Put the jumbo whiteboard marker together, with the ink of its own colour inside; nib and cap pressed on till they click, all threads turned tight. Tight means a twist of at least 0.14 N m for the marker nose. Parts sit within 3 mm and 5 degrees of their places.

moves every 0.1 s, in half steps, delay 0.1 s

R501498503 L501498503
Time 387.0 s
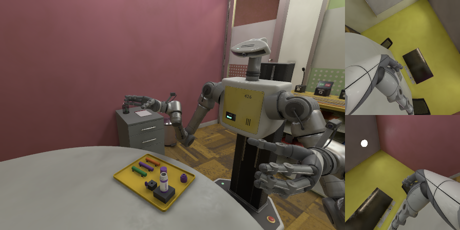C520 R454555450441483421422485561104t509490633i525612635m507613635r489613631e525641516 L546551326405483527528496596104t509510633i525388635m506387635r489387631e648629354

R501496503 L501494503
R501488503e500490500 L501486503e498490499
R502478501e503478499 L502476501e499478502
R502468501e503468499 L502468504e501468503
R501460503e498462499 L502460504e500462500
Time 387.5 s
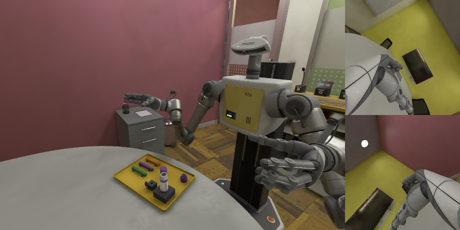C520 R454551450441483421422484561104t509490633i525612635m507613635r489613631e524637516 L546546326405483527528496596104t509510633i525388635m506387635r489387631e648625354

R501450503e493456495 L501450503e495456494
R501446503e490454493 L501444503e494452491
R501452503e495456497 L501452503e496454495
R503458502e500460500 L501458503e500460500
R503458502e502460501 L502458501e500460500
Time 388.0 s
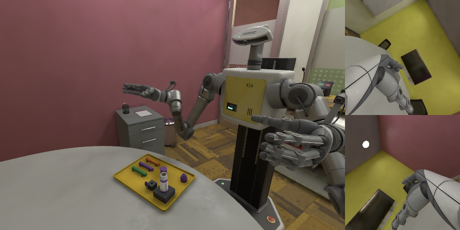C520 R454538450441483421422484561104t509490633i525612635m507613635r489613631e523625515 L546533326405483527528496596104t509510633i525388635m506387635r489387631e647613353

R501458503e500458500 L502456501e498458499
R501456503e498458499 L501456503e498458499
R501458503e500460500 L501458503e499460502
R501458503e500460500 L502458504e499460502
R501460503e502460501 L502458504e499460502
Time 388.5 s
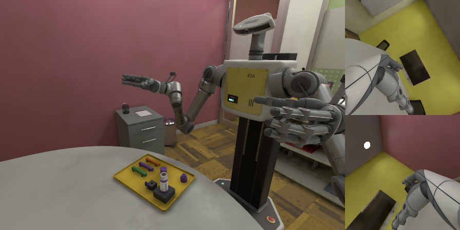C520 R454527450441483421422484561104t509490633i525612635m507613635r489613631e523614515 L546522326405483527528496596104t509510633i525388635m506387635r489387631e647601353

R501460503e502460501 L501458503e497460501
R502458501e500460500 L501458503e498460499
R502458501e499460497 L501456503e498460499
R502458504e501460498 L501458503e498460499
R502460504e502460501 L501460503e499460502
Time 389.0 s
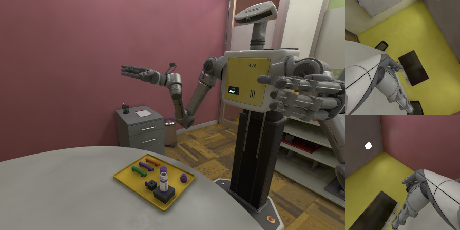C520 R454516450441483421422484561104t509490633i525612635m507613635r489613631e523603515 L546511326405483527528496596104t509510633i525388635m506387635r489387631e647590353

R501458503e500458500 L502456504e498460499
R501458503e500458500 L502456504e497460501
R501458503e500460500 L502458501e499460502
R501460503e502460501 L502460501e501460503
R501466503e508462503 L501464503e503462507
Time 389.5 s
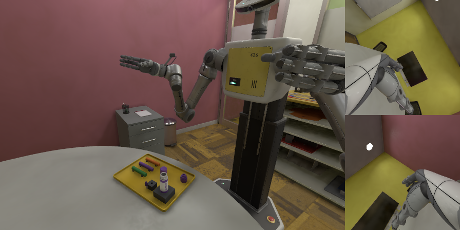C520 R453504450441483421422484561104t509490633i525612635m507613635r489613631e523591515 L546500325405483527528496596104t509510633i525388635m506387635r489387631e647579353

R502476504e511470505 L501474503e503472509
R502486504e506484502 L502484504e501484506
Re498494499
hold
hold
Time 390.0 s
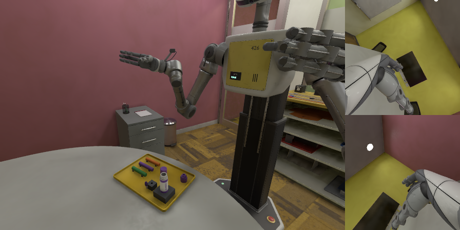C520 R454501450441483421422485561104t509490633i525612635m507613635r489613631e525587516 L546497326405483527528496596104t509510633i525388635m506387635r489387631e648575355

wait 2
L501498503
L501498503r500507501
Lr499535497
Li501500500r500565471
Lr500558448
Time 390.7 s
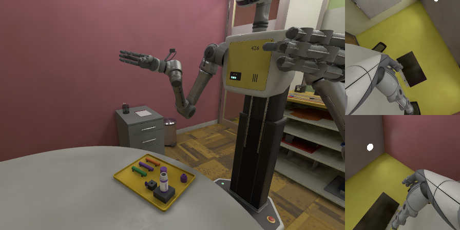C520 R454501450441483421422485561104t509490633i525612635m507613635r489613631e525587516 L546497326405483527528496596104t509510633i525388635m506387635r488410631e648575355

Lr503531446
hold
hold
Lr500500497
Rm500499500
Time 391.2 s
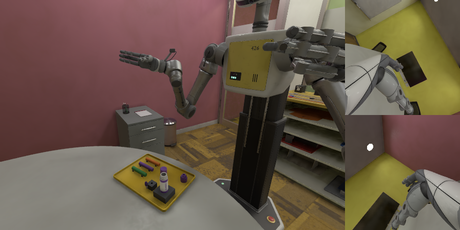C520 R454501450441483421422484561104t509490633i525612635m507613635r489613631e525587516 L546497326405483527528496596104t509510633i526388635m506387635r489456572e648575355

Ri498500500m499487501r500493501
Ri495500500m498454486r499465497
Ri493500499m499443464r500435471
Ri494500499m501453451r500442448
Rm502479463r503469446
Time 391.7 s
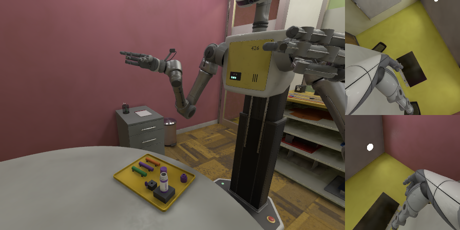C520 R454501450441483421422485561077t509490633i518612634m505554602r488550604e525587516 L546497326405483527528496596104t509510633i526388635m506387635r489456572e648575354

Rm501494483r501495471
Ri499500500m501498492r501499492
Rm500499495r500500496
hold
hold
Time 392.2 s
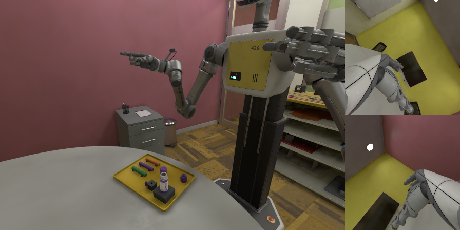C520 R454501450441483421422485561073t509490633i516612634m507547581r489544572e525587516 L546497326405483527528496596104t509510633i526388635m506387635r489456572e648575354

hold
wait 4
R504508498506498502500t500503501i500494502
R506520495514496500500t501507501i500490502
R508534491523494501500t502510501i500488501
R509544487531494504500t502511500i500489500e499492558
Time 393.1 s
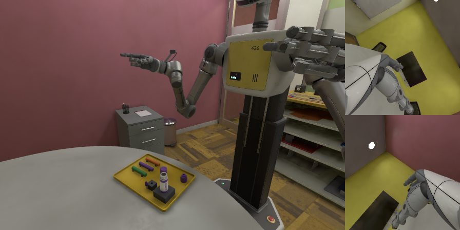C520 R454505449443489419421480558064t509495634i516604636m507547581r489544572e525587521 L546497326405483527528496596104t509510633i526388635m506387635r489456572e648575354

R511548484534492504500t502509499i500491499e493486563
R511550484537492503500t502509500i500491500
R511550484538492502500t502509500i500490500
R512552482538492502500t502510500i500489500
R512550482537492503500t502510500i500489500e480476547
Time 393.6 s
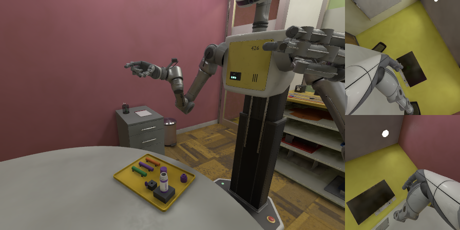C520 R457520443448515416419460542041t512510634i516588636m507547581r489544572e523583536 L546496326405483527528496596104t509510633i526388635m506387635r489456572e648575354

R511550481537490503500t502510500i500489500e475472544
R511550481535490502500t501509500i500489500e473472535
R514550480535492502500t501507500i500495500e473474525
R514550480537492503500t501507500i500495500
R512550479538490502500t499501500i500495499
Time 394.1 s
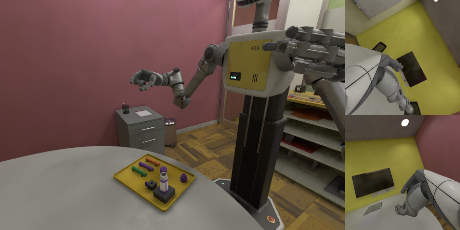C520 R461535438454541422418446520021t514524634i516574636m507546580r489544572e517576545 L546496326405483527528496596104t509510633i526388635m506387635r489456572e648575354

R513550477538490502500t501513497i502481495m500500498r500500498
R513550477537492503500t500501500i500499500m500501500r500499500e467476502
R513550477537492503500t500502500e466476496
R512552479537492503500t500506499i500498500m500500499r500500499e467478492
R513552477535492502500t500500501i499504501m500500501r500501500e467482485
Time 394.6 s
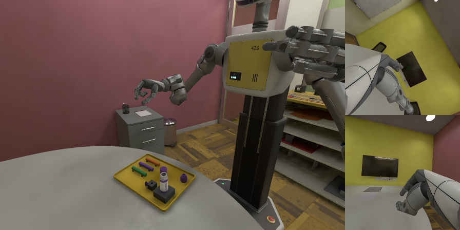C520 R464551432457565437420441494013t515529634i517569635m507547580r489543571e509571545 L546496326405483527528496596104t509510633i526388635m506387635r489456572e648575355

R513550477536492500500
R513552477538492502500m500500501r500500501
R513552477537490503500
R513552477537490503500
R514552476538492502500e471490461
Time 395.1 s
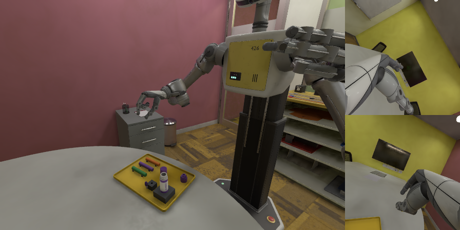C520 R467566426459581459423445468014t515529634i516571636m507547581r489544571e502568537 L546497326405483527528496596104t509510633i526388635m506387635r489456572e648575354

R514552476536492500500e473490457
R514552476535492502500e477494455
R514552476537492503500
R511552476537492503500
R514554476535492502500
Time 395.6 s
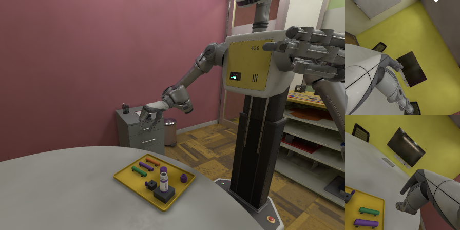C520 R471582420458590486428458445014t515529634i516571636m507547581r489544571e497567525 L546497326405483527528496596104t509510633i526388635m506387635r489456572e648575354

R514554476535492502500
R514554476536492500500e488496443
R514554476535492502500e492494441
R514556476537492503500e497498440
R513556477537492503500e500500440
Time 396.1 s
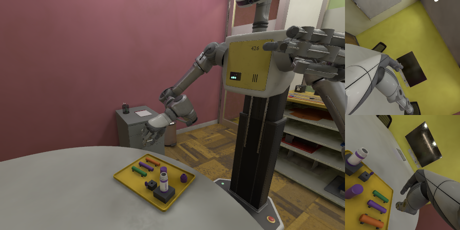C520 R474598414455588514433478429014t515529634i516571636m507547581r489544571e495567509 L546496326405483527528496596104t509510633i526388635m506387635r489456572e648575355

R513554477535492502500
R512550479530492501500
R510538485523494501500
R508526491516496501500
R505512496507498500500
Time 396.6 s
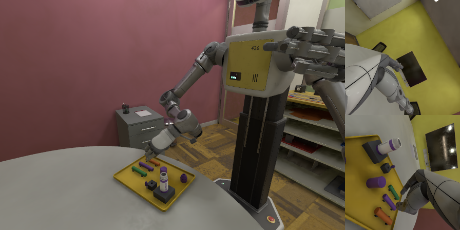C520 R477611409451580536439498421014t515529634i516571636m507547581r489544571e497568496 L546497325405483527528496596104t509510633i526388635m506387635r489456572e648575355

R502502501503500499500
hold
R499498502
hold
hold
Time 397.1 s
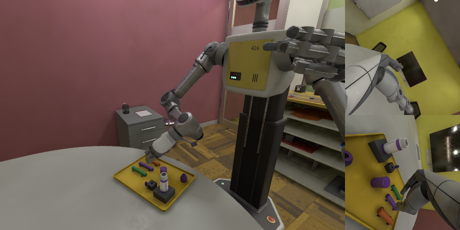C520 R477612409451579538439500421014t515529634i516571636m507547581r489544571e497568495 L546497326405483527528496596104t509510633i526388635m506387635r489456572e648575355

hold
hold
R502498504
R501496506
hold
R501498503
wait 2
R499508502
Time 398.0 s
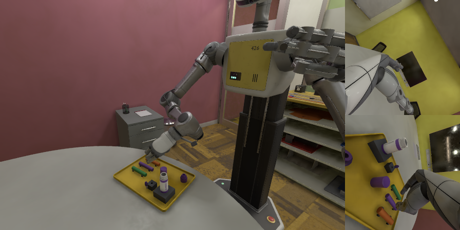C520 R477612409451579538439500421014t515529634i516571636m507547581r489544571e497568496 L546497326405483527528496596104t509510633i526388635m506387635r489456572e648575355

R499518502500498500500
R499530502
R497538501e506504499
R500536500e504504498
R502528501
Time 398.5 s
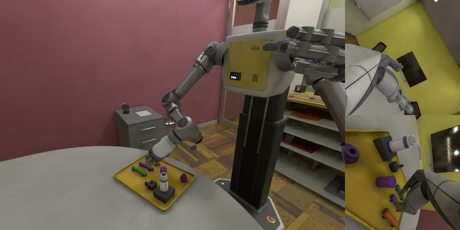C520 R476619409451579538439500420014t515529634i516571636m507547581r489544571e499569496 L546496326405483527528496596104t509510633i526388635m506387635r489456572e648575355

R501520503498500499500
R502512501t500503500i500497500
R501506503t501506500i501494500
Rt501506500i501494500
Rt501505500i501493500
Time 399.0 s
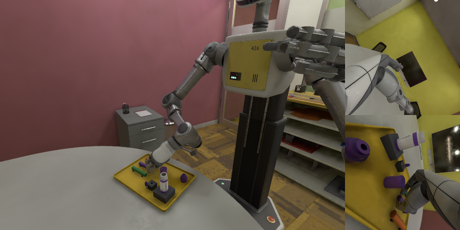C520 R477623409451579537439500420008t516533634i517567636m507547580r489544571e500570496 L546497326405483527528496596104t509510633i526388635m506387635r489456572e648575354

Rt501505500i500498500
Rt500503499i500495499
Rt501508497i501490496m500500498r500500498
Rt501509497i502489496m500500496r500500497
R501496503t501512497i502487496r500500497
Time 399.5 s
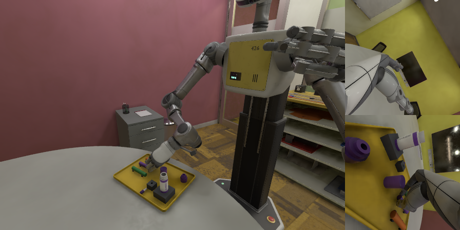C520 R477623408451579537440500420004t516536634i517564636m507547579r489544570e500570496 L546497326405483527528496596104t509510633i526388635m506387635r489456572e648575354

R501486503t500509498i501491498m500500497r500500497
R502474501498500499500t501508498i501493498m500500497r500500497
R505462496493500493500t500508498m500500497r500500497
R508456491489498485500t500508498m500500497r500500497
R511456488484498477500t500508498m500500497r500501497
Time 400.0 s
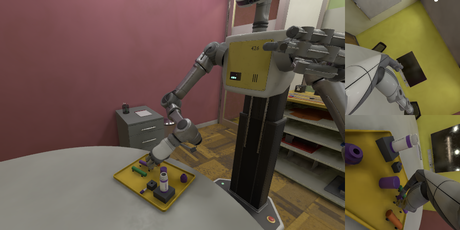C520 R478617408454582534440500420004t516536634i517564636m507547574r489544565e498569497 L546497326405483527528496596104t509510633i526388635m506387635r489456572e648575354

R512456486480498472500e485488514
R515456486480498469500
R514456483480498469500
R514458483479500471500
R513458485479500471500
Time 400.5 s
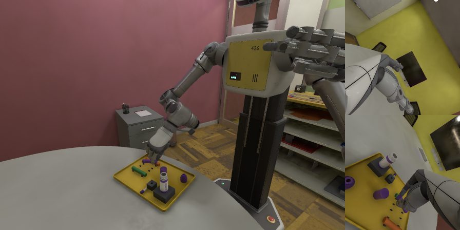C520 R482606402478596518441502419004t516536634i517564636m507547572r489545563e496567502 L546497326405483527528496596104t509510633i526388635m506387635r489456572e648575354

R511460484479498471500
R511460484479498471500
R509462484479498471500e494494513
R507464483479498471500e494494513
R508466481479498471500t501510497i501491497m500501498r500501499e497496508
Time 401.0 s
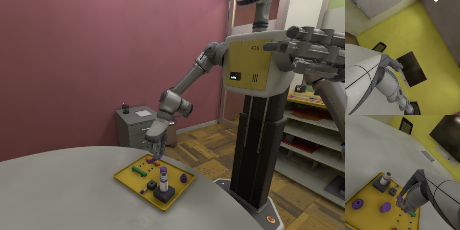C520 R486596396506600498443502418004t516536634i517564636m507547572r489545563e494566505 L546497326405483527528496596104t509510633i526388635m506387635r489456572e648575355

R507466478479498471500t501508498i501493498
R505464475479498471500t501508498
R505464472478498468500t500508498
R503466471477498470500t500508498
R500468468479500471500t500509498i501492498
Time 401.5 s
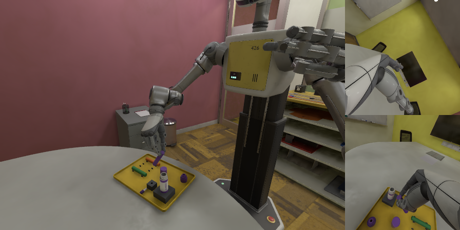C520 R489587388534592480446502416004t516536634i517564636m507548570r489546562e494566504 L546497326405483527528496596104t509510633i526388635m506387635r489456572e648575355

R498472467479500471500t500510497i501490497
R498472467479498471500t500508498i501492498
R499474470479498471500t500509497i501491497
R499478470479498471500t500507498i501492498
R497490479485500480500t500508498
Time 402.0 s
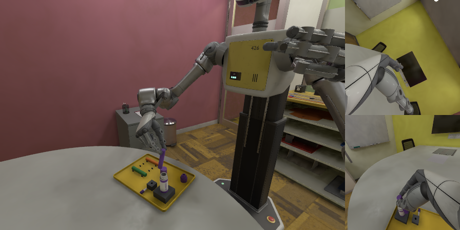C520 R490579378558573465447501415004t516536634i517564636m507548570r489546562e495566500 L546497326405483527528496596104t509510633i526388635m506387635r489456572e648575355

R499500487491502489500t500508498
R502504497t500508498
R502502501498500499500t500508498
Rt500508498
Rt500508498m500500501
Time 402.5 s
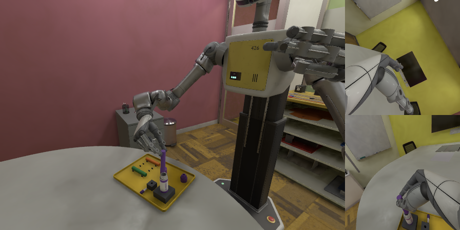C520 R490579374564566461447500415004t516536635i517564636m507548570r489546562e497567499 L546496326405483527528496596104t509510633i526388635m506387635r489456572e648575355

Rt500508498
Rt500508498
Rt500508498
Rt500508498
R501498503498500499500t500508498 Lt501496501i500502501m500502500
R499502504495500494500t500508498 L499496509507504507500t501493501i500506501m500505500
R498506506491500492500t500508498 L497494512515510513500t502490500i500509500m500508500
R498510506t500508498 L494492515522514517500t502490500i500508500m500510500
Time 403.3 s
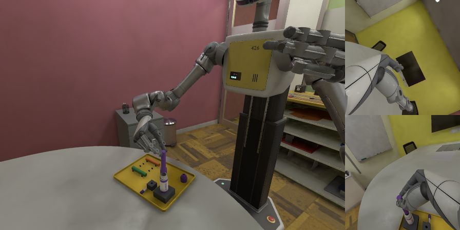C520 R490579375566562458447499415004t516536635i517564636m507548571r489546562e498568500 L545496327407476529532492595093t510503634i526395637m506392635r489456572e647577356

R499514504497500498500t499508498 L495492518525516520500t502490500i500505498m500511500
R501518503t499508498 L495492518525518520500t502490500i500505499m500511500
R502520501t499508498 L495494518527518521500t502490500i500508500m500511500
R503528502t499508498 L496494517527516521500t502489500i500510500m500511500
R502536504t499508498 L494494515527516521500t502490500i500511500m500511500
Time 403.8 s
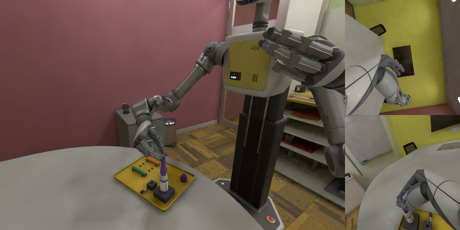C520 R490585375567561458447499415004t516536635i517564636m507548571r489546562e500570500 L544493331419452534549477584063t512487634i526407636m506410635r489456572e640582364

R501542503t499508498 L494494515527518521500t501491500i500511500m500511500e459522535
R499546502t499508497 L494496515524518521500t500498500i500510500m500505500
R501544503t499508497 L494496515524516521500t500498500i500505500m500504500
R502540504t499508498 L494496515527516521500t500501500i500501500m500501500r500500499
R501530503t499507498 L494496515528516519500t500495499i500502499m500504499r500500498
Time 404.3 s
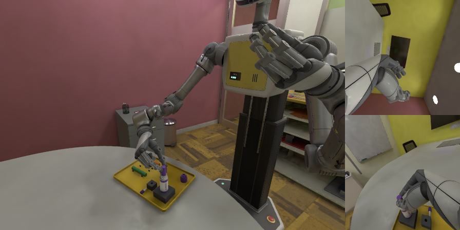C520 R490598375567561458447499415004t516536634i517564636m507548571r489546562e503573500 L543492334437429530567470568045t514480634i526419636m506420635r489456572e630588374

R502518501t499506499i501494498 L494494515528516519500t500499500i500502500m501500500r500500499
R502508501t500502499i500498499 L494496515529516518500t500497500i500502500m500501500e473510532
Rt500500499i500501500 L495498514530516516500t500493500i500504500m500503500r500500498e494508520
Rt500500499 L498498511530514516500t500500501i500500501m500499500r500500501e504506512
Rt500499500i500501500 L496500509530514516500t500502500i500499500e511502505
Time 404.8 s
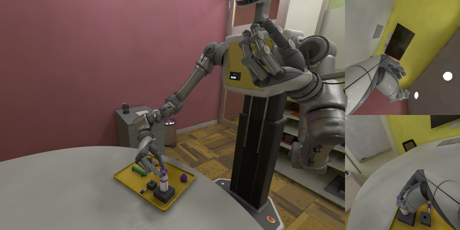C520 R490600375567561458447499415006t516534634i517565636m507548571r489546562e503574500 L542491336454413516581466548036t514474634i526422635m507423635r489456570e626591381

Ri500501500 L497502508530516516500e518500498
Rt499497500i499503500 L497504505530516516500e509502504
Rt499494500i499508500m500500502r500499503 L497504505530514516500e504504508
R501500503t498491500i499510500m500498504r500499505 L495506504530514516500e498504513
R501512503496500495500t498490500i500511499m500499503r500498507 L495508504529514518500e495504514
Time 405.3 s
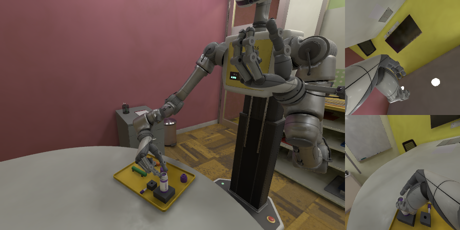C520 R490601375567561458447499415015t515528634i516572636m507548573r489545565e503574500 L541492336469405495591468526042t514478634i526420635m507420635r489456571e629591383

R502526501493500488500t498490500i500510499m500500502 L495508504529514518500e495504514
R502540501491500482500t499494500m500500502r500499504 L493510503530514516500e490506518
R501546503489500478500m499500506 L494510501531514514500e479508531
R501540503488502479500 L493512503531514514500e476508535
R503530502490502486500t501505500i500499500r500500501 L493512503531512514500e482506529
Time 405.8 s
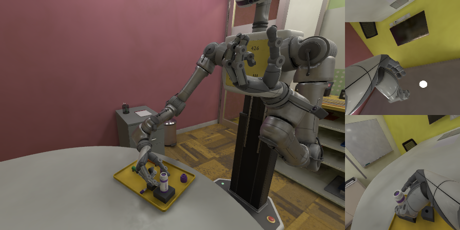C520 R490610375576545453447500415029t513519634i516582635m506547579r489543571e507576497 L540495335481406470598478505042t514478634i526420635m507420635r489456571e626593389

R503514502496500492500t501507500i500496500m500500501 L493514503533512513500e485504526
R502502501 L493516503534512514500e486504524
Rt501505500i500496500 L493518500534512514500e484504523
Rt501504500i500496500 L490518500533512513500e485502521
Rt501504500i500496500 L490518500533512513500e484502523
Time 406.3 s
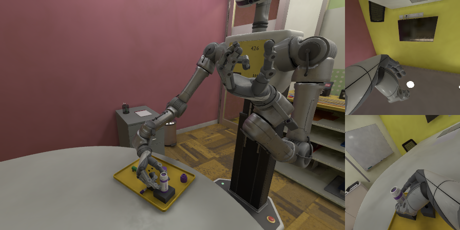C520 R490612375577541452447500415019t515528634i516578635m506547580r489543571e508577495 L537501334487418444599492489042t514478634i526420635m507420635r489456571e623594396

Rt501504500i500496500 L490520500533512513500
Rt501504500i500496500 L490522500533512513500
Rt501504500i500496500 L491522503533512513500
Rt500499500i500498500 L491522503534512514500
R502500501t500504499i500495499r500500499 L489524505534512514500
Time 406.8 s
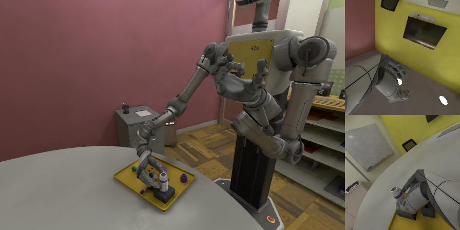C520 R490612375577542452447500415014t515531635i517574636m507547580r489543571e508577495 L534508333489438422597510478042t514478634i526420635m507420635r489456571e619595403

R502502501t501510497i501490498m500500497r500500497 L489526505534510511500
R502502501t501515496i501487497 L485528507535508509500e497500501
Rt501514496m500500496r500500497 L485532507536506508500e505500486
Rt501515496i501487497m500500497r500500497 L485534507536506508500e505500482
Rt501515496m500500497r500500497 L484534509536508510500e505498479
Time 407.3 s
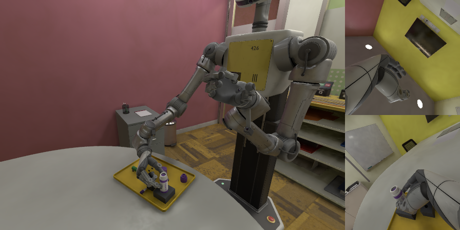C520 R490613375577542452447500415011t516532634i516572635m507547576r489543567e508577495 L530518333487465407594527477042t514478634i526420635m507420635r489456571e618595405

Rt501515496m500500497r500500497 L483534510536508510500e504498476
Rt501515496m500500497r500501497 L485536511536508508500e504498473
Rt501514496m500500497r500501497 L485536511536508508500e503498471
Rt501514496i502487496m500500497r500501497 L485536514538506509500e503496468
Rt501514496m500500497 L485536514536506508500e501494467
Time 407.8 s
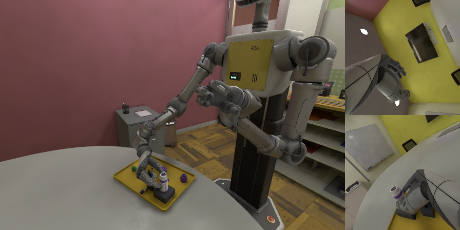C520 R490612375577542452447500415011t516532634i516572635m507547571r489544563e508577495 L525529336482498402589543483042t514478634i526420635m507420635r489456571e620594398

Rt501514496m500501497r500501498 L485536514536508508500e501494467
Rt501514496 L487536515538508509500e501494467
Rt501514496r500502499 L485542521537504506500e496494471
Rt501514496m500501499 L484548528535500502500e493494475
Rt501514496 L483552532536500500500e490494479
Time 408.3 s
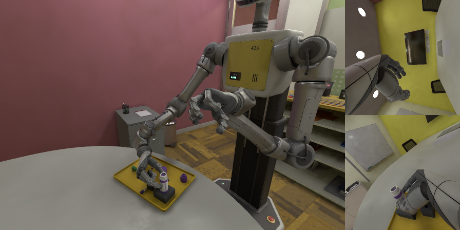C520 R490613375577542452447500415012t516532634i517572635m507548568r489546560e508577495 L520542342478529407585552496042t514478634i526420635m507420635r489456571e620593390

Rt501515496 L483554535539500500500e489494480
Rt501514496 L485554536539500500500e488494479
Rt501514496 L485554536539500500500e489494478
Rt501514496 L485554536539502500500e490492479
Rt501515496 L485554536539502500500e491492477
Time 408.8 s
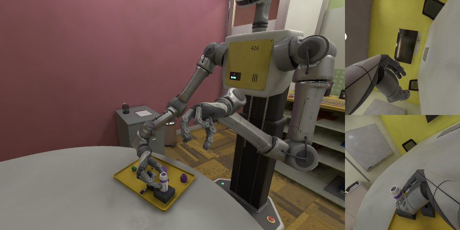C520 R490613375577542452447500415012t516532634i517572635m507549567r489547560e508577495 L515559352477560423585551514042t514478634i526420635m507420635r489456571e618591385

Rt501515496 L487554537539500500500e492494487
Rt501515496 L490554539539500500500e493502510
Rt501514496 L491556542537498499500e493502510
Rt501514496 L492560548535496495500e491496492
Rt501515496 L494566552536496490500e488494489
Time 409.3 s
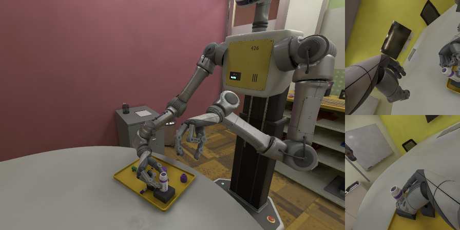C520 R490613375577542452447500415012t516532634i517572635m507549567r489547560e508577495 L512576364479583448585542532042t514478634i526420635m507420635r489456571e617591384

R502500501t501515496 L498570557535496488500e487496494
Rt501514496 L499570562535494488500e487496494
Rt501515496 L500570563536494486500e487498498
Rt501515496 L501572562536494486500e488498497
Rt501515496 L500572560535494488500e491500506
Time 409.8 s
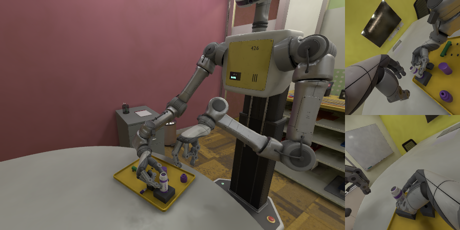C520 R490613375577542452447500415012t516532634i517572635m507549567r489547560e508577495 L512597381491597477586519547042t514478634i526420635m507420635r489456571e614590383

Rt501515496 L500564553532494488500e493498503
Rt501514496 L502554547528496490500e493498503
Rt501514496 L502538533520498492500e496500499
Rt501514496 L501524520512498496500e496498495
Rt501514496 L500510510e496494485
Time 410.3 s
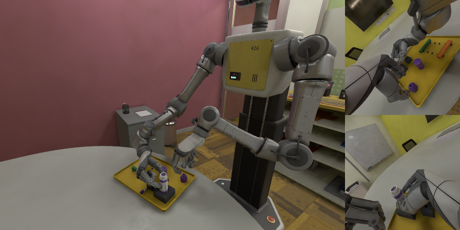C520 R490613375577542452447500415012t516532634i517572635m507549567r489547560e508577495 L512611393500600499585500553042t514478634i526420635m507420635r489456571e613590384

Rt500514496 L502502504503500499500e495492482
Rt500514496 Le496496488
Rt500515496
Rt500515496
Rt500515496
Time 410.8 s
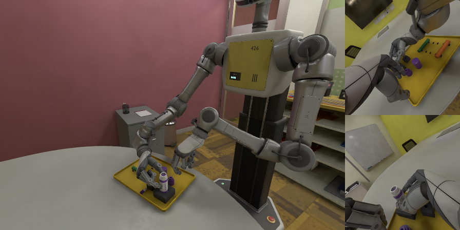C520 R490613375577542452447500415012t516532634i517572635m507549567r489547560e508577495 L512611394500600500585499553042t514478634i526420635m507420635r489456571e613589382

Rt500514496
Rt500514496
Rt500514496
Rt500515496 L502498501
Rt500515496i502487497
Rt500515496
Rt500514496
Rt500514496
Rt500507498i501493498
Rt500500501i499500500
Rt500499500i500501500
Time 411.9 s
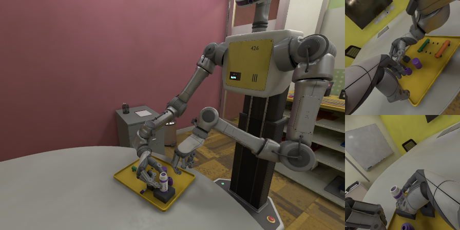C520 R490613375577542452447500415013t515531634i517573635m507549567r489547560e508577495 L512611394500600500585499553042t514478634i526420635m507420635r489456571e613589382

hold
Rt500500499i500501500
Rt500499500i500501500
R498494503t499495500i500505500m500500501 L498498499500506500500
R489488509t498488500i500509500m500499506r500498505 L492498497500516500500
R475482512t498490500r500497507 L485498494499526502500
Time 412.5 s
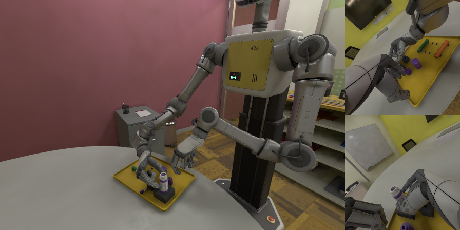C520 R489612376577542452447500415022t514526634i517579635m507548569r489546561e508576496 L511611393501600500588499548042t514478634i526420635m507420635r489456571e613589380

R463478511t499494500i499504500m500500506r500497507 L478498493499532502500
R455478498i500499500m500500506r500499506 L474498492500536500500
R454482478i500498500m500499506 L474498492500538500500
R463488470i500499500r500500503 L475498490502538501500
R475492473 L475498490502536501500
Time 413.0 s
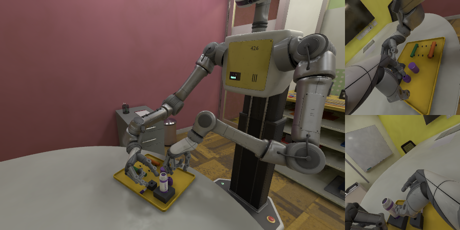C520 R477608373577541452447500415029t513519634i517582635m507547579r489543571e502570489 L504611391501600499599500516042t514478634i526420635m507420635r489456571e610583368

R486496485m500500501 L475496490500536500500
R496496495 L476496493500538500500
L477498494502534501500
L482498495502526501500
L489498498502518501500
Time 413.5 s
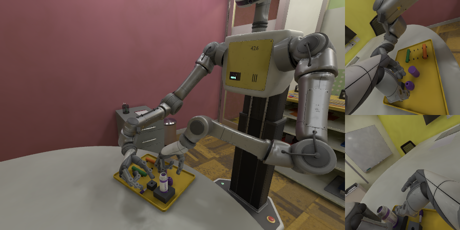C520 R475607371577542452447500415029t513519634i516582635m507547580r489543571e501568485 L497611389501600499599499485042t514478634i526420635m507420635r489456571e604575358

L497498498
hold
L502498501500500500500e496494495
hold
hold
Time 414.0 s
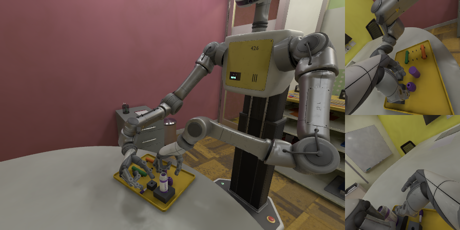C520 R475607371577542452447500415029t513519634i516582635m507547580r489543571e501568485 L496611388500600500598500481042t514478634i526420635m507420635r489456571e603573356

hold
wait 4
R503496499 L501510503
L501524503499502502500
L502532501
L502534501
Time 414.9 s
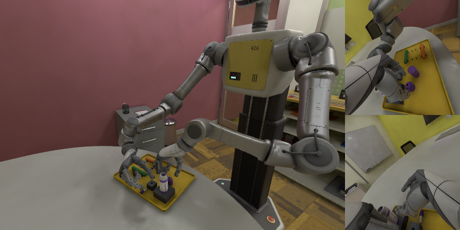C520 R475607370577542452447500415029t513519634i516582635m507547580r489543571e501568485 L496615388500600499598500480042t514478634i526420635m507420635r489456571e604574357

L502530501
R502498504 L502524501
L502520501
L502516501t500499500i500501500m500501500
L502508501t501495500i500505500m500505500
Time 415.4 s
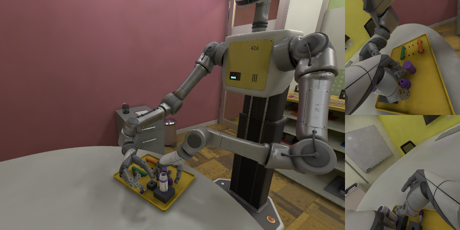C520 R475607371577542452447500415029t513519634i516582635m507547580r489543571e501568486 L496622389500600499598500480042t514478634i526420635m507420635r489456571e605576359

hold
Li500505500m500505500
Lt500497500i500505500m500505500
Lt500497500i500505500m500505500
Li500505500m500505500
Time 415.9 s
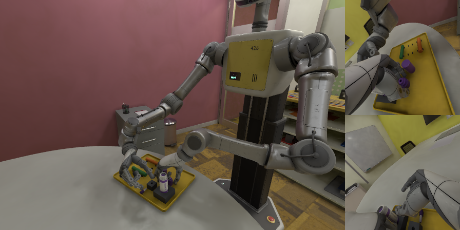C520 R475607371577542452447500415029t513519634i516582635m507547580r489543571e501568485 L496623389500600499598500480029t515473634i526428635m507427635r489456571e605576359

Lt500497500i500505500m500505500
L502496501t500501500i500505500m500505500
L502484501t500498500i500501500m500501500
L503470499t501490498i499503499m500502499r500500498
L503456499t502482496i499505498m500504497r500500497
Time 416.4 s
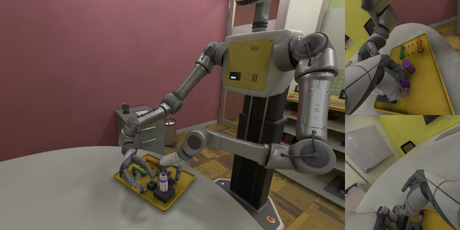C520 R475607371577542452447500415029t513519634i516582635m507547580r489543571e501568485 L496621389500600499598500480026t515473634i526432636m507432636r489456571e605575358

L502446501500498500500t502482495i499507497m500507496r500500497
L500446500500490500500t501483495i499510497m499509496r500500497
L498452496500478500500t501484496r500500497
L499458494500470500500t501484496r500500497
R503498502 L499460494500464500500t501484495m500509497r500500497
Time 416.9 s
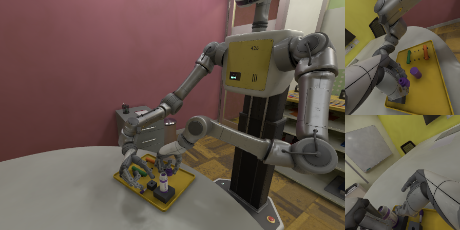C520 R475607371577542452447500415029t513519634i516582635m507547580r489543571e501568485 L496608388499600500600501492022t515470634i526432635m506432635r489456566e603575359

R512498511 L497460493500462500500t501483495r500499497
R524500521 L498464492500462500500t501483495r500499497
R537504530499500502500 L498468492500462500500t501483495r500499497
R546508532 L497470491498462499500t501483495m500508497
R545512516e516518530 L496474485497462501500t501483495r500499498
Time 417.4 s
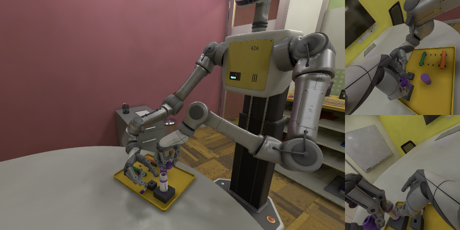C520 R481608375577542452447500415029t513519634i516582635m507547580r489543571e505574495 L495599385499600500596501527022t515470634i526432635m507432635r489455562e598578366

R541514497500500500500e513512506 L494478481499462502500t501483495e473498518
R533514487 L492486473500462500500t501483495r500499499
R526512486t501502500i500499500 L490490469498464499500t501483495
R516504491t501505500i500496500 L490496469498464499500t501483495
R506500499t501505500 L490500472500464500500t501483495
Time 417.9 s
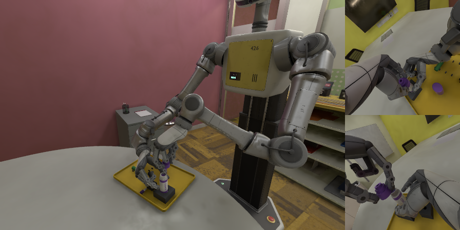C520 R490612374577542452447500415028t514520634i516581635m507547580r489543571e508576495 L493594378499600500581501559022t515470634i526432635m507432635r489454560e592578372

Rt501505500i500496500 L495508479499474502500t501483495e485494504
Rt501505500i500496500 L497512486497488501500t501483495e494492491
Ri500496500 L500508493498496499500t501483495e497494491
Rt501504500i500496500 L501502498t501483495
Rt501504500i500496500 Lt501483495
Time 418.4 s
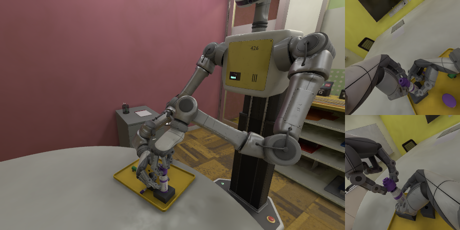C520 R490612374577542452447500415017t515528634i517575635m507547580r489543571e508576495 L491597374500600499570501571022t515470634i526432635m507432635r489454560e590577372

Rt501505500i500496500 Lt501483495
Rt500500499i500495500 Lt501483495
R502500501t500502499i500498499 Lt501483495
R502502501t501509498i501492498m500500498r500500498 Lt501483495
R503502499t502517496i502487496m500500496r500500497 Lt501483495
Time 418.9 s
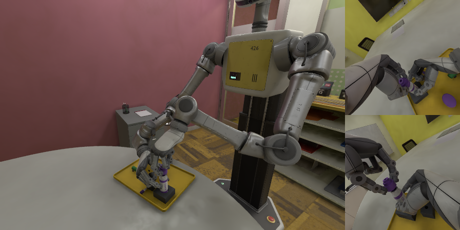C520 R490612374577542452447500415014t515529634i517572635m507547580r489543571e508576495 L491597374500600499570501571022t515470634i526432635m507432635r489454560e590577372

Rt502518495i502485496r500500497 Lt501483495
Rt501518495m500500497r500500497 Lt501483495
Rt501517495m500500497r500500497 Lt501483495
Rt501517495m500500497r500500497 Lt501483495
Rt501517495m500500497r500500497 Lt501483495i498509497
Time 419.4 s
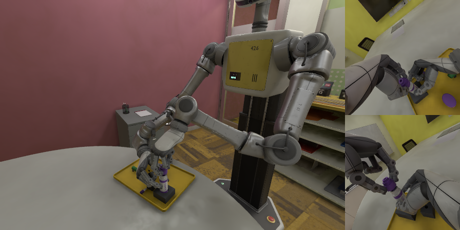C520 R490613374577542452447500415012t515531634i517571635m507547574r489543566e508576495 L491597374500600499570501571022t515470634i526432635m507432635r489454560e590577372

Rt501517495m500500497r500501497 Lt501483495
Rt501517495m500500497r500501497 Lt501483495
Rt501517495m500500497r500501497 L501500498t501483495
Rt501517495m500501497r500501498 L499504497t501483495
Rt501517495 L501508498503500499500t501483495
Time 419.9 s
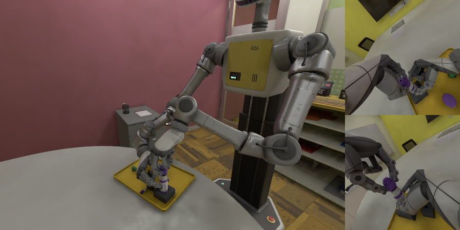C520 R490613374577542452447500415012t515531634i517571635m507547570r489544562e508576495 L491597374500600499570501571022t515470634i526432635m507432635r489454560e590577371

Rt501517495r500502499 L503510499t501483495
Rt501517495m500501499 L503510499t501483495
Rt501517495 L502508501499506502500t501483495
Rt501517495 L502504501500544500500t501483495
Rt501517495 L503500499500588500500t501483495
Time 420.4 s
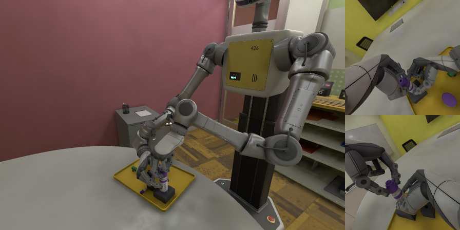C520 R490613374577542452447500415013t515531634i517570635m507549568r489547560e508576495 L491600374500600500574500567022t515470634i526432635m507432635r489454560e593577369

Rt502517495 L504500498500606500500t501483495e544452397
Rt502517495 L504500498502610501500t501483495
Rt502517495 L503500499503612499500t501483495
Rt502517495 L503500499503610499500t501483495
Rt502517495 L503500499503610499500t501483496e468412437
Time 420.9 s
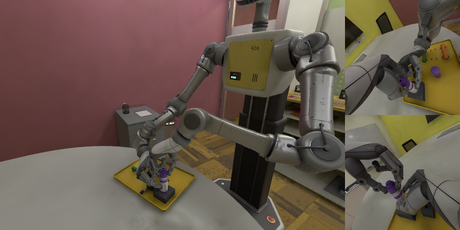C520 R490613374577542452447500415013t515531634i517571635m507549568r489547560e508576495 L491600373501600499596499474022t515470634i526432635m507432635r489454560e598559343

Rt502517495 L504500498503610499500t501483496
Rt502517495 L502500497503610499500t501483496
Rt502517495 L501500498503610499500t501483495
Rt502517495i502485495 L502500501501610498500t501483495
Rt502517495 L502500501501610498500t501483495
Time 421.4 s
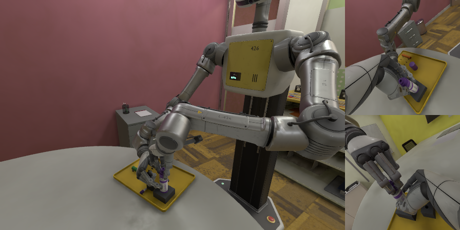C520 R490613374577542452447500415013t515531634i517571635m507549568r489547560e508577495 L491600373499600499528499404022t515470634i526432635m507432635r489454560e579541341

Rt502517495 L502500501499610497500t501483495
Rt502517496 L502498501499610497500t501483495
Rt502517496i501485496 L502498501499610497500t501483495
Rt502517496 L502498501498604499500t501483495e415460589
Rt502517495 L502498501497566498500t501483495
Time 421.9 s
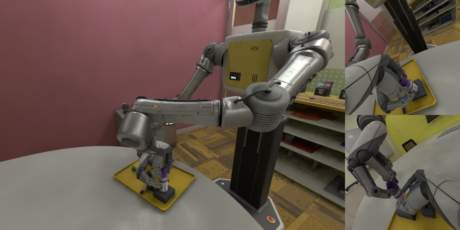C520 R490613374577542452447500415013t515531634i517571635m507549568r489547560e508576495 L491600373499600501432500426022t515470634i526432635m507432635r489454560e554530360

Rt502517495 L503498499497524498500t501483495
R503500499t502516495 Lt501483495
Rt502516495 Lt501483495
Rt501516495 Lt500487497i499507498m500506498
Rt501516495 Lt500496499i500502499m500502499
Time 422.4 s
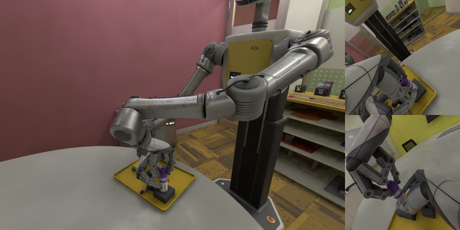C520 R490613374577542452447499415013t515531634i516571635m507549567r489547560e508576495 L491600373500600500419500441022t515470634i526432635m507432635r489454560e551529363

Rt501516495 Lt500501500i500499500m500499500
Rt501516495
Rt501516495 Li500499500m500499500
Rt501516495 Lt500501500i500499500m500499500
Rt501516495 L504498501500494500500t500503500i500497500m500497500
Rt501517495 L504498501499458502500t499506500i500493500m500492500r500501503
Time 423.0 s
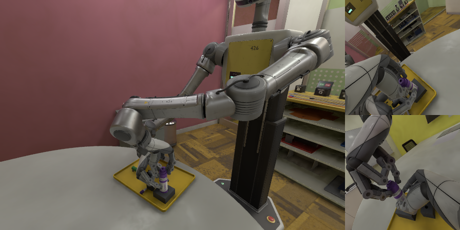C520 R490613374577542452447499415013t515531634i516571635m507549567r489547560e508576495 L491600373500600500420500440027t515472634i526429635m507429635r489454560e552529363

Rt501517495 L504500501499418502500t499505500r500502506e548518441
Rt501516495 L506500499502400501500t500502500i499496500m500496500r500502508
Rt501516495 L504498498502396501500r500502507
Rt501517495 L503496499502394501500t500499500r500501505
Rt501517495 L504498501502394501500e597534436
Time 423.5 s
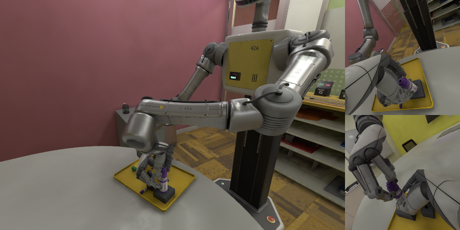C520 R490613374577542452447499415013t515531634i516571635m507549567r489547560e508576495 L491600373501600498486498401038t514477634i525423635m507422635r489457569e572537344

Rt501517495 L504498501503396502500
Rt501517495 L503500502502396504500r500500501
Rt501517495 L503500502501396503500
Rt501517495 L502498504501398503500
Rt500517495 L501498506501398503500e553574525
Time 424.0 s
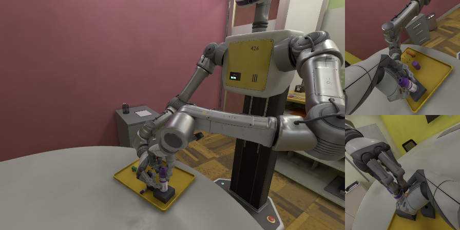C520 R490613374577542452447499415013t515531634i516571635m507549567r489547560e508577495 L492600373502600499574498433037t514476634i525423635m507423635r489457571e594546335

Rt500517495 L501498506501396503500
Rt500517495 L499498504499396504500
Rt500517495 L499498504498396503500t500498500i500501500m500501500
Rt500517495 L501500503497396501500t501495500i500504500m500505500
Rt500517495 L501500503497402501500
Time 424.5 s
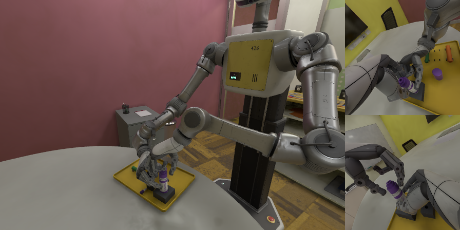C520 R490613374577542452447499415013t515531634i516571635m507549567r489547560e508576495 L491600373500600501597499524036t514475634i525423635m507423635r489457571e597568353

Rt500517495 L501500503497438501500t501496500i500504500m500505500
Rt500517495 L501498503497484501500t501496500i500504500m500505500
Rt500516495 L502500501497542501500i500504500m500505500
Rt500517495 L503500499498588499500t500499500i500502500m500499500
Rt500517495 L503500499500606500500t500495499i500502499m500502499r500500499e527430407
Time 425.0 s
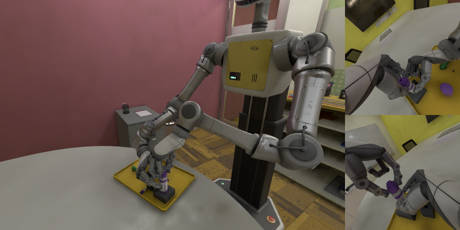C520 R490613374577542452447499415013t515531634i516571635m507549567r489547560e508576495 L491600374500600500593500537025t515470634i525429635m507430635r489457571e598568352

Rt500517495 L503500499502610501500t501488497i499504499m500505498r500500497
Rt500517495 L503498499503612499500t501483495i499507498m500508497
Rt500517495 L503498499503610499500t501484495r500500497e464402444
Rt500517495 L501498498503610499500t501485496i499508498m499509497r500500497
Rt500517495 L500498500503608499500t501485496r500500497
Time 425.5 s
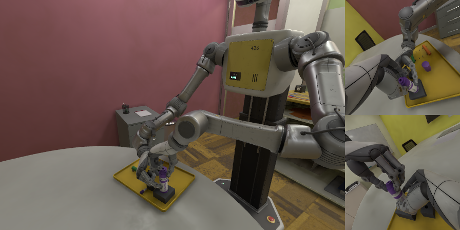C520 R490613374577542452447499415013t515531634i516571635m507549567r489547560e508576495 L491600373500600498579499439022t516468634i525429635m507430635r489457568e593543334

Rt500517495 L502498501503610499500t501485496r500500497
Rt500517495 L501496503503612499500t501485496r500499497
Rt500517495 L501496503501612498500t501485496i499508498r500499497
Rt499517495 L501498503499610497500t501485496r500499497
Rt499517495 L502498504499610497500t500485496
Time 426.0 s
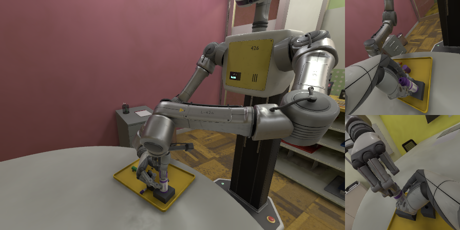C520 R490613374577542452447499415013t515531634i516571635m507549567r489547560e508576495 L491600373499600500489500401022t516468634i525430635m506430635r489456563e568533346

Rt499517495 L502498504499612497500t500488497i499506499m500506498r500499499
Rt499517495 L502498504498612499500t500496499i500502499m500502499r500500501
Rt499517495 L502496504497602498500t500500499i500499500m500499500e430464585
Rt499517495 L503496502497564498500t500501500
Rt499517495 Li500499500m500499500
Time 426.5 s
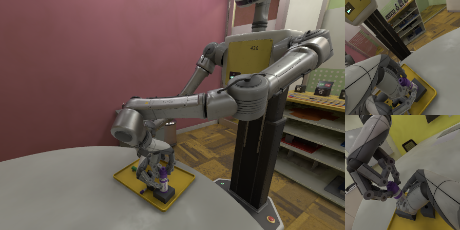C520 R490613374577542452447499415013t515531634i516571635m507549567r489547560e508576495 L491600373499600500412500453025t515470634i525429635m506429635r489455563e549526364

Rt499517495i503484495 L506498499498504499500i500499500m500499500
Rt499517495 L504498501498494499500t500502500i500497500m500497500
Rt499517495 L503498502500456500500t499505500i500495500m500493500r500501503
Rt499517495 L504498501500414500500r500501505e537506446
Rt499517495 L507498497502394501500m501497500r500501506
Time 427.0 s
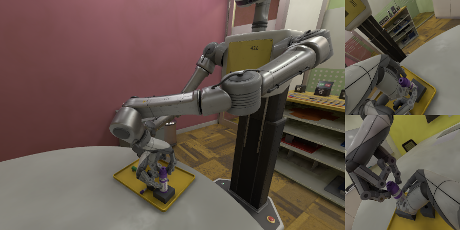C520 R490613374577542452447499415013t515531634i517571635m507549567r489547560e508577495 L491601373500600499422500437033t515474634i525425635m506424635r489456564e553526359

Rt499517495 L506498499502390501500r500500505
Rt499516495 L504496501502388501500
Rt499516495 L503496499502388501500r500500502
Rt499517495 L503498499502390504500
Rt499517495 L504500501501390503500r500500501
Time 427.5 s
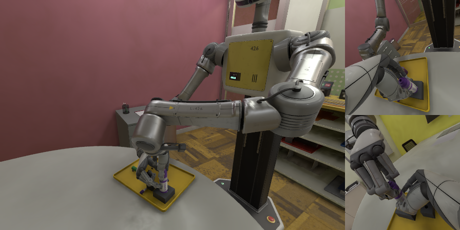C520 R490613374577542452447500415013t515531634i517570635m507549567r489547560e508577495 L491600373501600498514498401037t514476634i525423635m507423635r489457571e578533337

Rt499517495 L504498501501392503500e589530462
Rt499517495 L504498505502394504500e582572493
Rt499517495 L503498507502394504500e572602523
Rt499517495 L501498506502392504500
Rt499517495 L499496504499390504500
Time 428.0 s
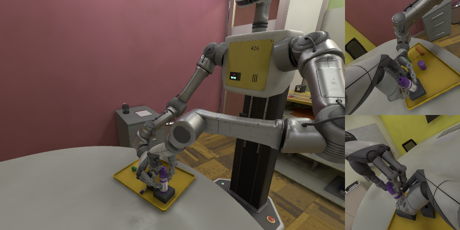C520 R490613374577542452447500415013t515531634i517570635m507549567r489547560e508576495 L492601373502600500591498459037t514476634i525423635m507423635r489457571e598551337

Rt499517495 L499498504498388503500t500499500m500501500
Rt499517495i501485495 L499498504498388503500t501495500i500504500m500504500
Rt499517495 L499498504497394501500
Rt500517495 L501498503497432501500t501496500i500504500m500504500
Rt499517496 L502498504497478501500t501496500i500504500m500504500
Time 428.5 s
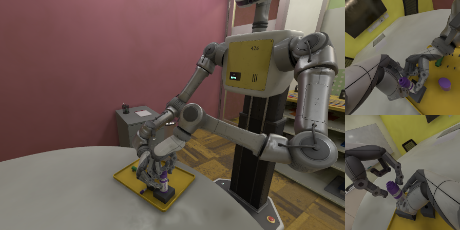C520 R490613374577542452447499415013t515531634i516570635m507549567r489547560e508576495 L491600374500600501585499553029t515471634i525427635m507426635r489457571e594570357

Rt499517496 L503500499497536501500i500504500m500504500
Rt499517495i503485496 L503500499498584499500t500501500i500501500m500504500
Rt499517495 L503500499500606500500t500497499m500501500e528428410
Rt499517495 L503498499502612501500t501490498i500503499m500502499r500500498
Rt499517495 L503498499502612501500t501483496i499507498m500505498r500500497
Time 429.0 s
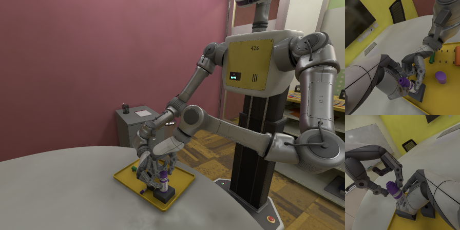C520 R490613374577542452447500415013t515531634i517571635m507549567r489547560e508576495 L491601373501600499600499499025t515470634i525429635m507430635r489457571e599556341

Rt499517495 L503498499503610499500t501484495i499508498m500506497r500500497
Rt499517495 L501498498503608499500t501484495i499509498m500508497r500500497e443410470
Rt499517495 L501498498503608499500t501485496r500500497
Rt499517495 L502496501503610499500t501485496r500500497
Rt499517495 L501496503503612499500t501485496r500500497
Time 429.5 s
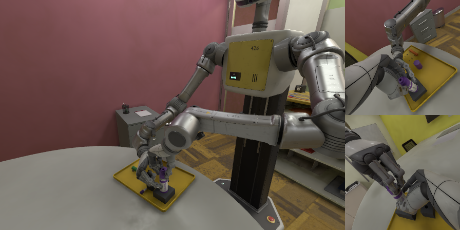C520 R490613374577542452447500415013t515531634i518571635m507549567r489547560e508576495 L492601373500600498551499414022t516468634i526429635m507429634r489456566e584536335

Rt499517495 L499498504501612498500t501485496r500499497
Rt499517495 L499498504499612497500t501485496r500499497
Rt499517495 L501496503499612497500t501485496r500499497
Rt499517495 L502496504499610497500t501488496i499507498m500506498
Rt499517495 L503498502499610497500t500495499i499503499m500502499r500500501
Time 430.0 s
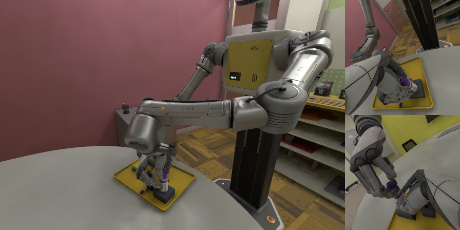C520 R490613374577542452447500415013t515531634i518571635m507549567r489547560e508577495 L491601373499600500452500413022t516468634i526430635m507430635r489455562e558529354

Rt499517495 L503498502498606499500t500501500i500499500m500499500e423466591
Rt499517495 L503496502497570498500
Rt499517495 Li500499500m500499500
Rt499517495 Lt500501500i500499500m500499500
Rt499517495 L504496501500502500500t500502500i500497500m500497500
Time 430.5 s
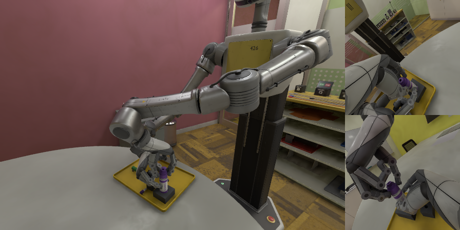C520 R490613374577542452447500415013t515531634i518571635m507549567r489547560e508576495 L491601373500600500410500456026t515470634i526428635m507428635r489455563e548525365

Rt499517495 Lt499506500i500495500m500494500r500501502
Rt500517495 L503498502r500501505
Rt500517495 Lm500498500r500501506
Rt500517495 Lr500500505
Rt500517495 Lr500500503
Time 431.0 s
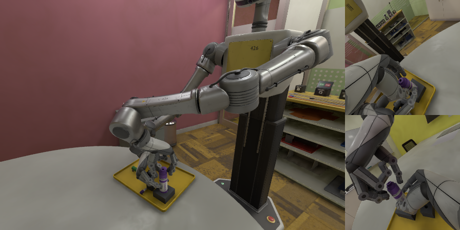C520 R490613374577542452447500415013t515531634i518571635m507549567r489547560e508576495 L491601373500600500410500457037t514476634i526423635m507422635r489457568e548525366

Rt500517495 Lr500500502
Rt500517495
Rt500517495 Lr500500501
Rt500517495
Rt500517495 L504498501500494500500
Rt500517495 L504498501499458502500e511500481
Rt500517495 L504498501499416502500
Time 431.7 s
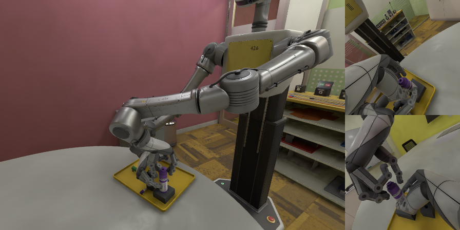C520 R490613374577542452447500415013t515531634i518571635m507549567r489547560e508576495 L491601373500600500412500452037t514476634i526423635m507423635r489457571e550525363

Rt500517495 L507498497502394501500
Rt500517495 L507498497502390501500e575516411
Rt500517495 L504498498502390501500
Rt500517495 L503498499502390501500
Rt500517495 L504498501503388502500e598512424
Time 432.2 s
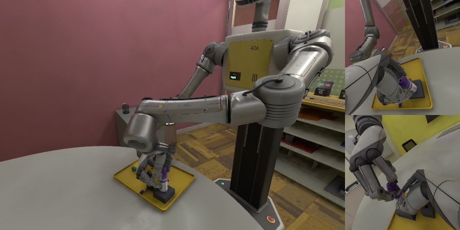C520 R490613374577542452447500415013t515531634i518571635m507549567r489547560e508576495 L491601373501600498491498400037t514476634i526423635m507423635r489457571e571529341

Rt500517495 L506498499502388504500
Rt500517495 L504498501501394503500
Rt500517495 L504498505502402504500e574544478
Rt500517495 L503500507502404504500e574600509
Rt500517495 L502498504502400504500
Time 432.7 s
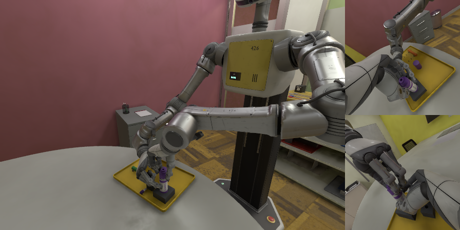C520 R490613374577542452447500415013t515531634i518571635m507549567r489547560e508576495 L492601373502600499578498437037t514476634i526423635m507423635r489457571e593538331

Rt500517495 L501498503499394504500e538610550
Rt500517495 L501498503498392503500
Rt500517495 L499500504499388502500t500497500i499503500m500502500
Rt500517495 L499500504497388501500t501496500i499505500m500504500
Rt500517495 L501498503496414502500t501496500i500505500
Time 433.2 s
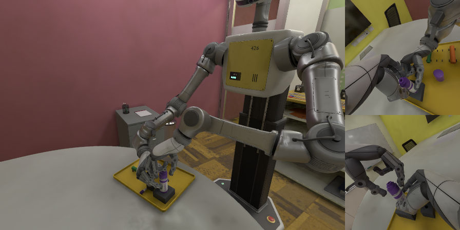C520 R490613374577542452447500415013t515531634i518571635m507549567r489547560e508576495 L491601373501600502595499532034t514475634i526424635m507424635r489457571e596564349

Rt500517495 L501498503496458502500t501496500i500505500m500504500
Rt501517495 L502500501497512501500i500505500m500504500
Rt501517495 L503502499498568499500t501497500i500505500m500504500e524458441
Rt501517495 L504500498498600499500t500502500i500501500m500504500
Rt501517495 L506498499500610500500t500496499i500501499m500501500
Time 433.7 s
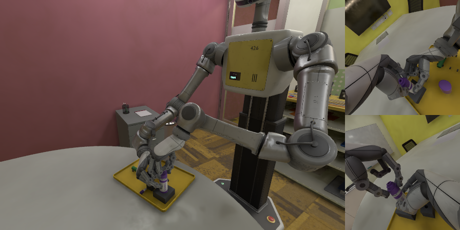C520 R490613374577542452447500415013t515531634i518571635m507549567r489547560e508576495 L491601374500600500596500527025t515471634i526431636m507430635r489457571e597559344

Rt501517495 L503500499503610499500t501489498i499504499m500503499r500500497
Rt501517495 L503500499503606499500t502482496i499508498m500505498
Rt501517495 L502498497503604499500t501484496i499508498m500506498r500500497
Rt501517495 L502498497503602499500t501484495i499510497m500508497r500500497
Rt501517495 L501498498503602499500t501484495r500500497
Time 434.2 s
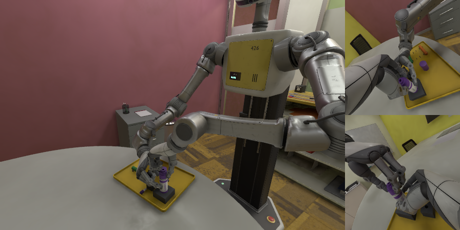C520 R490613374577542452447500415013t515531634i518571635m507549567r489547560e508576495 L491601373501600499575499434022t515468634i526431635m507430635r489457568e590534331

Rt501516495 L500498500503604499500t501485496r500500497
Rt501516495 L501498503501608498500t501485496r500499497
Rt501516495 L501498503501612498500t501485495r500499497
Rt501516495 L501498503501612498500t501484495r500499497
Rt501516495 L502498504498610499500t501484495r500499497
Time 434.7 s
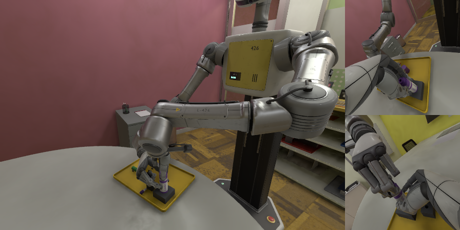C520 R490613374577542452447500415013t515531634i518571635m507549567r489547560e508576495 L491601373499600500485500401022t515469634i526431635m507430635r489456563e565529346

Rt501516495 L502498504498610499500t501490497i499506498m499505498r500500499
Rt501517495 L502498501497612498500t500498500i500501500m500501500r500500501e415478607
Rt501516495 L503496502497598498500t500501500i500499500m500499500
Rt501516495 L503496502497556498500
Rt501516495 Li500499500m500499500
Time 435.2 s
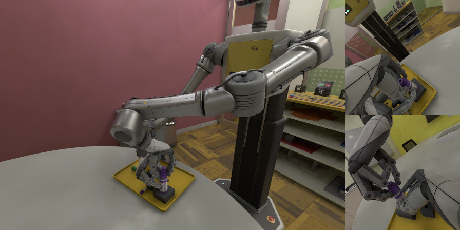C520 R490613374577542452447500415013t515531634i518571635m507549567r489547560e508576495 L491601373499600501411500454025t515471634i527430636m507429635r489455562e549525365

Rt501516495 Lt500501500i500499500m500499500
Rt501516495 L504496501500488500500t500503500i500496500m500496500
Rt501516495 L504498501500446500500t499506500i500493500m500493500r500501504
Rt501516495 L504500501500408500500t499505500i499494500m500495500r500501506e542508442
Rt501516495 L507498497500392500500t500502500i499497500m500498500r500501506
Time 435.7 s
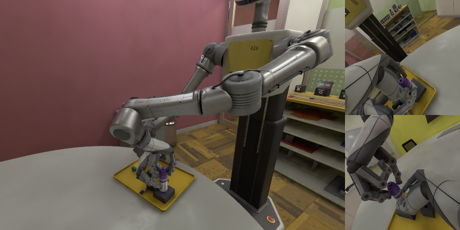C520 R490613374577542452447499415013t515531634i518571635m507549567r489547560e508576495 L491601373500600499425500434035t514475634i527424636m507423635r489456565e553527358

Rt501516495 L506496499502390501500r500500505
Rt501516495 L504498501502390501500r500500503e592522415
Rt501516496 L503498499501390503500
Rt501516496 L503498499501388503500
Rt501516496 L503498499502390504500
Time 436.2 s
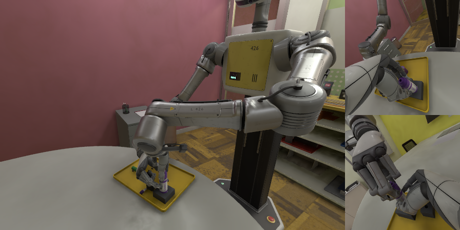C520 R490613374577542452447500415013t515531634i518571635m507549567r489547560e508576495 L491601373501600498518498402037t514476634i526423636m507423635r489456571e578531336

Rt502516495 L503498502502396504500
Rt502516495 L505498506502400504500e579568491
Rt502516495 L503496507502396504500e573612524
Rt502516495 L502498504499392504500
Rt502516495 L499498504498390503500
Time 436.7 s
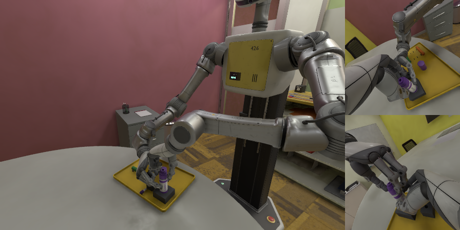C520 R490613374577542452447500415013t515531634i518571635m507549567r489547560e508576495 L492601373502600500592498461037t514476634i526423636m507423635r489456571e598549336

Rt502516496 L499498504498388503500t500499500i500502500m500501500
L501498503498388503500t501496500i500505500m500504500
L501498503496396502500i500505500m500504500
L501498503497436501500i500506500m500504500
L501498503497484501500t500497501i500506500m500504501
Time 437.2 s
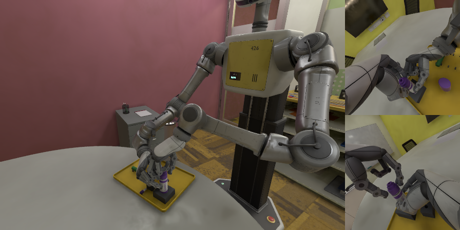C520 R490613374577542452447500415013t515531634i518571635m507549567r489547560e508576495 L491601374500600501584500554029t515472634i526427636m507426635r489456571e594569355

L503500499497542501500i500506500m500504501
L503500499498588499500t501496500i500500499m500505500
L504500498500606500500i499503499m500502499
L503500499502610501500t501490497i499506498m500504498r500500498
L503498499503608499500t501484495i499510498m500506497r500500497
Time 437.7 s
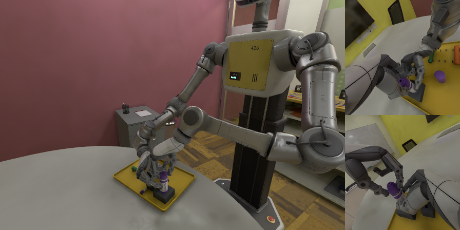C520 R490613374577542452447500415013t515531634i518571635m507549567r489547560e508576495 L491601373500600499600499497024t515470635i526430635m507430636r489456571e599555340

L503498499503606499500t501483495m499508497r500500497
L502498497503606499500t501483495i498510497r500500497
L501498498503604499500t501484495r500500497
L500498500501606498500t501484495m500508497r500500497
L502498501501608498500t501484495r500500497
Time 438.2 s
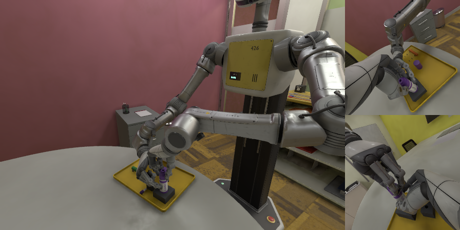C520 R490613374577542452447500415012t515532634i518571635m507549567r489547560e508576495 L491602373500600499552499415022t515469634i526431635m506430635r489456566e584534334

L501498503503612499500t501484495r500499497
L501498503501612498500t501484495r500499497
L501498503499612497500t501484495
L501498503498612499500t500486497i499509498m500506498r500499498
L502496504498610499500t500494499i500504499m500503499r499500500
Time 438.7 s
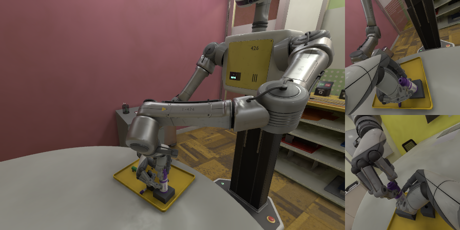C520 R490613374577542452447500415012t515532634i518571635m507549567r489547560e508576495 L491602373499600501453500412022t515469634i526431635m506430635r489455562e558529354

L503496502497606498500t500501500i500499500m500499500r500500501e424468593
L503496502497574498500
L502496501498532499500m500499500
Lt500500499i500499500m500499500
Lt500502500i500498500m500498500
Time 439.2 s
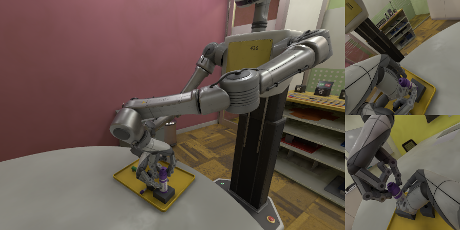C520 R490613374577542452447500415012t515531634i518571635m507549567r489547560e508576495 L491602373500600500410500457026t515471634i526429636m506429635r489455562e548525366

Lt499506500i500493500m500494500r500501502
Lr500501505
L506498502t499503501r500501506
Li500499500r500501506e494494505
L506498502
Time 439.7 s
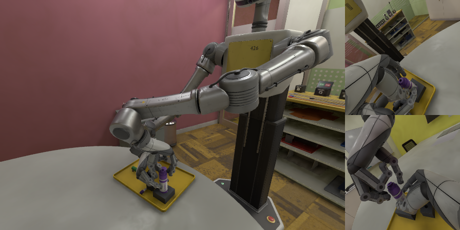C520 R490613374577542452447500415012t515531634i518571635m507549567r489547560e508577495 L491602373500600500410500457038t514476634i526422636m506423635r489456568e548524365

hold
Lr500500501
hold
L504498501500482500500
L504498501500440500500
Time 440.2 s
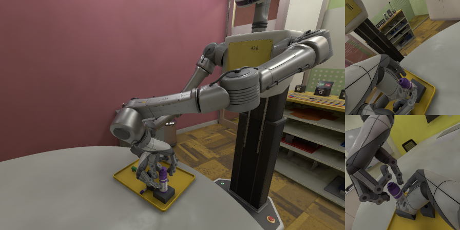C520 R490613374577542452447500415012t515531634i518571635m507549567r489547560e508577495 L491601373500600500412500452037t514476635i526423636m506422635r489457571e549524364

L506498499500406500500
L504498498500392500500e565512419
L504496498501390503500
L504496501501390503500
L504496501503390502500e596510420
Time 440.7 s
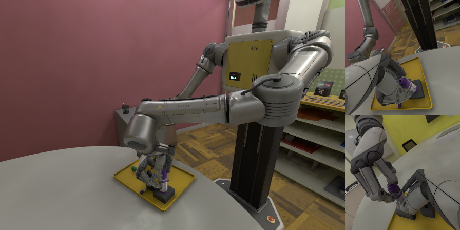C520 R490613374577542452447500415012t515531634i518571635m507549567r489547560e508577495 L491602373501600498489498401037t514476635i526423636m506422635r489457571e568528342

L503498499503390502500
L503498499501392503500
L503498502501400503500
L504498508502406504500e572556484
L504498508502404504500e574608512
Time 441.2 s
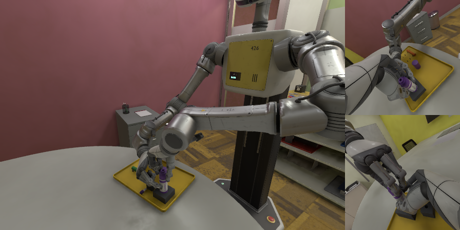C520 R490613374577542452447500415012t515531634i518571635m507549567r489547560e508576495 L492602373502600499575498434037t514476635i526423636m506422635r489457571e590531330

L502498504499398504500e559618533
L501496503499394504500
L499498504498392503500
L498498503498390503500
L498498503496388502500t501497500i500502500m500501500
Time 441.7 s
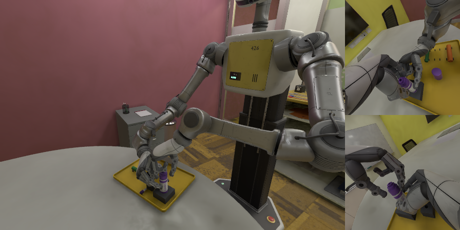C520 R490613374577542452447500415012t515531634i518571635m507549567r489547560e508576495 L492601373500600501596499527037t514476635i526423636m506422635r489457571e597559344

L501500503497388501500t501494500i500506500m500505500e444560595
L501500503497392501500t501494500i500506500
L501496503496428499500t501494500i500506500m500505500
L502496504497470498500t501495500i500506500m500505500
Lt500500499i500501500m500505500
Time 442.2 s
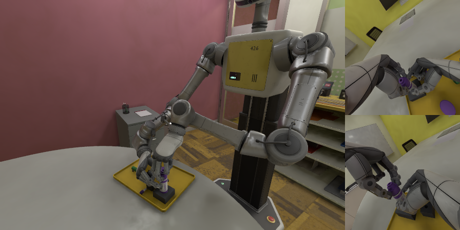C520 R490613374577542452447500415013t515531634i518571635m507549567r489547560e508576495 L491601374500600501552499585025t515469635i526429636m506428636r489457571e586569363

L503498499497502501500t500497499i499504499m500501500
L502500501499536502500t501489497i499506498m500503498r500499499
L502500501500576500500t502485496i499508497m500504497r500500497e543470427
L504498501500596500500t502484496i499508498m500505498
L506498499500602500500t501483496i498509498m500506498r500500497
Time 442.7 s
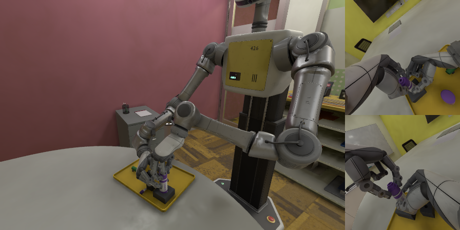C520 R490613374577542452447500415013t515531634i518571635m507549567r489547560e508576495 L491602374500600499584500554022t516468634i526430636m506429635r489457569e593564351

L503498499503602499500t501482495i498510498m500507498r500500497
L502498501503602499500t501483495i498511497r500500497e519418423
L502498501503602499500t501483495r500500497
Rt504517495i501485495 L503498499504602501500t501483495r500499497
L503498499504600501500t501483495r500499497
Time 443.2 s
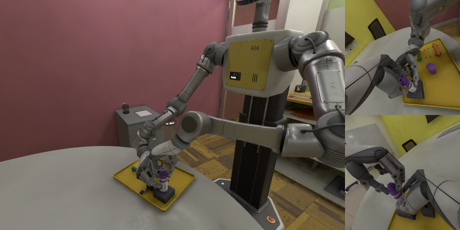C520 R490613374577542452447500415013t515531634i517570635m507549567r489547560e508576495 L492602373501600499592499461022t516468634i526430636m506430635r489456564e596542332

L501498498503598499500t501483495r500499497e440418488
L500498500501598498500t501483495
L501498503501600498500t501483495r500499498
L502498504503602499500t501483495r500498499
L502496504503604499500t501483495
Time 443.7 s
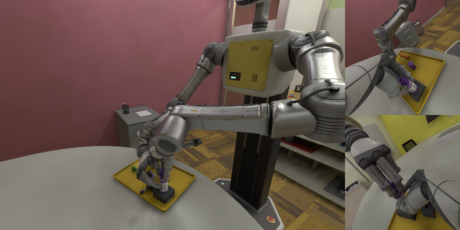C520 R490613374577542452447499415013t515531634i517571635m507549567r489547560e508576495 L491602373499600499524499403022t516467634i526430636m506430635r489454560e578530336

L502498504501604498500t501483495
L501498506499602497500t501483495
L503496507499572497500t501483495
L504496505499532497500t501483495
Lt501483495
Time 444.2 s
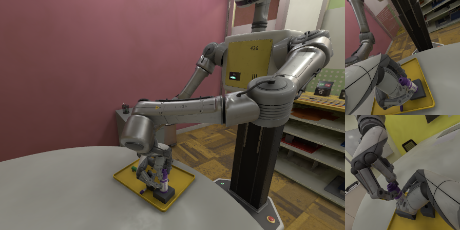C520 R490613374577542451447499415013t515530634i517570634m507549567r489547560e508577495 L491602373500600500456500410022t516468634i526430636m506430635r489453560e560528351

Lt501483495
Lt501483495
Rt504519494 Lt501482494m500507497
Rt505531489i504475491m500499501r500500501 Lt502470488i497517494m500513494
Rt507541481i507465484 Lt504460481i497522491m500518491
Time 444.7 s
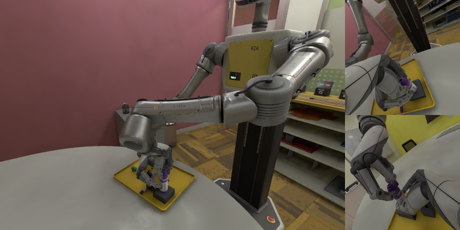C520 R490613374577542451447499415013t515530634i516569634m507549568r489547560e508577495 L491602373500600500455500411021t516467634i526430636m506430635r489453560e560528351

Rt507542481 L504498501500514500500t504460481m500518492
Rt507542481i507465484m500501500r500500499 L504498501500534500500t504460481i497523491e465488537
Rt507542481 L503496502500542500500t504460481m499519492
Rt507542480 L501496503498538499500t504460481
Rt507543480 L502498501498524499500t504460481
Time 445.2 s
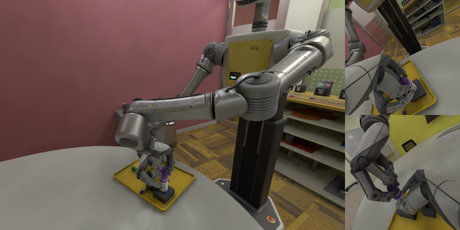C520 R490613374576542451446500416012t515530635i517568634m507549568r489547560e508577495 L491602373500600500434500425020t516467634i528431636m506431635r489453560e554526357

Rt507543480 Lt504460481
Rt507542480 Lt504460481
Rt507543480 Lt504460481
Rt506538484i506469486 L504496501500504500500t503464484i495521493m500516493
Rt502519495i502485496 Lt501483494i498509497m500508497
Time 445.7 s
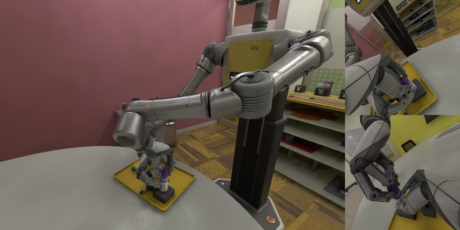C520 R490613374576542451446500416013t515530635i517568634m507549568r489547560e508577496 L491602373500600500432500427020t516467634i527430636m506431635r489453560e553526358

R502500501502498501500t500499500i500500501 L504498501t500501500i501500500m501500500
Ri500501500 Lm500499500
Li501500500
Rt500500499i500500499 Lt500500499i500499500m500499500
Rt500499500i500501500
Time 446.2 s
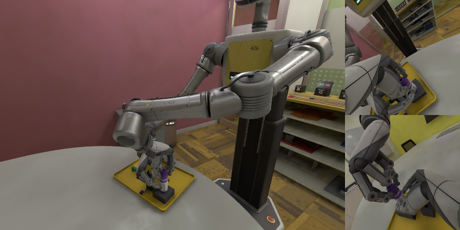C520 R490613374576542451446500416017t515527635i516571634m507549568r489547560e508576496 L491602373500600500431500428024t515469634i528429636m505429635r489453560e553526358

R497494505t499495499i500506500m500499502r500499502 L503490502t499504500i499495500m500495500
R488488511t499491499i500512501m500499506r500498505 L503480502t499509500i499492499m501490500r500502505
R478482521t499494499m500500506r500497507 L502474501500492500500t498511500i498490499m501488500r500503507
R472480534t500498500i500505501m500500507r500498507 L502474501500482500500t498511500i499490500m501489500r500503507
R472482551i500500501m500499506r500499506 L500476500500474500500t498510500i499490500m500490500r500501506
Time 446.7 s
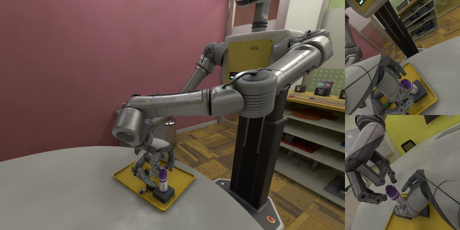C520 R485610379576543451446500416029t514520634i516582635m507548575r489543567e506575499 L491597373500600500435500424047t514480634i526418635m506416635r489456567e555524355

R476486571t500502500i500498500m500499505 L500480500500470500500
R478486585i500498500r500500502 L499482502500468500500m500497500r500500503
R479486590t500501500r500500501 L500480500500468500500m501500500
R480488583m500500501 L502482501501472498500e514494483
R483490571498498499500 L502486501503478499500m500501500e509492487
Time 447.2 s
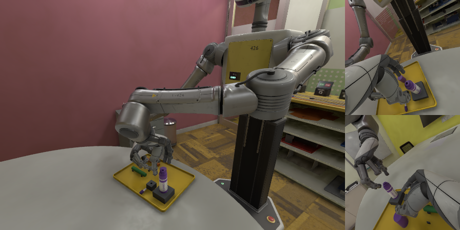C520 R478607400576543451446500416026t514522634i516580635m507547580r489543571e505575517 L490592373501600500460500408060t512487634i526411635m507411635r489457571e560523348

R488492553 L500492500502486501500
R493494534
R498494518
hold
hold
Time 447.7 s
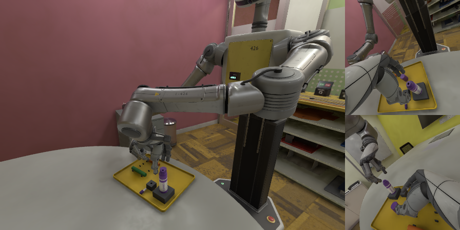C520 R476606409577542451447500415026t514522634i516580635m507547580r489543571e505574523 L490592373501600500465501406060t512487634i526411635m507411635r489457571e561522347

hold
hold
hold
R501500498 L504498498
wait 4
Lt499504501i498495501m500508497
Lt498511501i495487501m499528484
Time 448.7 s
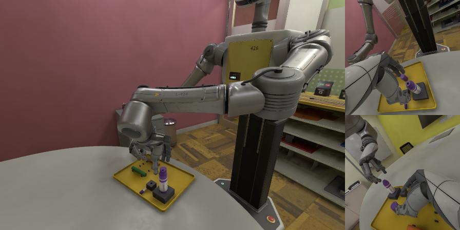C520 R476606408577542452447500415026t514522634i516580635m507547580r489543571e505574523 L490592373501600500465501406060t512487634i526411635m507411635r489457571e561522347

Lt497518500i494481500m499538463
Lt497518498i493483498m500529456
Lt498512498i495490498m501514463
Lt499506499
Lm501502492
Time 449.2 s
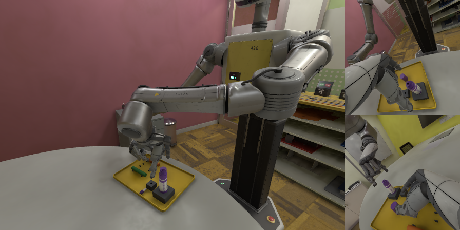C520 R476606408577542452447500415026t514522634i516580635m507547580r489543571e505574523 L490592373501600500465501406073t509509633i517388634m506452585r489457571e561522347

hold
L502500501500498500500t501495501i500502501m500500499
L496506502500490500500t501492501i499506501
L492512502500480500500t502490500i500509501
L486518503500472500500t502490500i500510500
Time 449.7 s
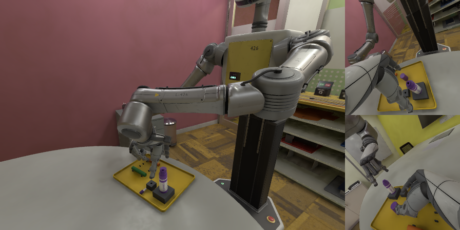C520 R476606408577542452447500415026t514522634i516580635m507547580r489543571e505574523 L489593373501600500470501405065t510504634i516392635m507453580r489457571e562523347

L483522503500466500500t502490499i500510500
L483524503500464500500t502490496i500510498
L483524503500464500500t503490493i500510495
L482524505499464502500t503490490i500510491
L484524506499464502500t502490492i500510490
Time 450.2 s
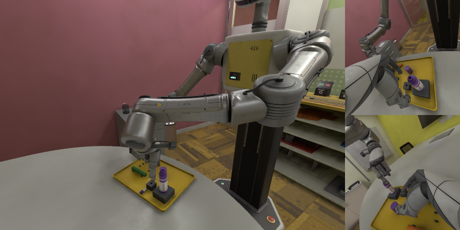C520 R476606408577542452447500415026t514522634i516580635m507547580r489543571e505574523 L484600374503600501502501400039t513487629i516410632m507453580r489457571e564528347

L485524504500464500500t502490495i500510493e507512500
L483522503500466500500t502492498i501510497
R503498499 L482522502499466502500i501510499
L483524503499464502500i501505500
L483524503500464500500t500498500i500505500
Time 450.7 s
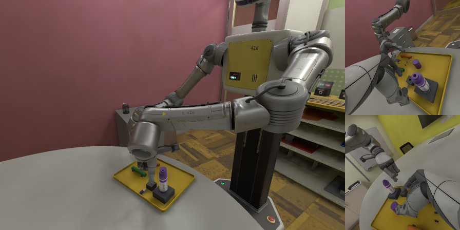C520 R476606408577542452447500415026t514522634i516580635m507547580r489543571e505574523 L478607375503600501535500406019t516475622i517426623m507453580r489457571e566532346

L483524503502464501500t500496500i500504500
L483524503499464502500
L485524504499464502500t501496500e501512503
L484524506499466502500t500499500i500502500e501508506
L484522501499468502500i500500501e497510508
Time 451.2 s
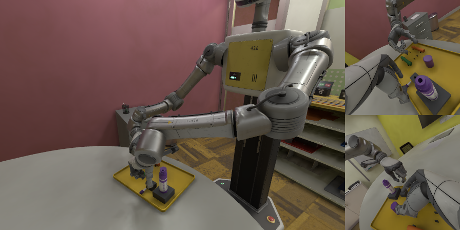C520 R476606408577542452447500415026t514522634i516580635m507547580r489543571e505574523 L473614376503600502565500424013t516470622i518430623m507453580r489457571e568535347

L489518502500472500500i500501500
L493512503500480500500t501495499i501504498m500500499r500500499
L498504503t500498500i500500499m500499500r499500500
L501500503499498502500i500499500m500500501r500500501
Lm500500501r500500501
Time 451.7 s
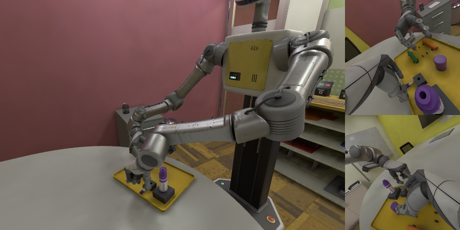C520 R476606408577542452447500415026t514522634i516580635m507547580r489543571e505574523 L470618376503600503577499436010t517468622i518431623m507453580r489457571e568536347

hold
L504496501
hold
hold
L501510498502496501500
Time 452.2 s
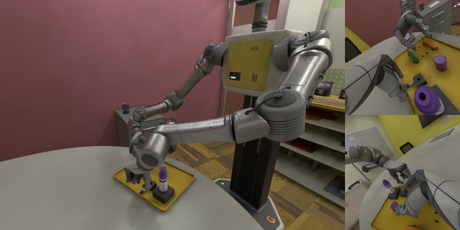C520 R476606408577542452447500415026t514522634i516580635m507547580r489543571e505574523 L470618376503600502577499437011t517468622i518430623m507453580r489457572e568536347

L502524497501494503500
L503530499
L503530499
L503524499
L504516501t500499500i500501500
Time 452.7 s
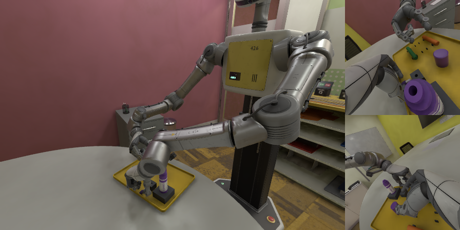C520 R476606408577542452447500415026t514522634i516580635m507547580r489543571e505574523 L469625376502600503579500438011t517468622i518430623m507453580r489457572e568541351

L504506501t501496500i500505500
L503500499
Lt501496500i501505500
Lt501496500i501505500
Lt501496500i501505500
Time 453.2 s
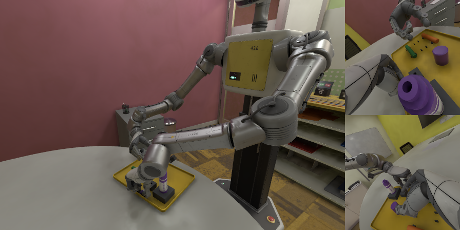C520 R476606408577542452447500415026t514522634i516580635m507547580r489543571e505574523 L469627376502600503579500439003t517464622i519436624m507453580r489457572e568542351

Lt501496500i500505500
Lt500499500i500501500
Lt500497499i500503498m500500498r500500498
Lt500496498i501505497m500500496r500500497
Lt501495498i501506497r500500497
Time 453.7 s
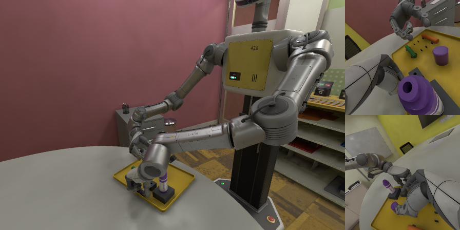C520 R476606408577542452447500415026t514522634i516580635m507547580r489543571e505574523 L469627376502600503579500439000t518462622i519438624m507453578r489457570e568542351

Li501505498m500500497r500500497
Lt500495499m500500497r500500497
Lt500495499m500500497r500500497
Lt500495499m500500497r500500497
L504488501m500500497r500499497
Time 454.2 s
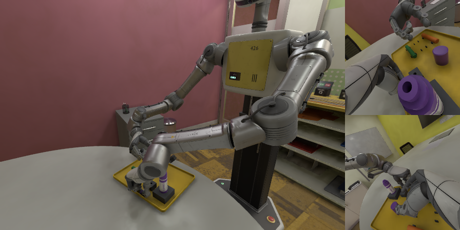C520 R476606408577542452447500415026t514522634i516580635m507547580r489543571e505574523 L469626376502600503579500439000t518461622i519439623m507453573r489457565e568542351

L504478501
L503474499t500495498m500499497r500499498
L502472501499500502500
L504470501494502508500t500495498r500499499
L506470502488506518500e519486472
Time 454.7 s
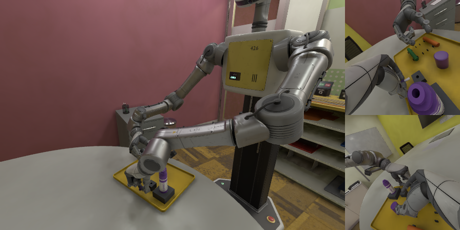C520 R476606408577542452447500415026t514522634i516580635m507547580r489543571e505574523 L469620376499600501579501438000t518461622i519438624m507452570r489455562e570539347

L508468503485510526500
L509464504484512528500
L511466505482512529500
L509466504481512531500
L509468504481510528500
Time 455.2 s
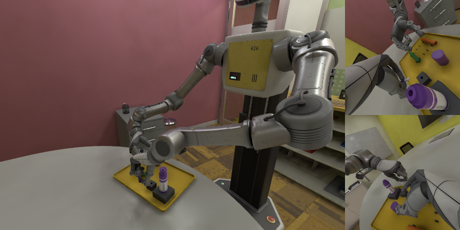C520 R476606408577542452447500415026t514522634i516580635m507547580r489543571e505574523 L470611376473595485570509429000t518461622i519438624m507452570r489455562e580540339

L509468504481510528500
L511470502481512531500
L512472501481512531500
L514474500481510528500
L516476499480510530500
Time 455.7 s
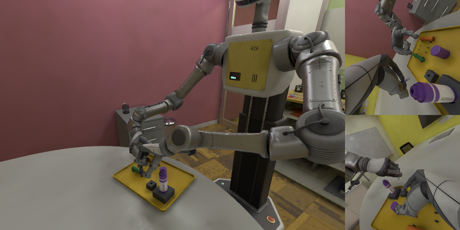C520 R476606408577542452447500415026t514522634i516580635m507547580r489543571e505574523 L471602376447581473560513421000t518461622i519438624m507452570r489455562e592549338

L518478498481510531500
L521478497481512531500
L522480496480512530500
L524482497480510530500
L527486496480510530500
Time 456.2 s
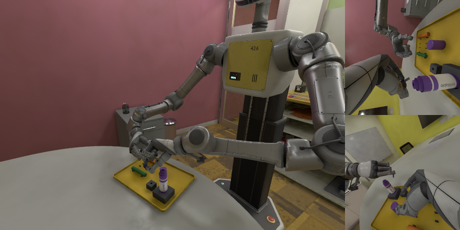C520 R476606408577542452447500415026t514522634i516580635m507547580r489543571e505574523 L476595376425557467547512413000t518461622i519438624m507452570r489455562e606560341

L529488496480510530500
L532488495481510531500
L535490495481512531500
L535492495480512530500
L533494494480510530500
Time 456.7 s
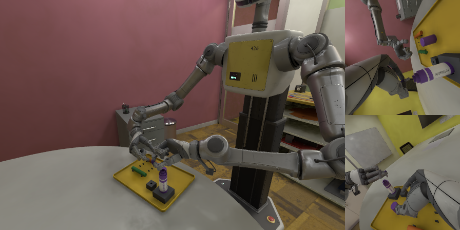C520 R476606408577542452447500415026t514522634i516580635m507547580r489543571e505574523 L484591375410529468535506406000t518461622i519438624m507452570r489455562e621570347

L532494493481510531500
L529496493482510529500
L523504494486506520500
L517510497492502512500
L508508498
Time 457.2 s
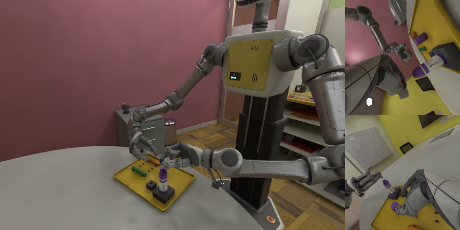C520 R476606408577542452447500415026t514522634i516580635m507547580r489543571e505574522 L490590374404505473527500404000t518461622i519438624m507452570r489455562e631578356

hold
L502500501
hold
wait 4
L501498503
hold
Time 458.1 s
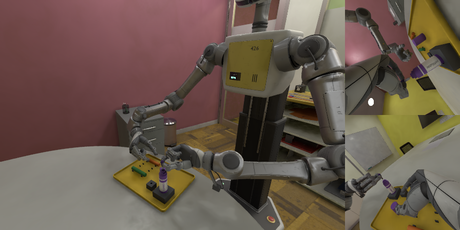C520 R476606408577542452447500415026t514522634i516580635m507547580r489543571e505574522 L490591373404505472528500404000t518461622i519438624m507452570r489455562e631578356

hold
hold
L502500501505502503500
L503504502508502506500
L503508502505500506500
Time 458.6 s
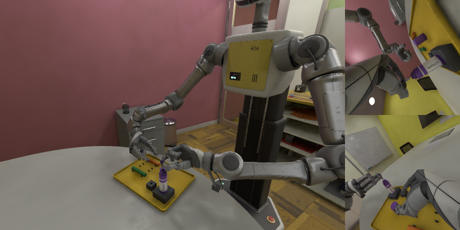C520 R476606408577542452447500415026t514522634i516580635m507547580r489543571e505574522 L490591374404504474527503404000t518461622i519438624m507452570r489455562e631580358

L502508501
L502510501
L503512499
L503512499
L503512499
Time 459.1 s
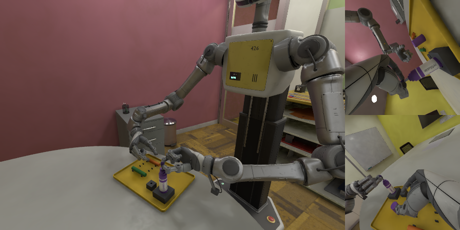C520 R476606408577542452447499415026t514522634i516580635m507547580r489543571e505574522 L490594374404502473527504404000t518461622i519439624m507452570r489455562e631581361

L500510500
hold
hold
hold
hold
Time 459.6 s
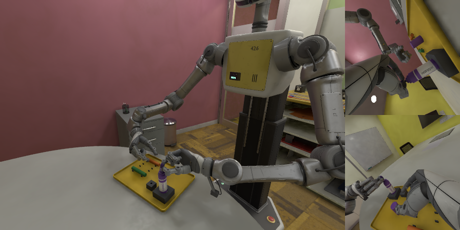C520 R476606408577542452447500415026t514522634i516580635m507547580r489543571e505574522 L490595374404502473527504404000t518461622i519439623m507452570r489455562e631582362

hold
Lt500497499i500503499
Lt500499500i500501500
Lt500501500i500499500
hold
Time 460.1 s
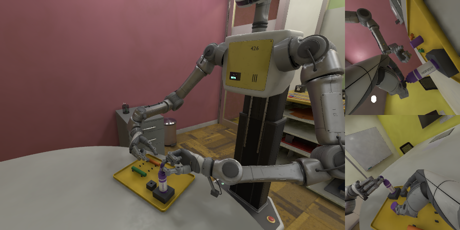C520 R476606408577542452447500415026t514522634i516580635m507547580r489543571e505574522 L490595374404502473527504404000t518462622i519438624m507452570r489455562e631582362

Lt500501500
Lt500501500i500499500
Lt500503500i500497500
L504498501t500501500i500498500m500500501
L514496505t499504500i499495500m500501503r500501503
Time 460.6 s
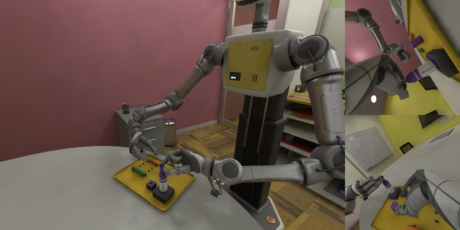C520 R476606408577542452447500415026t514522634i516580635m507547580r489543571e505574522 L490595374404502473527504404004t517464622i519435624m507452570r489455562e631582362

L526494508t499502500i499498500m500501506r500501505
L536494510501498498500t499505500i499495500m500500507r500501506
L541494511503498495500t499507500i499493500m500500506r500501505
L534494511509496484500t499510500i499490500m500501503r500501504
L523496509514492476500t498511500i499490500m500500502
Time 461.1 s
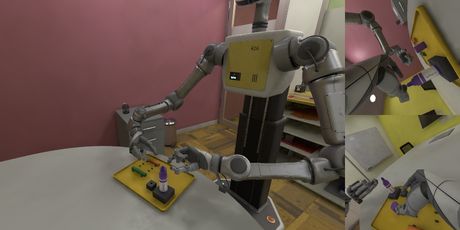C520 R476606408577542452447500415026t514522634i516580635m507547580r489543571e505574522 L499594376405509471529506405016t516472622i518426624m507453578r489457570e639581360

L516498509518492471500t498512502i499489501m500500502
L516498509519492469500t498512506i499489505
L516498509518490471500i499491505
L518500510518490471500t499505503
L517500507518492471500i500499501
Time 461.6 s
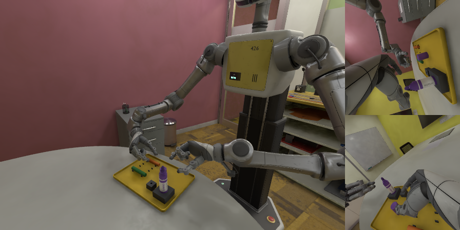C520 R476606408577542452447500415026t514522634i516580635m507547580r489543571e505574522 L503596378414540467540512409039t513487628i516411629m507453580r489457571e639572349

R503496499t500501500i500498500 L515498506518492471500t500499500
R506492492503502502500t501504500i500495500 L514498507519492469500t500500501
R511486481505506506500 L514500507519492469500
R518476466508510510500t501504500i500495500 L515500506517492468500t500501500
R526466452513512513500t501503500i500496500 L515498506516490470500
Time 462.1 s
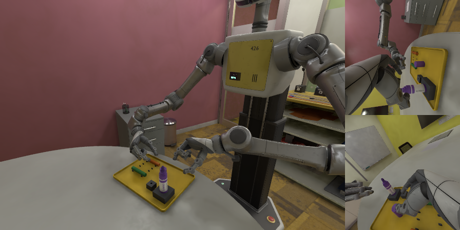C520 R478604404573547450443501418020t514525634i517575635m507547580r489543571e504574523 L508598380432567470551514415039t513487629i516411629m507453580r489457571e633560337

R532456435516516519500t501503500 L514500507518490471500
R538450424517520521500t500503499i500495499 L515502506519492469500
R540448421517520521500t500499500i499500500 L515500506519492469500
R539448422517520521500t499500500i500499500 L514500505517490468500
R533454431515518517500t500505500i501494499m500500499r500500499 L514500505516490470500
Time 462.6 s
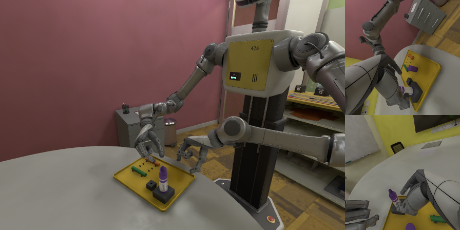C520 R486592384554567449430501428016t515528634i516572635m507547580r489543571e506577510 L513599382457588478563512423039t513487628i516411629m507453580r489457571e625551330

R527462443511516515500t500500501i500501500m499500500r500500501 L513500506518492471500
R520474463509512511500t500500501 L512502508519492469500
R513484477507506507500m500500501r500500501 L513502506519492469500
R507492490502502504500 L511502505518490471500
R503496499 L511504505516490470500
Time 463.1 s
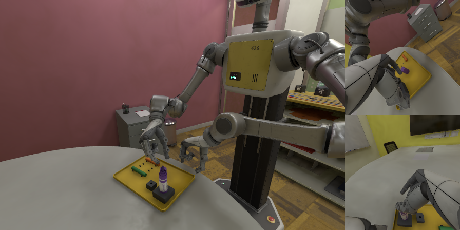C520 R490586374543575450424500435015t515529635i517572635m507547580r489543572e509578498 L517601383484598492571506430039t513487628i516411629m507453580r489457571e617541326

L511502505514492473500
L508500506511494481500
L505500503507498490500
L503498502502500497500
L502498501
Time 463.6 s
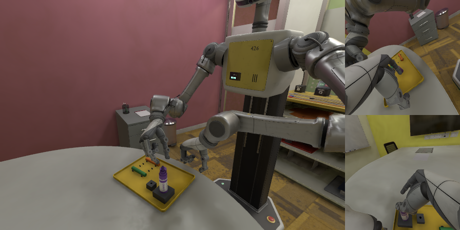C520 R490586374543575450424500435015t515528635i517573635m507547581r489543572e509578498 L520602384500600500575500434039t513487628i516411629m507453580r489457571e613537325

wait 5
R501498503
hold
hold
R501498503
Lt500502502i501497503m499500505
Lt499507504i503489506m499495524
Lt497516505i506485506m498470546
Lt497519503i506484503m499443547
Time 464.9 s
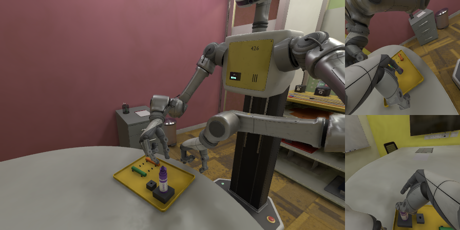C520 R490586374543575450424500435015t515528635i517573635m507547581r489543572e509578498 L520602384500600500575500434048t512492631i518403634m507452596r489457571e613537325

Li506491501m500447529
Lt499507500i504494500m503461509
Lt500503500i502496500m502483501
hold
R501500503t501503499i500499500 Lt501496501i501500500m500502500
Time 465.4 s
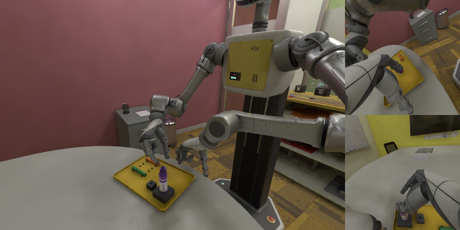C520 R490586374543575450424500435015t515528635i517573635m507547581r489543572e509578498 L520602384500600500575500434104t509510633i525389635m507388636r489457571e613537325

R501510503500502500500t501504499 Lt501493501i500504501m500508500
R501520503t501510498i501492498m500500498r500500498 Lt502490501i500508501m500511500
R503526502t500501500i500498500m499500500r500500499 Lt502490500i500510500m500511500
R502526501500502500500t500505499i500494499m500500499 Lt502491500i500510500m500511500
R501522503t499496501i499503501m500500501r500500501 Lt501491500i500510500m500511500
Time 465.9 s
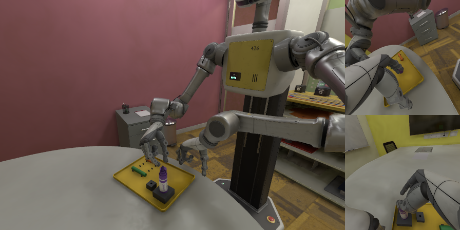C520 R490591374542575450424500436007t516535633i517568635m507547580r489543571e512580498 L520602384500600500575500434082t511498634i525398636m507400636r489457571e613537325

R501516503t500502500i500498500 Lt502491500i500510500m500511500
R501508503t501513496i502487496m500500498r500501498 Lt502490500i500510500m500511500
Rt500501500i500499500m500500501r500501500 Lt502491500i500510500m500511500
Rt500500501i500499501m500500501r500500501 Lt502491500i500510500m500505500
Rt500505499i501495499m499500500r500499500 Lt500497500i500505500m500504500
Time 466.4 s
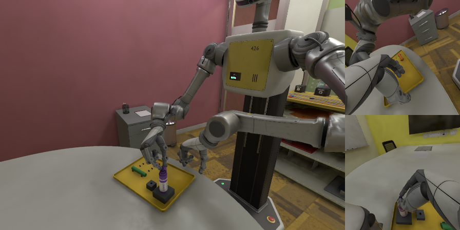C520 R490594375542575449423500436001t517538633i517564634m507547580r489544570e513580499 L520602384500600500575500434052t513484634i525414636m507418636r489457571e613537325

Rt502522492i504478491m500500497r500500497 Lt500497500i500505500
Rt504535483i506466482 Lt500501500i500501500
Rt504533483i506469483m500500497r500500497 Lt500493499i500505499m500504499
Rt504533483m500500497r500500497 Lt500499500i500501500m500500499
Rt504533483m500500497r500500497 Lt500497500i500502500m500501500
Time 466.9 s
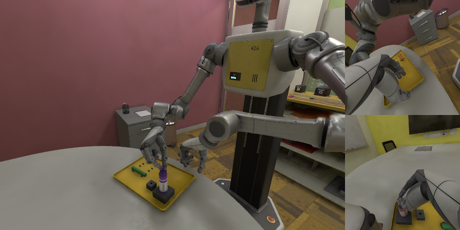C520 R490594375542575449423500436000t517541633i518560634m507547577r489544568e513580499 L520602384500600500575500434041t514478634i525421635m507422635r489457571e613537325

R502500501t504532484m500500497r500500497 Lt500501500i500499500m500498500
R502504501t503532483m500500497r500501497
R503508499t503533483m500500497r500501497
R504514501t503533483m500500497r500501497
R506518499t503532484m500500497r500501498
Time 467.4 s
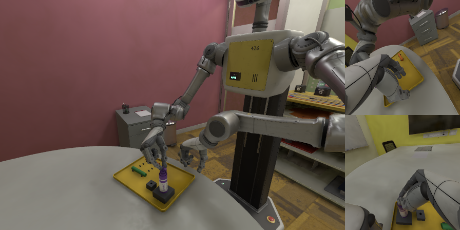C520 R490594374542575449423500436000t517542633i518560634m507547572r489545563e513581499 L520602384499600500575500434042t514479634i525421635m507420635r489457571e613537325

R504522498t503532484m500500497r500501498
R504524498t503532483i506469483m500501497r500501499
Rt504533483
Rt504533483
R501516503t504532484
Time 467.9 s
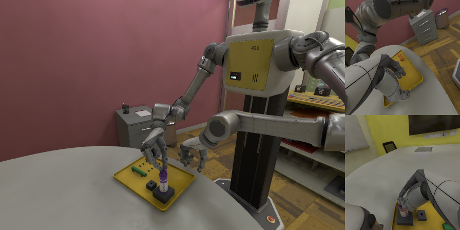C520 R490595374542575448423499436000t517542632i518561634m507548568r489546560e514581498 L520602384499600500575500434042t514479634i525420635m507420635r489457571e613537325

R501510506t504532484
R501502506t504532484
R501498503t504532484
R501494503t504532484
R503492502t504532484
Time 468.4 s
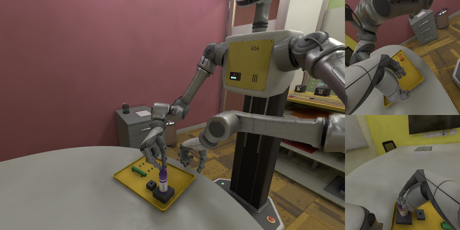C520 R490594374542575449423500436000t517542632i518560634m507548568r489546560e513581499 L519602384500600500575500434042t514479634i525420635m507420635r489457571e613537325

Rt504532484
R501494503t504532484
R501496503t504532484
Rt504532484
Rt504532484
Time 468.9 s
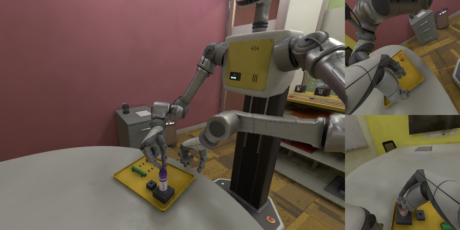C520 R490593374542575449423500436000t517542633i518560634m507548568r489546560e513580499 L520602384500600500575500434042t514479634i525420635m507420635r489457571e613537325

Rt504532484
Rt503529486i505472485r500501500
R501502503t502525489i504476488
R501506503t501517493i502483493
Rt500506498i501494498r500499500
Rt500501500i501500500
Rt500500499i501500500
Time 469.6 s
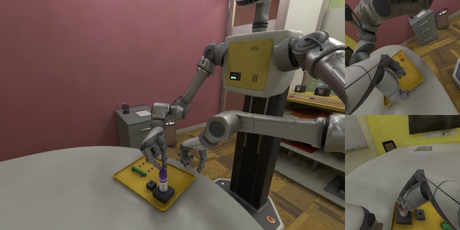C520 R490594375542575449423500436000t517540633i517561634m507548568r489546560e513581499 L520602384500600500575500434042t514479634i525420635m507420635r489457571e613537325

Ri501500500
Rt500500499i500500499
R501498503t500498500i500503500
R497490508t499491501i499509500m500499503r500499503
R490480515t498486501i498514501m500500505r500499506 L498498503
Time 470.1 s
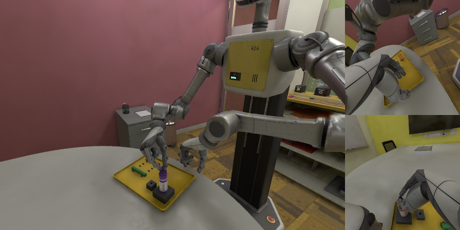C520 R490594375542575449423500436004t516537633i518566634m507548568r489546561e513580499 L520602384500600500575500434042t514479634i525420635m507420635r489457571e613537325

R476470520t498490501i498510501m500497506r500497507 L490500508500498500500
R461466524i499504501m500499508r500499506 L477504516500494500500
R441468523m500500506r500499505 L456510526500490500500
R420472521 L437516535500488500500
R409476520m500500502r500500502 L423518542500484500500
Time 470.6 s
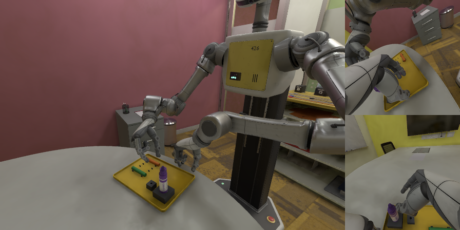C520 R476586380542575450423500436018t515527634i517575636m507547578r489543570e504574503 L510604389500600501579500439042t514479634i525420635m507420635r489457571e605543329

R407476519m500500502 L418520546500482500500
R418476517 L425520543499484502500
R431478516 L436516536499486502500
R453484512 L455510527499490502500
R474490506 L473506518499494502500
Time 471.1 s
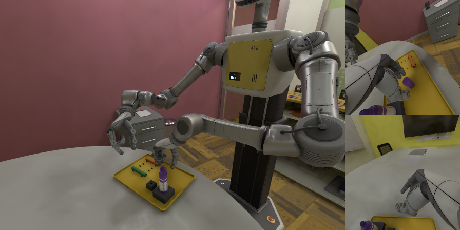C520 R456581384542575449423500436018t515527634i517575636m507547580r489543571e493564503 L491609399501600501586500450042t514479634i525420635m507420635r489457571e589552342

R488496504 L490502508499496502500
L498498503
hold
hold
L503500499
hold
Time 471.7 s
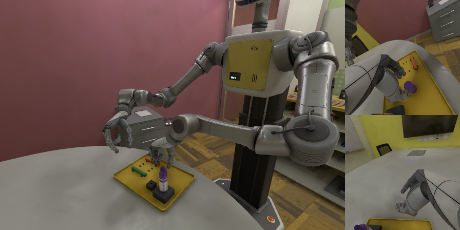C520 R454581384542575449423500436018t515527634i517575636m507547580r489543571e492564503 L489610400500600500587500451042t514479634i525420635m507420635r489457571e587553344

hold
hold
R503498499
hold
hold
R504498501
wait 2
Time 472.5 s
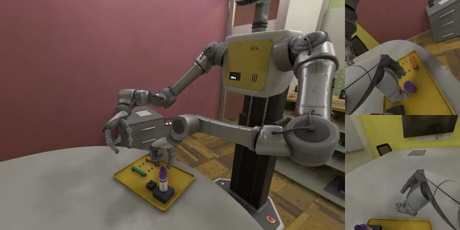C520 R454581384542575449423500436018t515527634i517575636m507547580r489543571e492564503 L489610399500600500587500451042t514479634i525420635m507420635r489457571e588553344

L502510501
L503526499499500502500
L503534499
L503536499
L503530499
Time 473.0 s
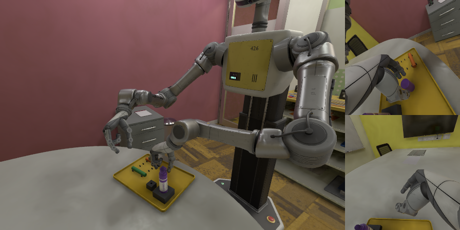C520 R454581384542575449423500436018t515527634i517575636m507547580r489543571e492564503 L489617399500600500587500451042t514479634i525420635m507420635r489457571e588556346

L502520501t500499500i500501500m500501500
Lt501495500i500504500m500504500
L503502502500502500500
Li500505500m500504500
L503498499500500500500t501497500i500504500m500504500
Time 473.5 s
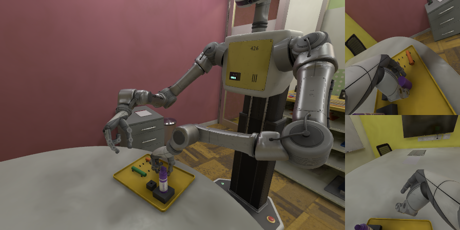C520 R454581384542575449423500436018t515527634i517575636m507547580r489543571e492564503 L490620399500600500587500451034t515474634i525425635m507424635r489457571e589557347

Lt500497500i500504500m500504500
Lt500497500i500504500m500504500
L502498501t500497500i500504500m500504500
L502496501t501497500i500505500m500504500
L502486501t500501500i500501500m500504500
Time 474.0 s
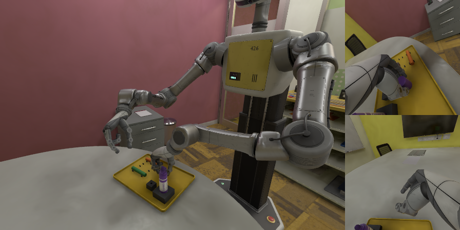C520 R454581384542575449423500436018t515527634i517575636m507547580r489543571e492564503 L490620399500600500587500451025t515471634i526430636m507430635r489457571e589557347

L501472498t500499500i500501500m501500500
L502460494t501484496i499507498m500506498r500499499
L502448489t503468489i498515495m499512494r500500497
L503432478t503470489m499513494
L503418471t503471490i498516495m499515494r500500497
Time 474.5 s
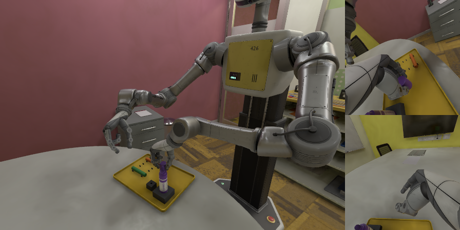C520 R454581384542575449423500436018t515527634i517575636m507547580r489543571e492564503 L490608397500600500587500451021t516468633i526431635m506431635r489457568e589551342

L503410463t503470489i497518494m500515494r500500497
L504410459t504466486i497520493m499517492r500500497
L503414449t504462483i496521492m499519491r500500497
L504426442t505461482r500499497
L504454437t504461482r500499497
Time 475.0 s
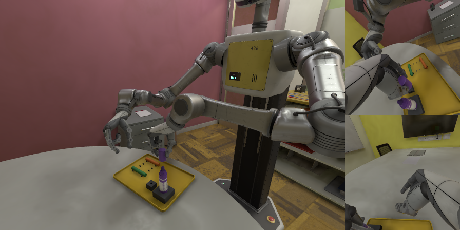C520 R454581384542575449423500436018t515527634i517575636m507547580r489543571e492564503 L490585384500600500587500451020t516468634i526432635m505432635r489456564e591536331

L505484440t504461482
L503502456t504462482i497522491r500499498
L503510478t504462482
L502510494t504462482r500499499e497496501
Lt504462483r500498499
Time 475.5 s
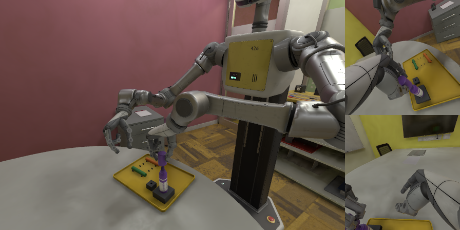C520 R454581384542575449423500436018t515527634i517575636m507547580r489543571e492564503 L491585374500600500587500451020t516468633i527432635m506432635r489455561e594532328

Lt504462483
R502498501 Lt504462482
Lt504462482
Lt504462482
Lt504462482
Lt504462483
Lt504462483
L504504501502500504500t504462483
L508512498503500507500t504462483
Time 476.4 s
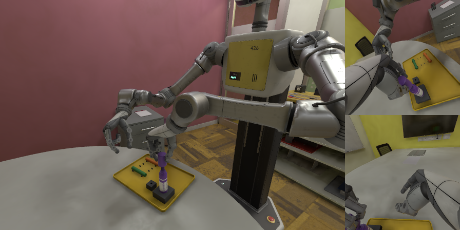C520 R454581384542575449423500436018t515527634i517575636m507547580r489543571e492564503 L491585374500600500587500451020t516468634i527432635m506432635r489453560e595533328

L510520500502500511500t504462483
L511524502498500513500t504462483
L509520504497500512500t504462483
L508516503498500511500t504462483i495522491
L505512503t504462483
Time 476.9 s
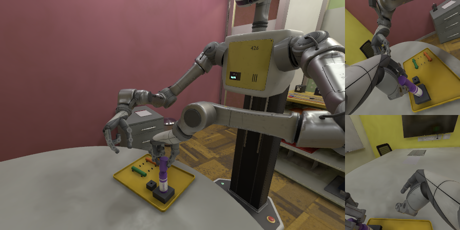C520 R454581384542575449423500436018t515527634i517575636m507547580r489543571e492564503 L492591374490599500587509451020t516468634i527432635m506432635r489453560e601540329

L502508501t504462483
L497506501t503462483
L496502499t503462483
L496498499502500494500t503462483
L496500499503500488500t503462483
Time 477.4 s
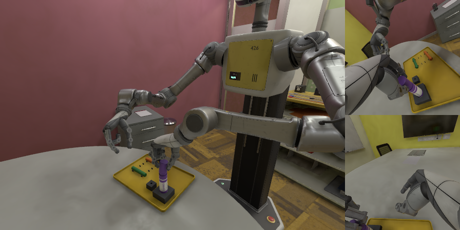C520 R454581384542575449423500436018t515527634i517575636m507547580r489543571e492564503 L492593374489599500586510451020t516468634i526432635m505432635r489453560e600540329

L496502499503500485500t503462483
L496502502503500485500t503462483
L499506502t503462483
L503510502t503462483
L504514501t503462483
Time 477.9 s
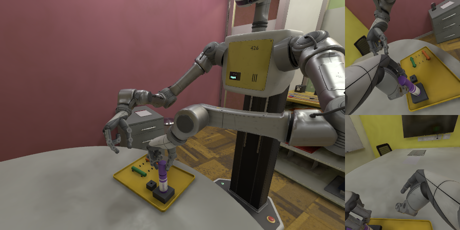C520 R454581384542575449423500436018t515527634i517575636m507547580r489543571e492564503 L491594374499600503587502451020t516468634i526432635m505432635r489453560e595537330

L504518501t503462483
L503522499t503462483
L502526501t503462483
L504532501t505461482i497520492
L504536501t505461482
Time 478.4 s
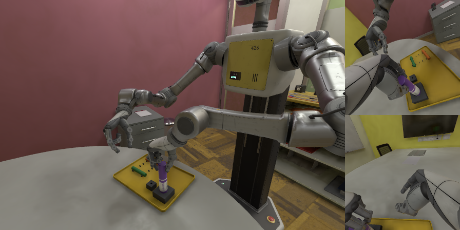C520 R454580384542575449423500436018t515527634i517575636m507547580r489543571e492563503 L491595374498600502587503451020t516468633i526432635m505432634r489453560e595538330

Lt505461482
Lt505461483
L504524501t505461483
L506514499t505461483
L504504501t505461483
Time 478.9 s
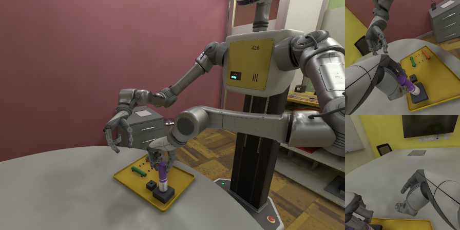C520 R454581384542575449423500436018t515527634i517575636m507547580r489543571e492563503 L491595374499600502587502451020t516468633i527433635m505432634r489453560e595538330

L506496502501500498500t505461483
L506492502t505461483
L503490502t505461483
Lt505461482
Lt505461482
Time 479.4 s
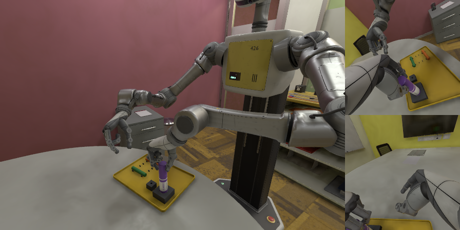C520 R454581384542575449423500436018t515527634i517575636m507547580r489543571e492564503 L491594374500600503587502451020t516468633i527432635m506432634r489453560e595537330

Lt505461482
L503498499t505461482
Lt505461482
Lt505461482
Lt505461482
L501502503t505461482
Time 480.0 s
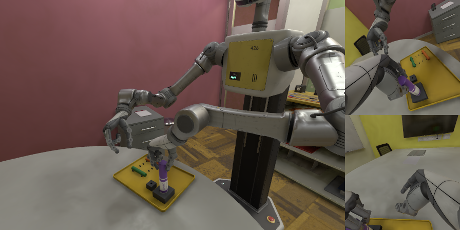C520 R454581384542575449423500436018t515527634i517575636m507547580r489543571e492564503 L491594373500600503587502451020t516468633i527432635m506432634r489453560e595537330

L502506501t503470489i496515495m500514494
Lt501489497i499505498m500505498
Lt500501500i501500500m500499500
Li501500500
Li500499500
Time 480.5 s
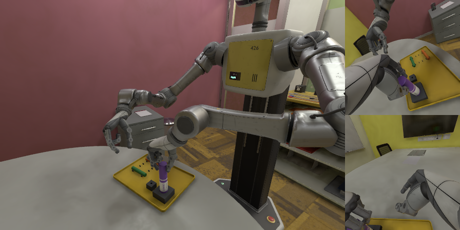C520 R454581384542575449423500436018t515527634i517575636m507547580r489543571e492564503 L491594373500600503587502451024t515471634i528431635m506430635r489453560e596537330

Lt500500499m500499500
L501496503t500502500i500497500m500497500
L501486503t499505500i500493500m500493500r500501503
L503474502t499508500i499490500m501490500r500503506
L504460501t498510500i499489500m501489500r500503507
L506448502499500502500t498510500i499489500m501489500r500502507
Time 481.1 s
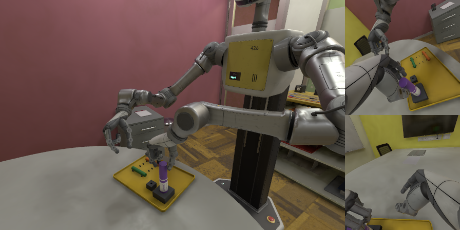C520 R454581384542575449423500436018t515527634i517575636m507547580r489543571e492564503 L491590374500600503587502451043t514479633i527420635m506420635r489456566e596535329

L520450506497500512500t498510500i499489500m500489500r500501505
L538458512494500523500t498510500i499489500m500489500
L551464513492500529500m500493500r500500502
L557466515491500530500
L556472517493500532500
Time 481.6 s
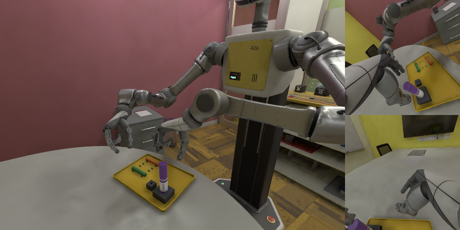C520 R454581384542575449423500436018t515527634i517575636m507547580r489543571e492564503 L500578376480598497585516451069t512491634i525406635m506406635r489457571e610537325

L550474515492500529500
L538482512494502523500
L526488508497502515500
L513494506
L505498503499500502500
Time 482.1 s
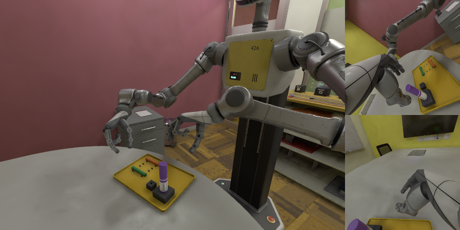C520 R454581384542575449423500436018t515527634i517575636m507547580r489543571e492563503 L508573378462592493581529449070t512492634i525406635m506406635r489457571e624544327

hold
L501498503
hold
hold
hold
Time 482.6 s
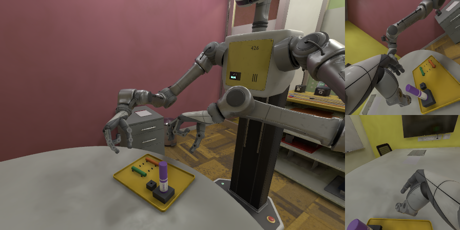C520 R454581384542575449423500436018t515527634i517575636m507547580r489543571e492564503 L508573378462592493581529449070t512492634i525406635m506406635r489457571e624544327

hold
hold
hold
hold
hold
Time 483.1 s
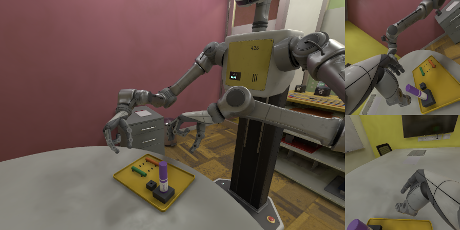C520 R454581384542575449423500436018t515527634i517575636m507547580r489543571e492564503 L508573378462592493581529449070t512492634i525406635m506406635r489457571e624544327

done
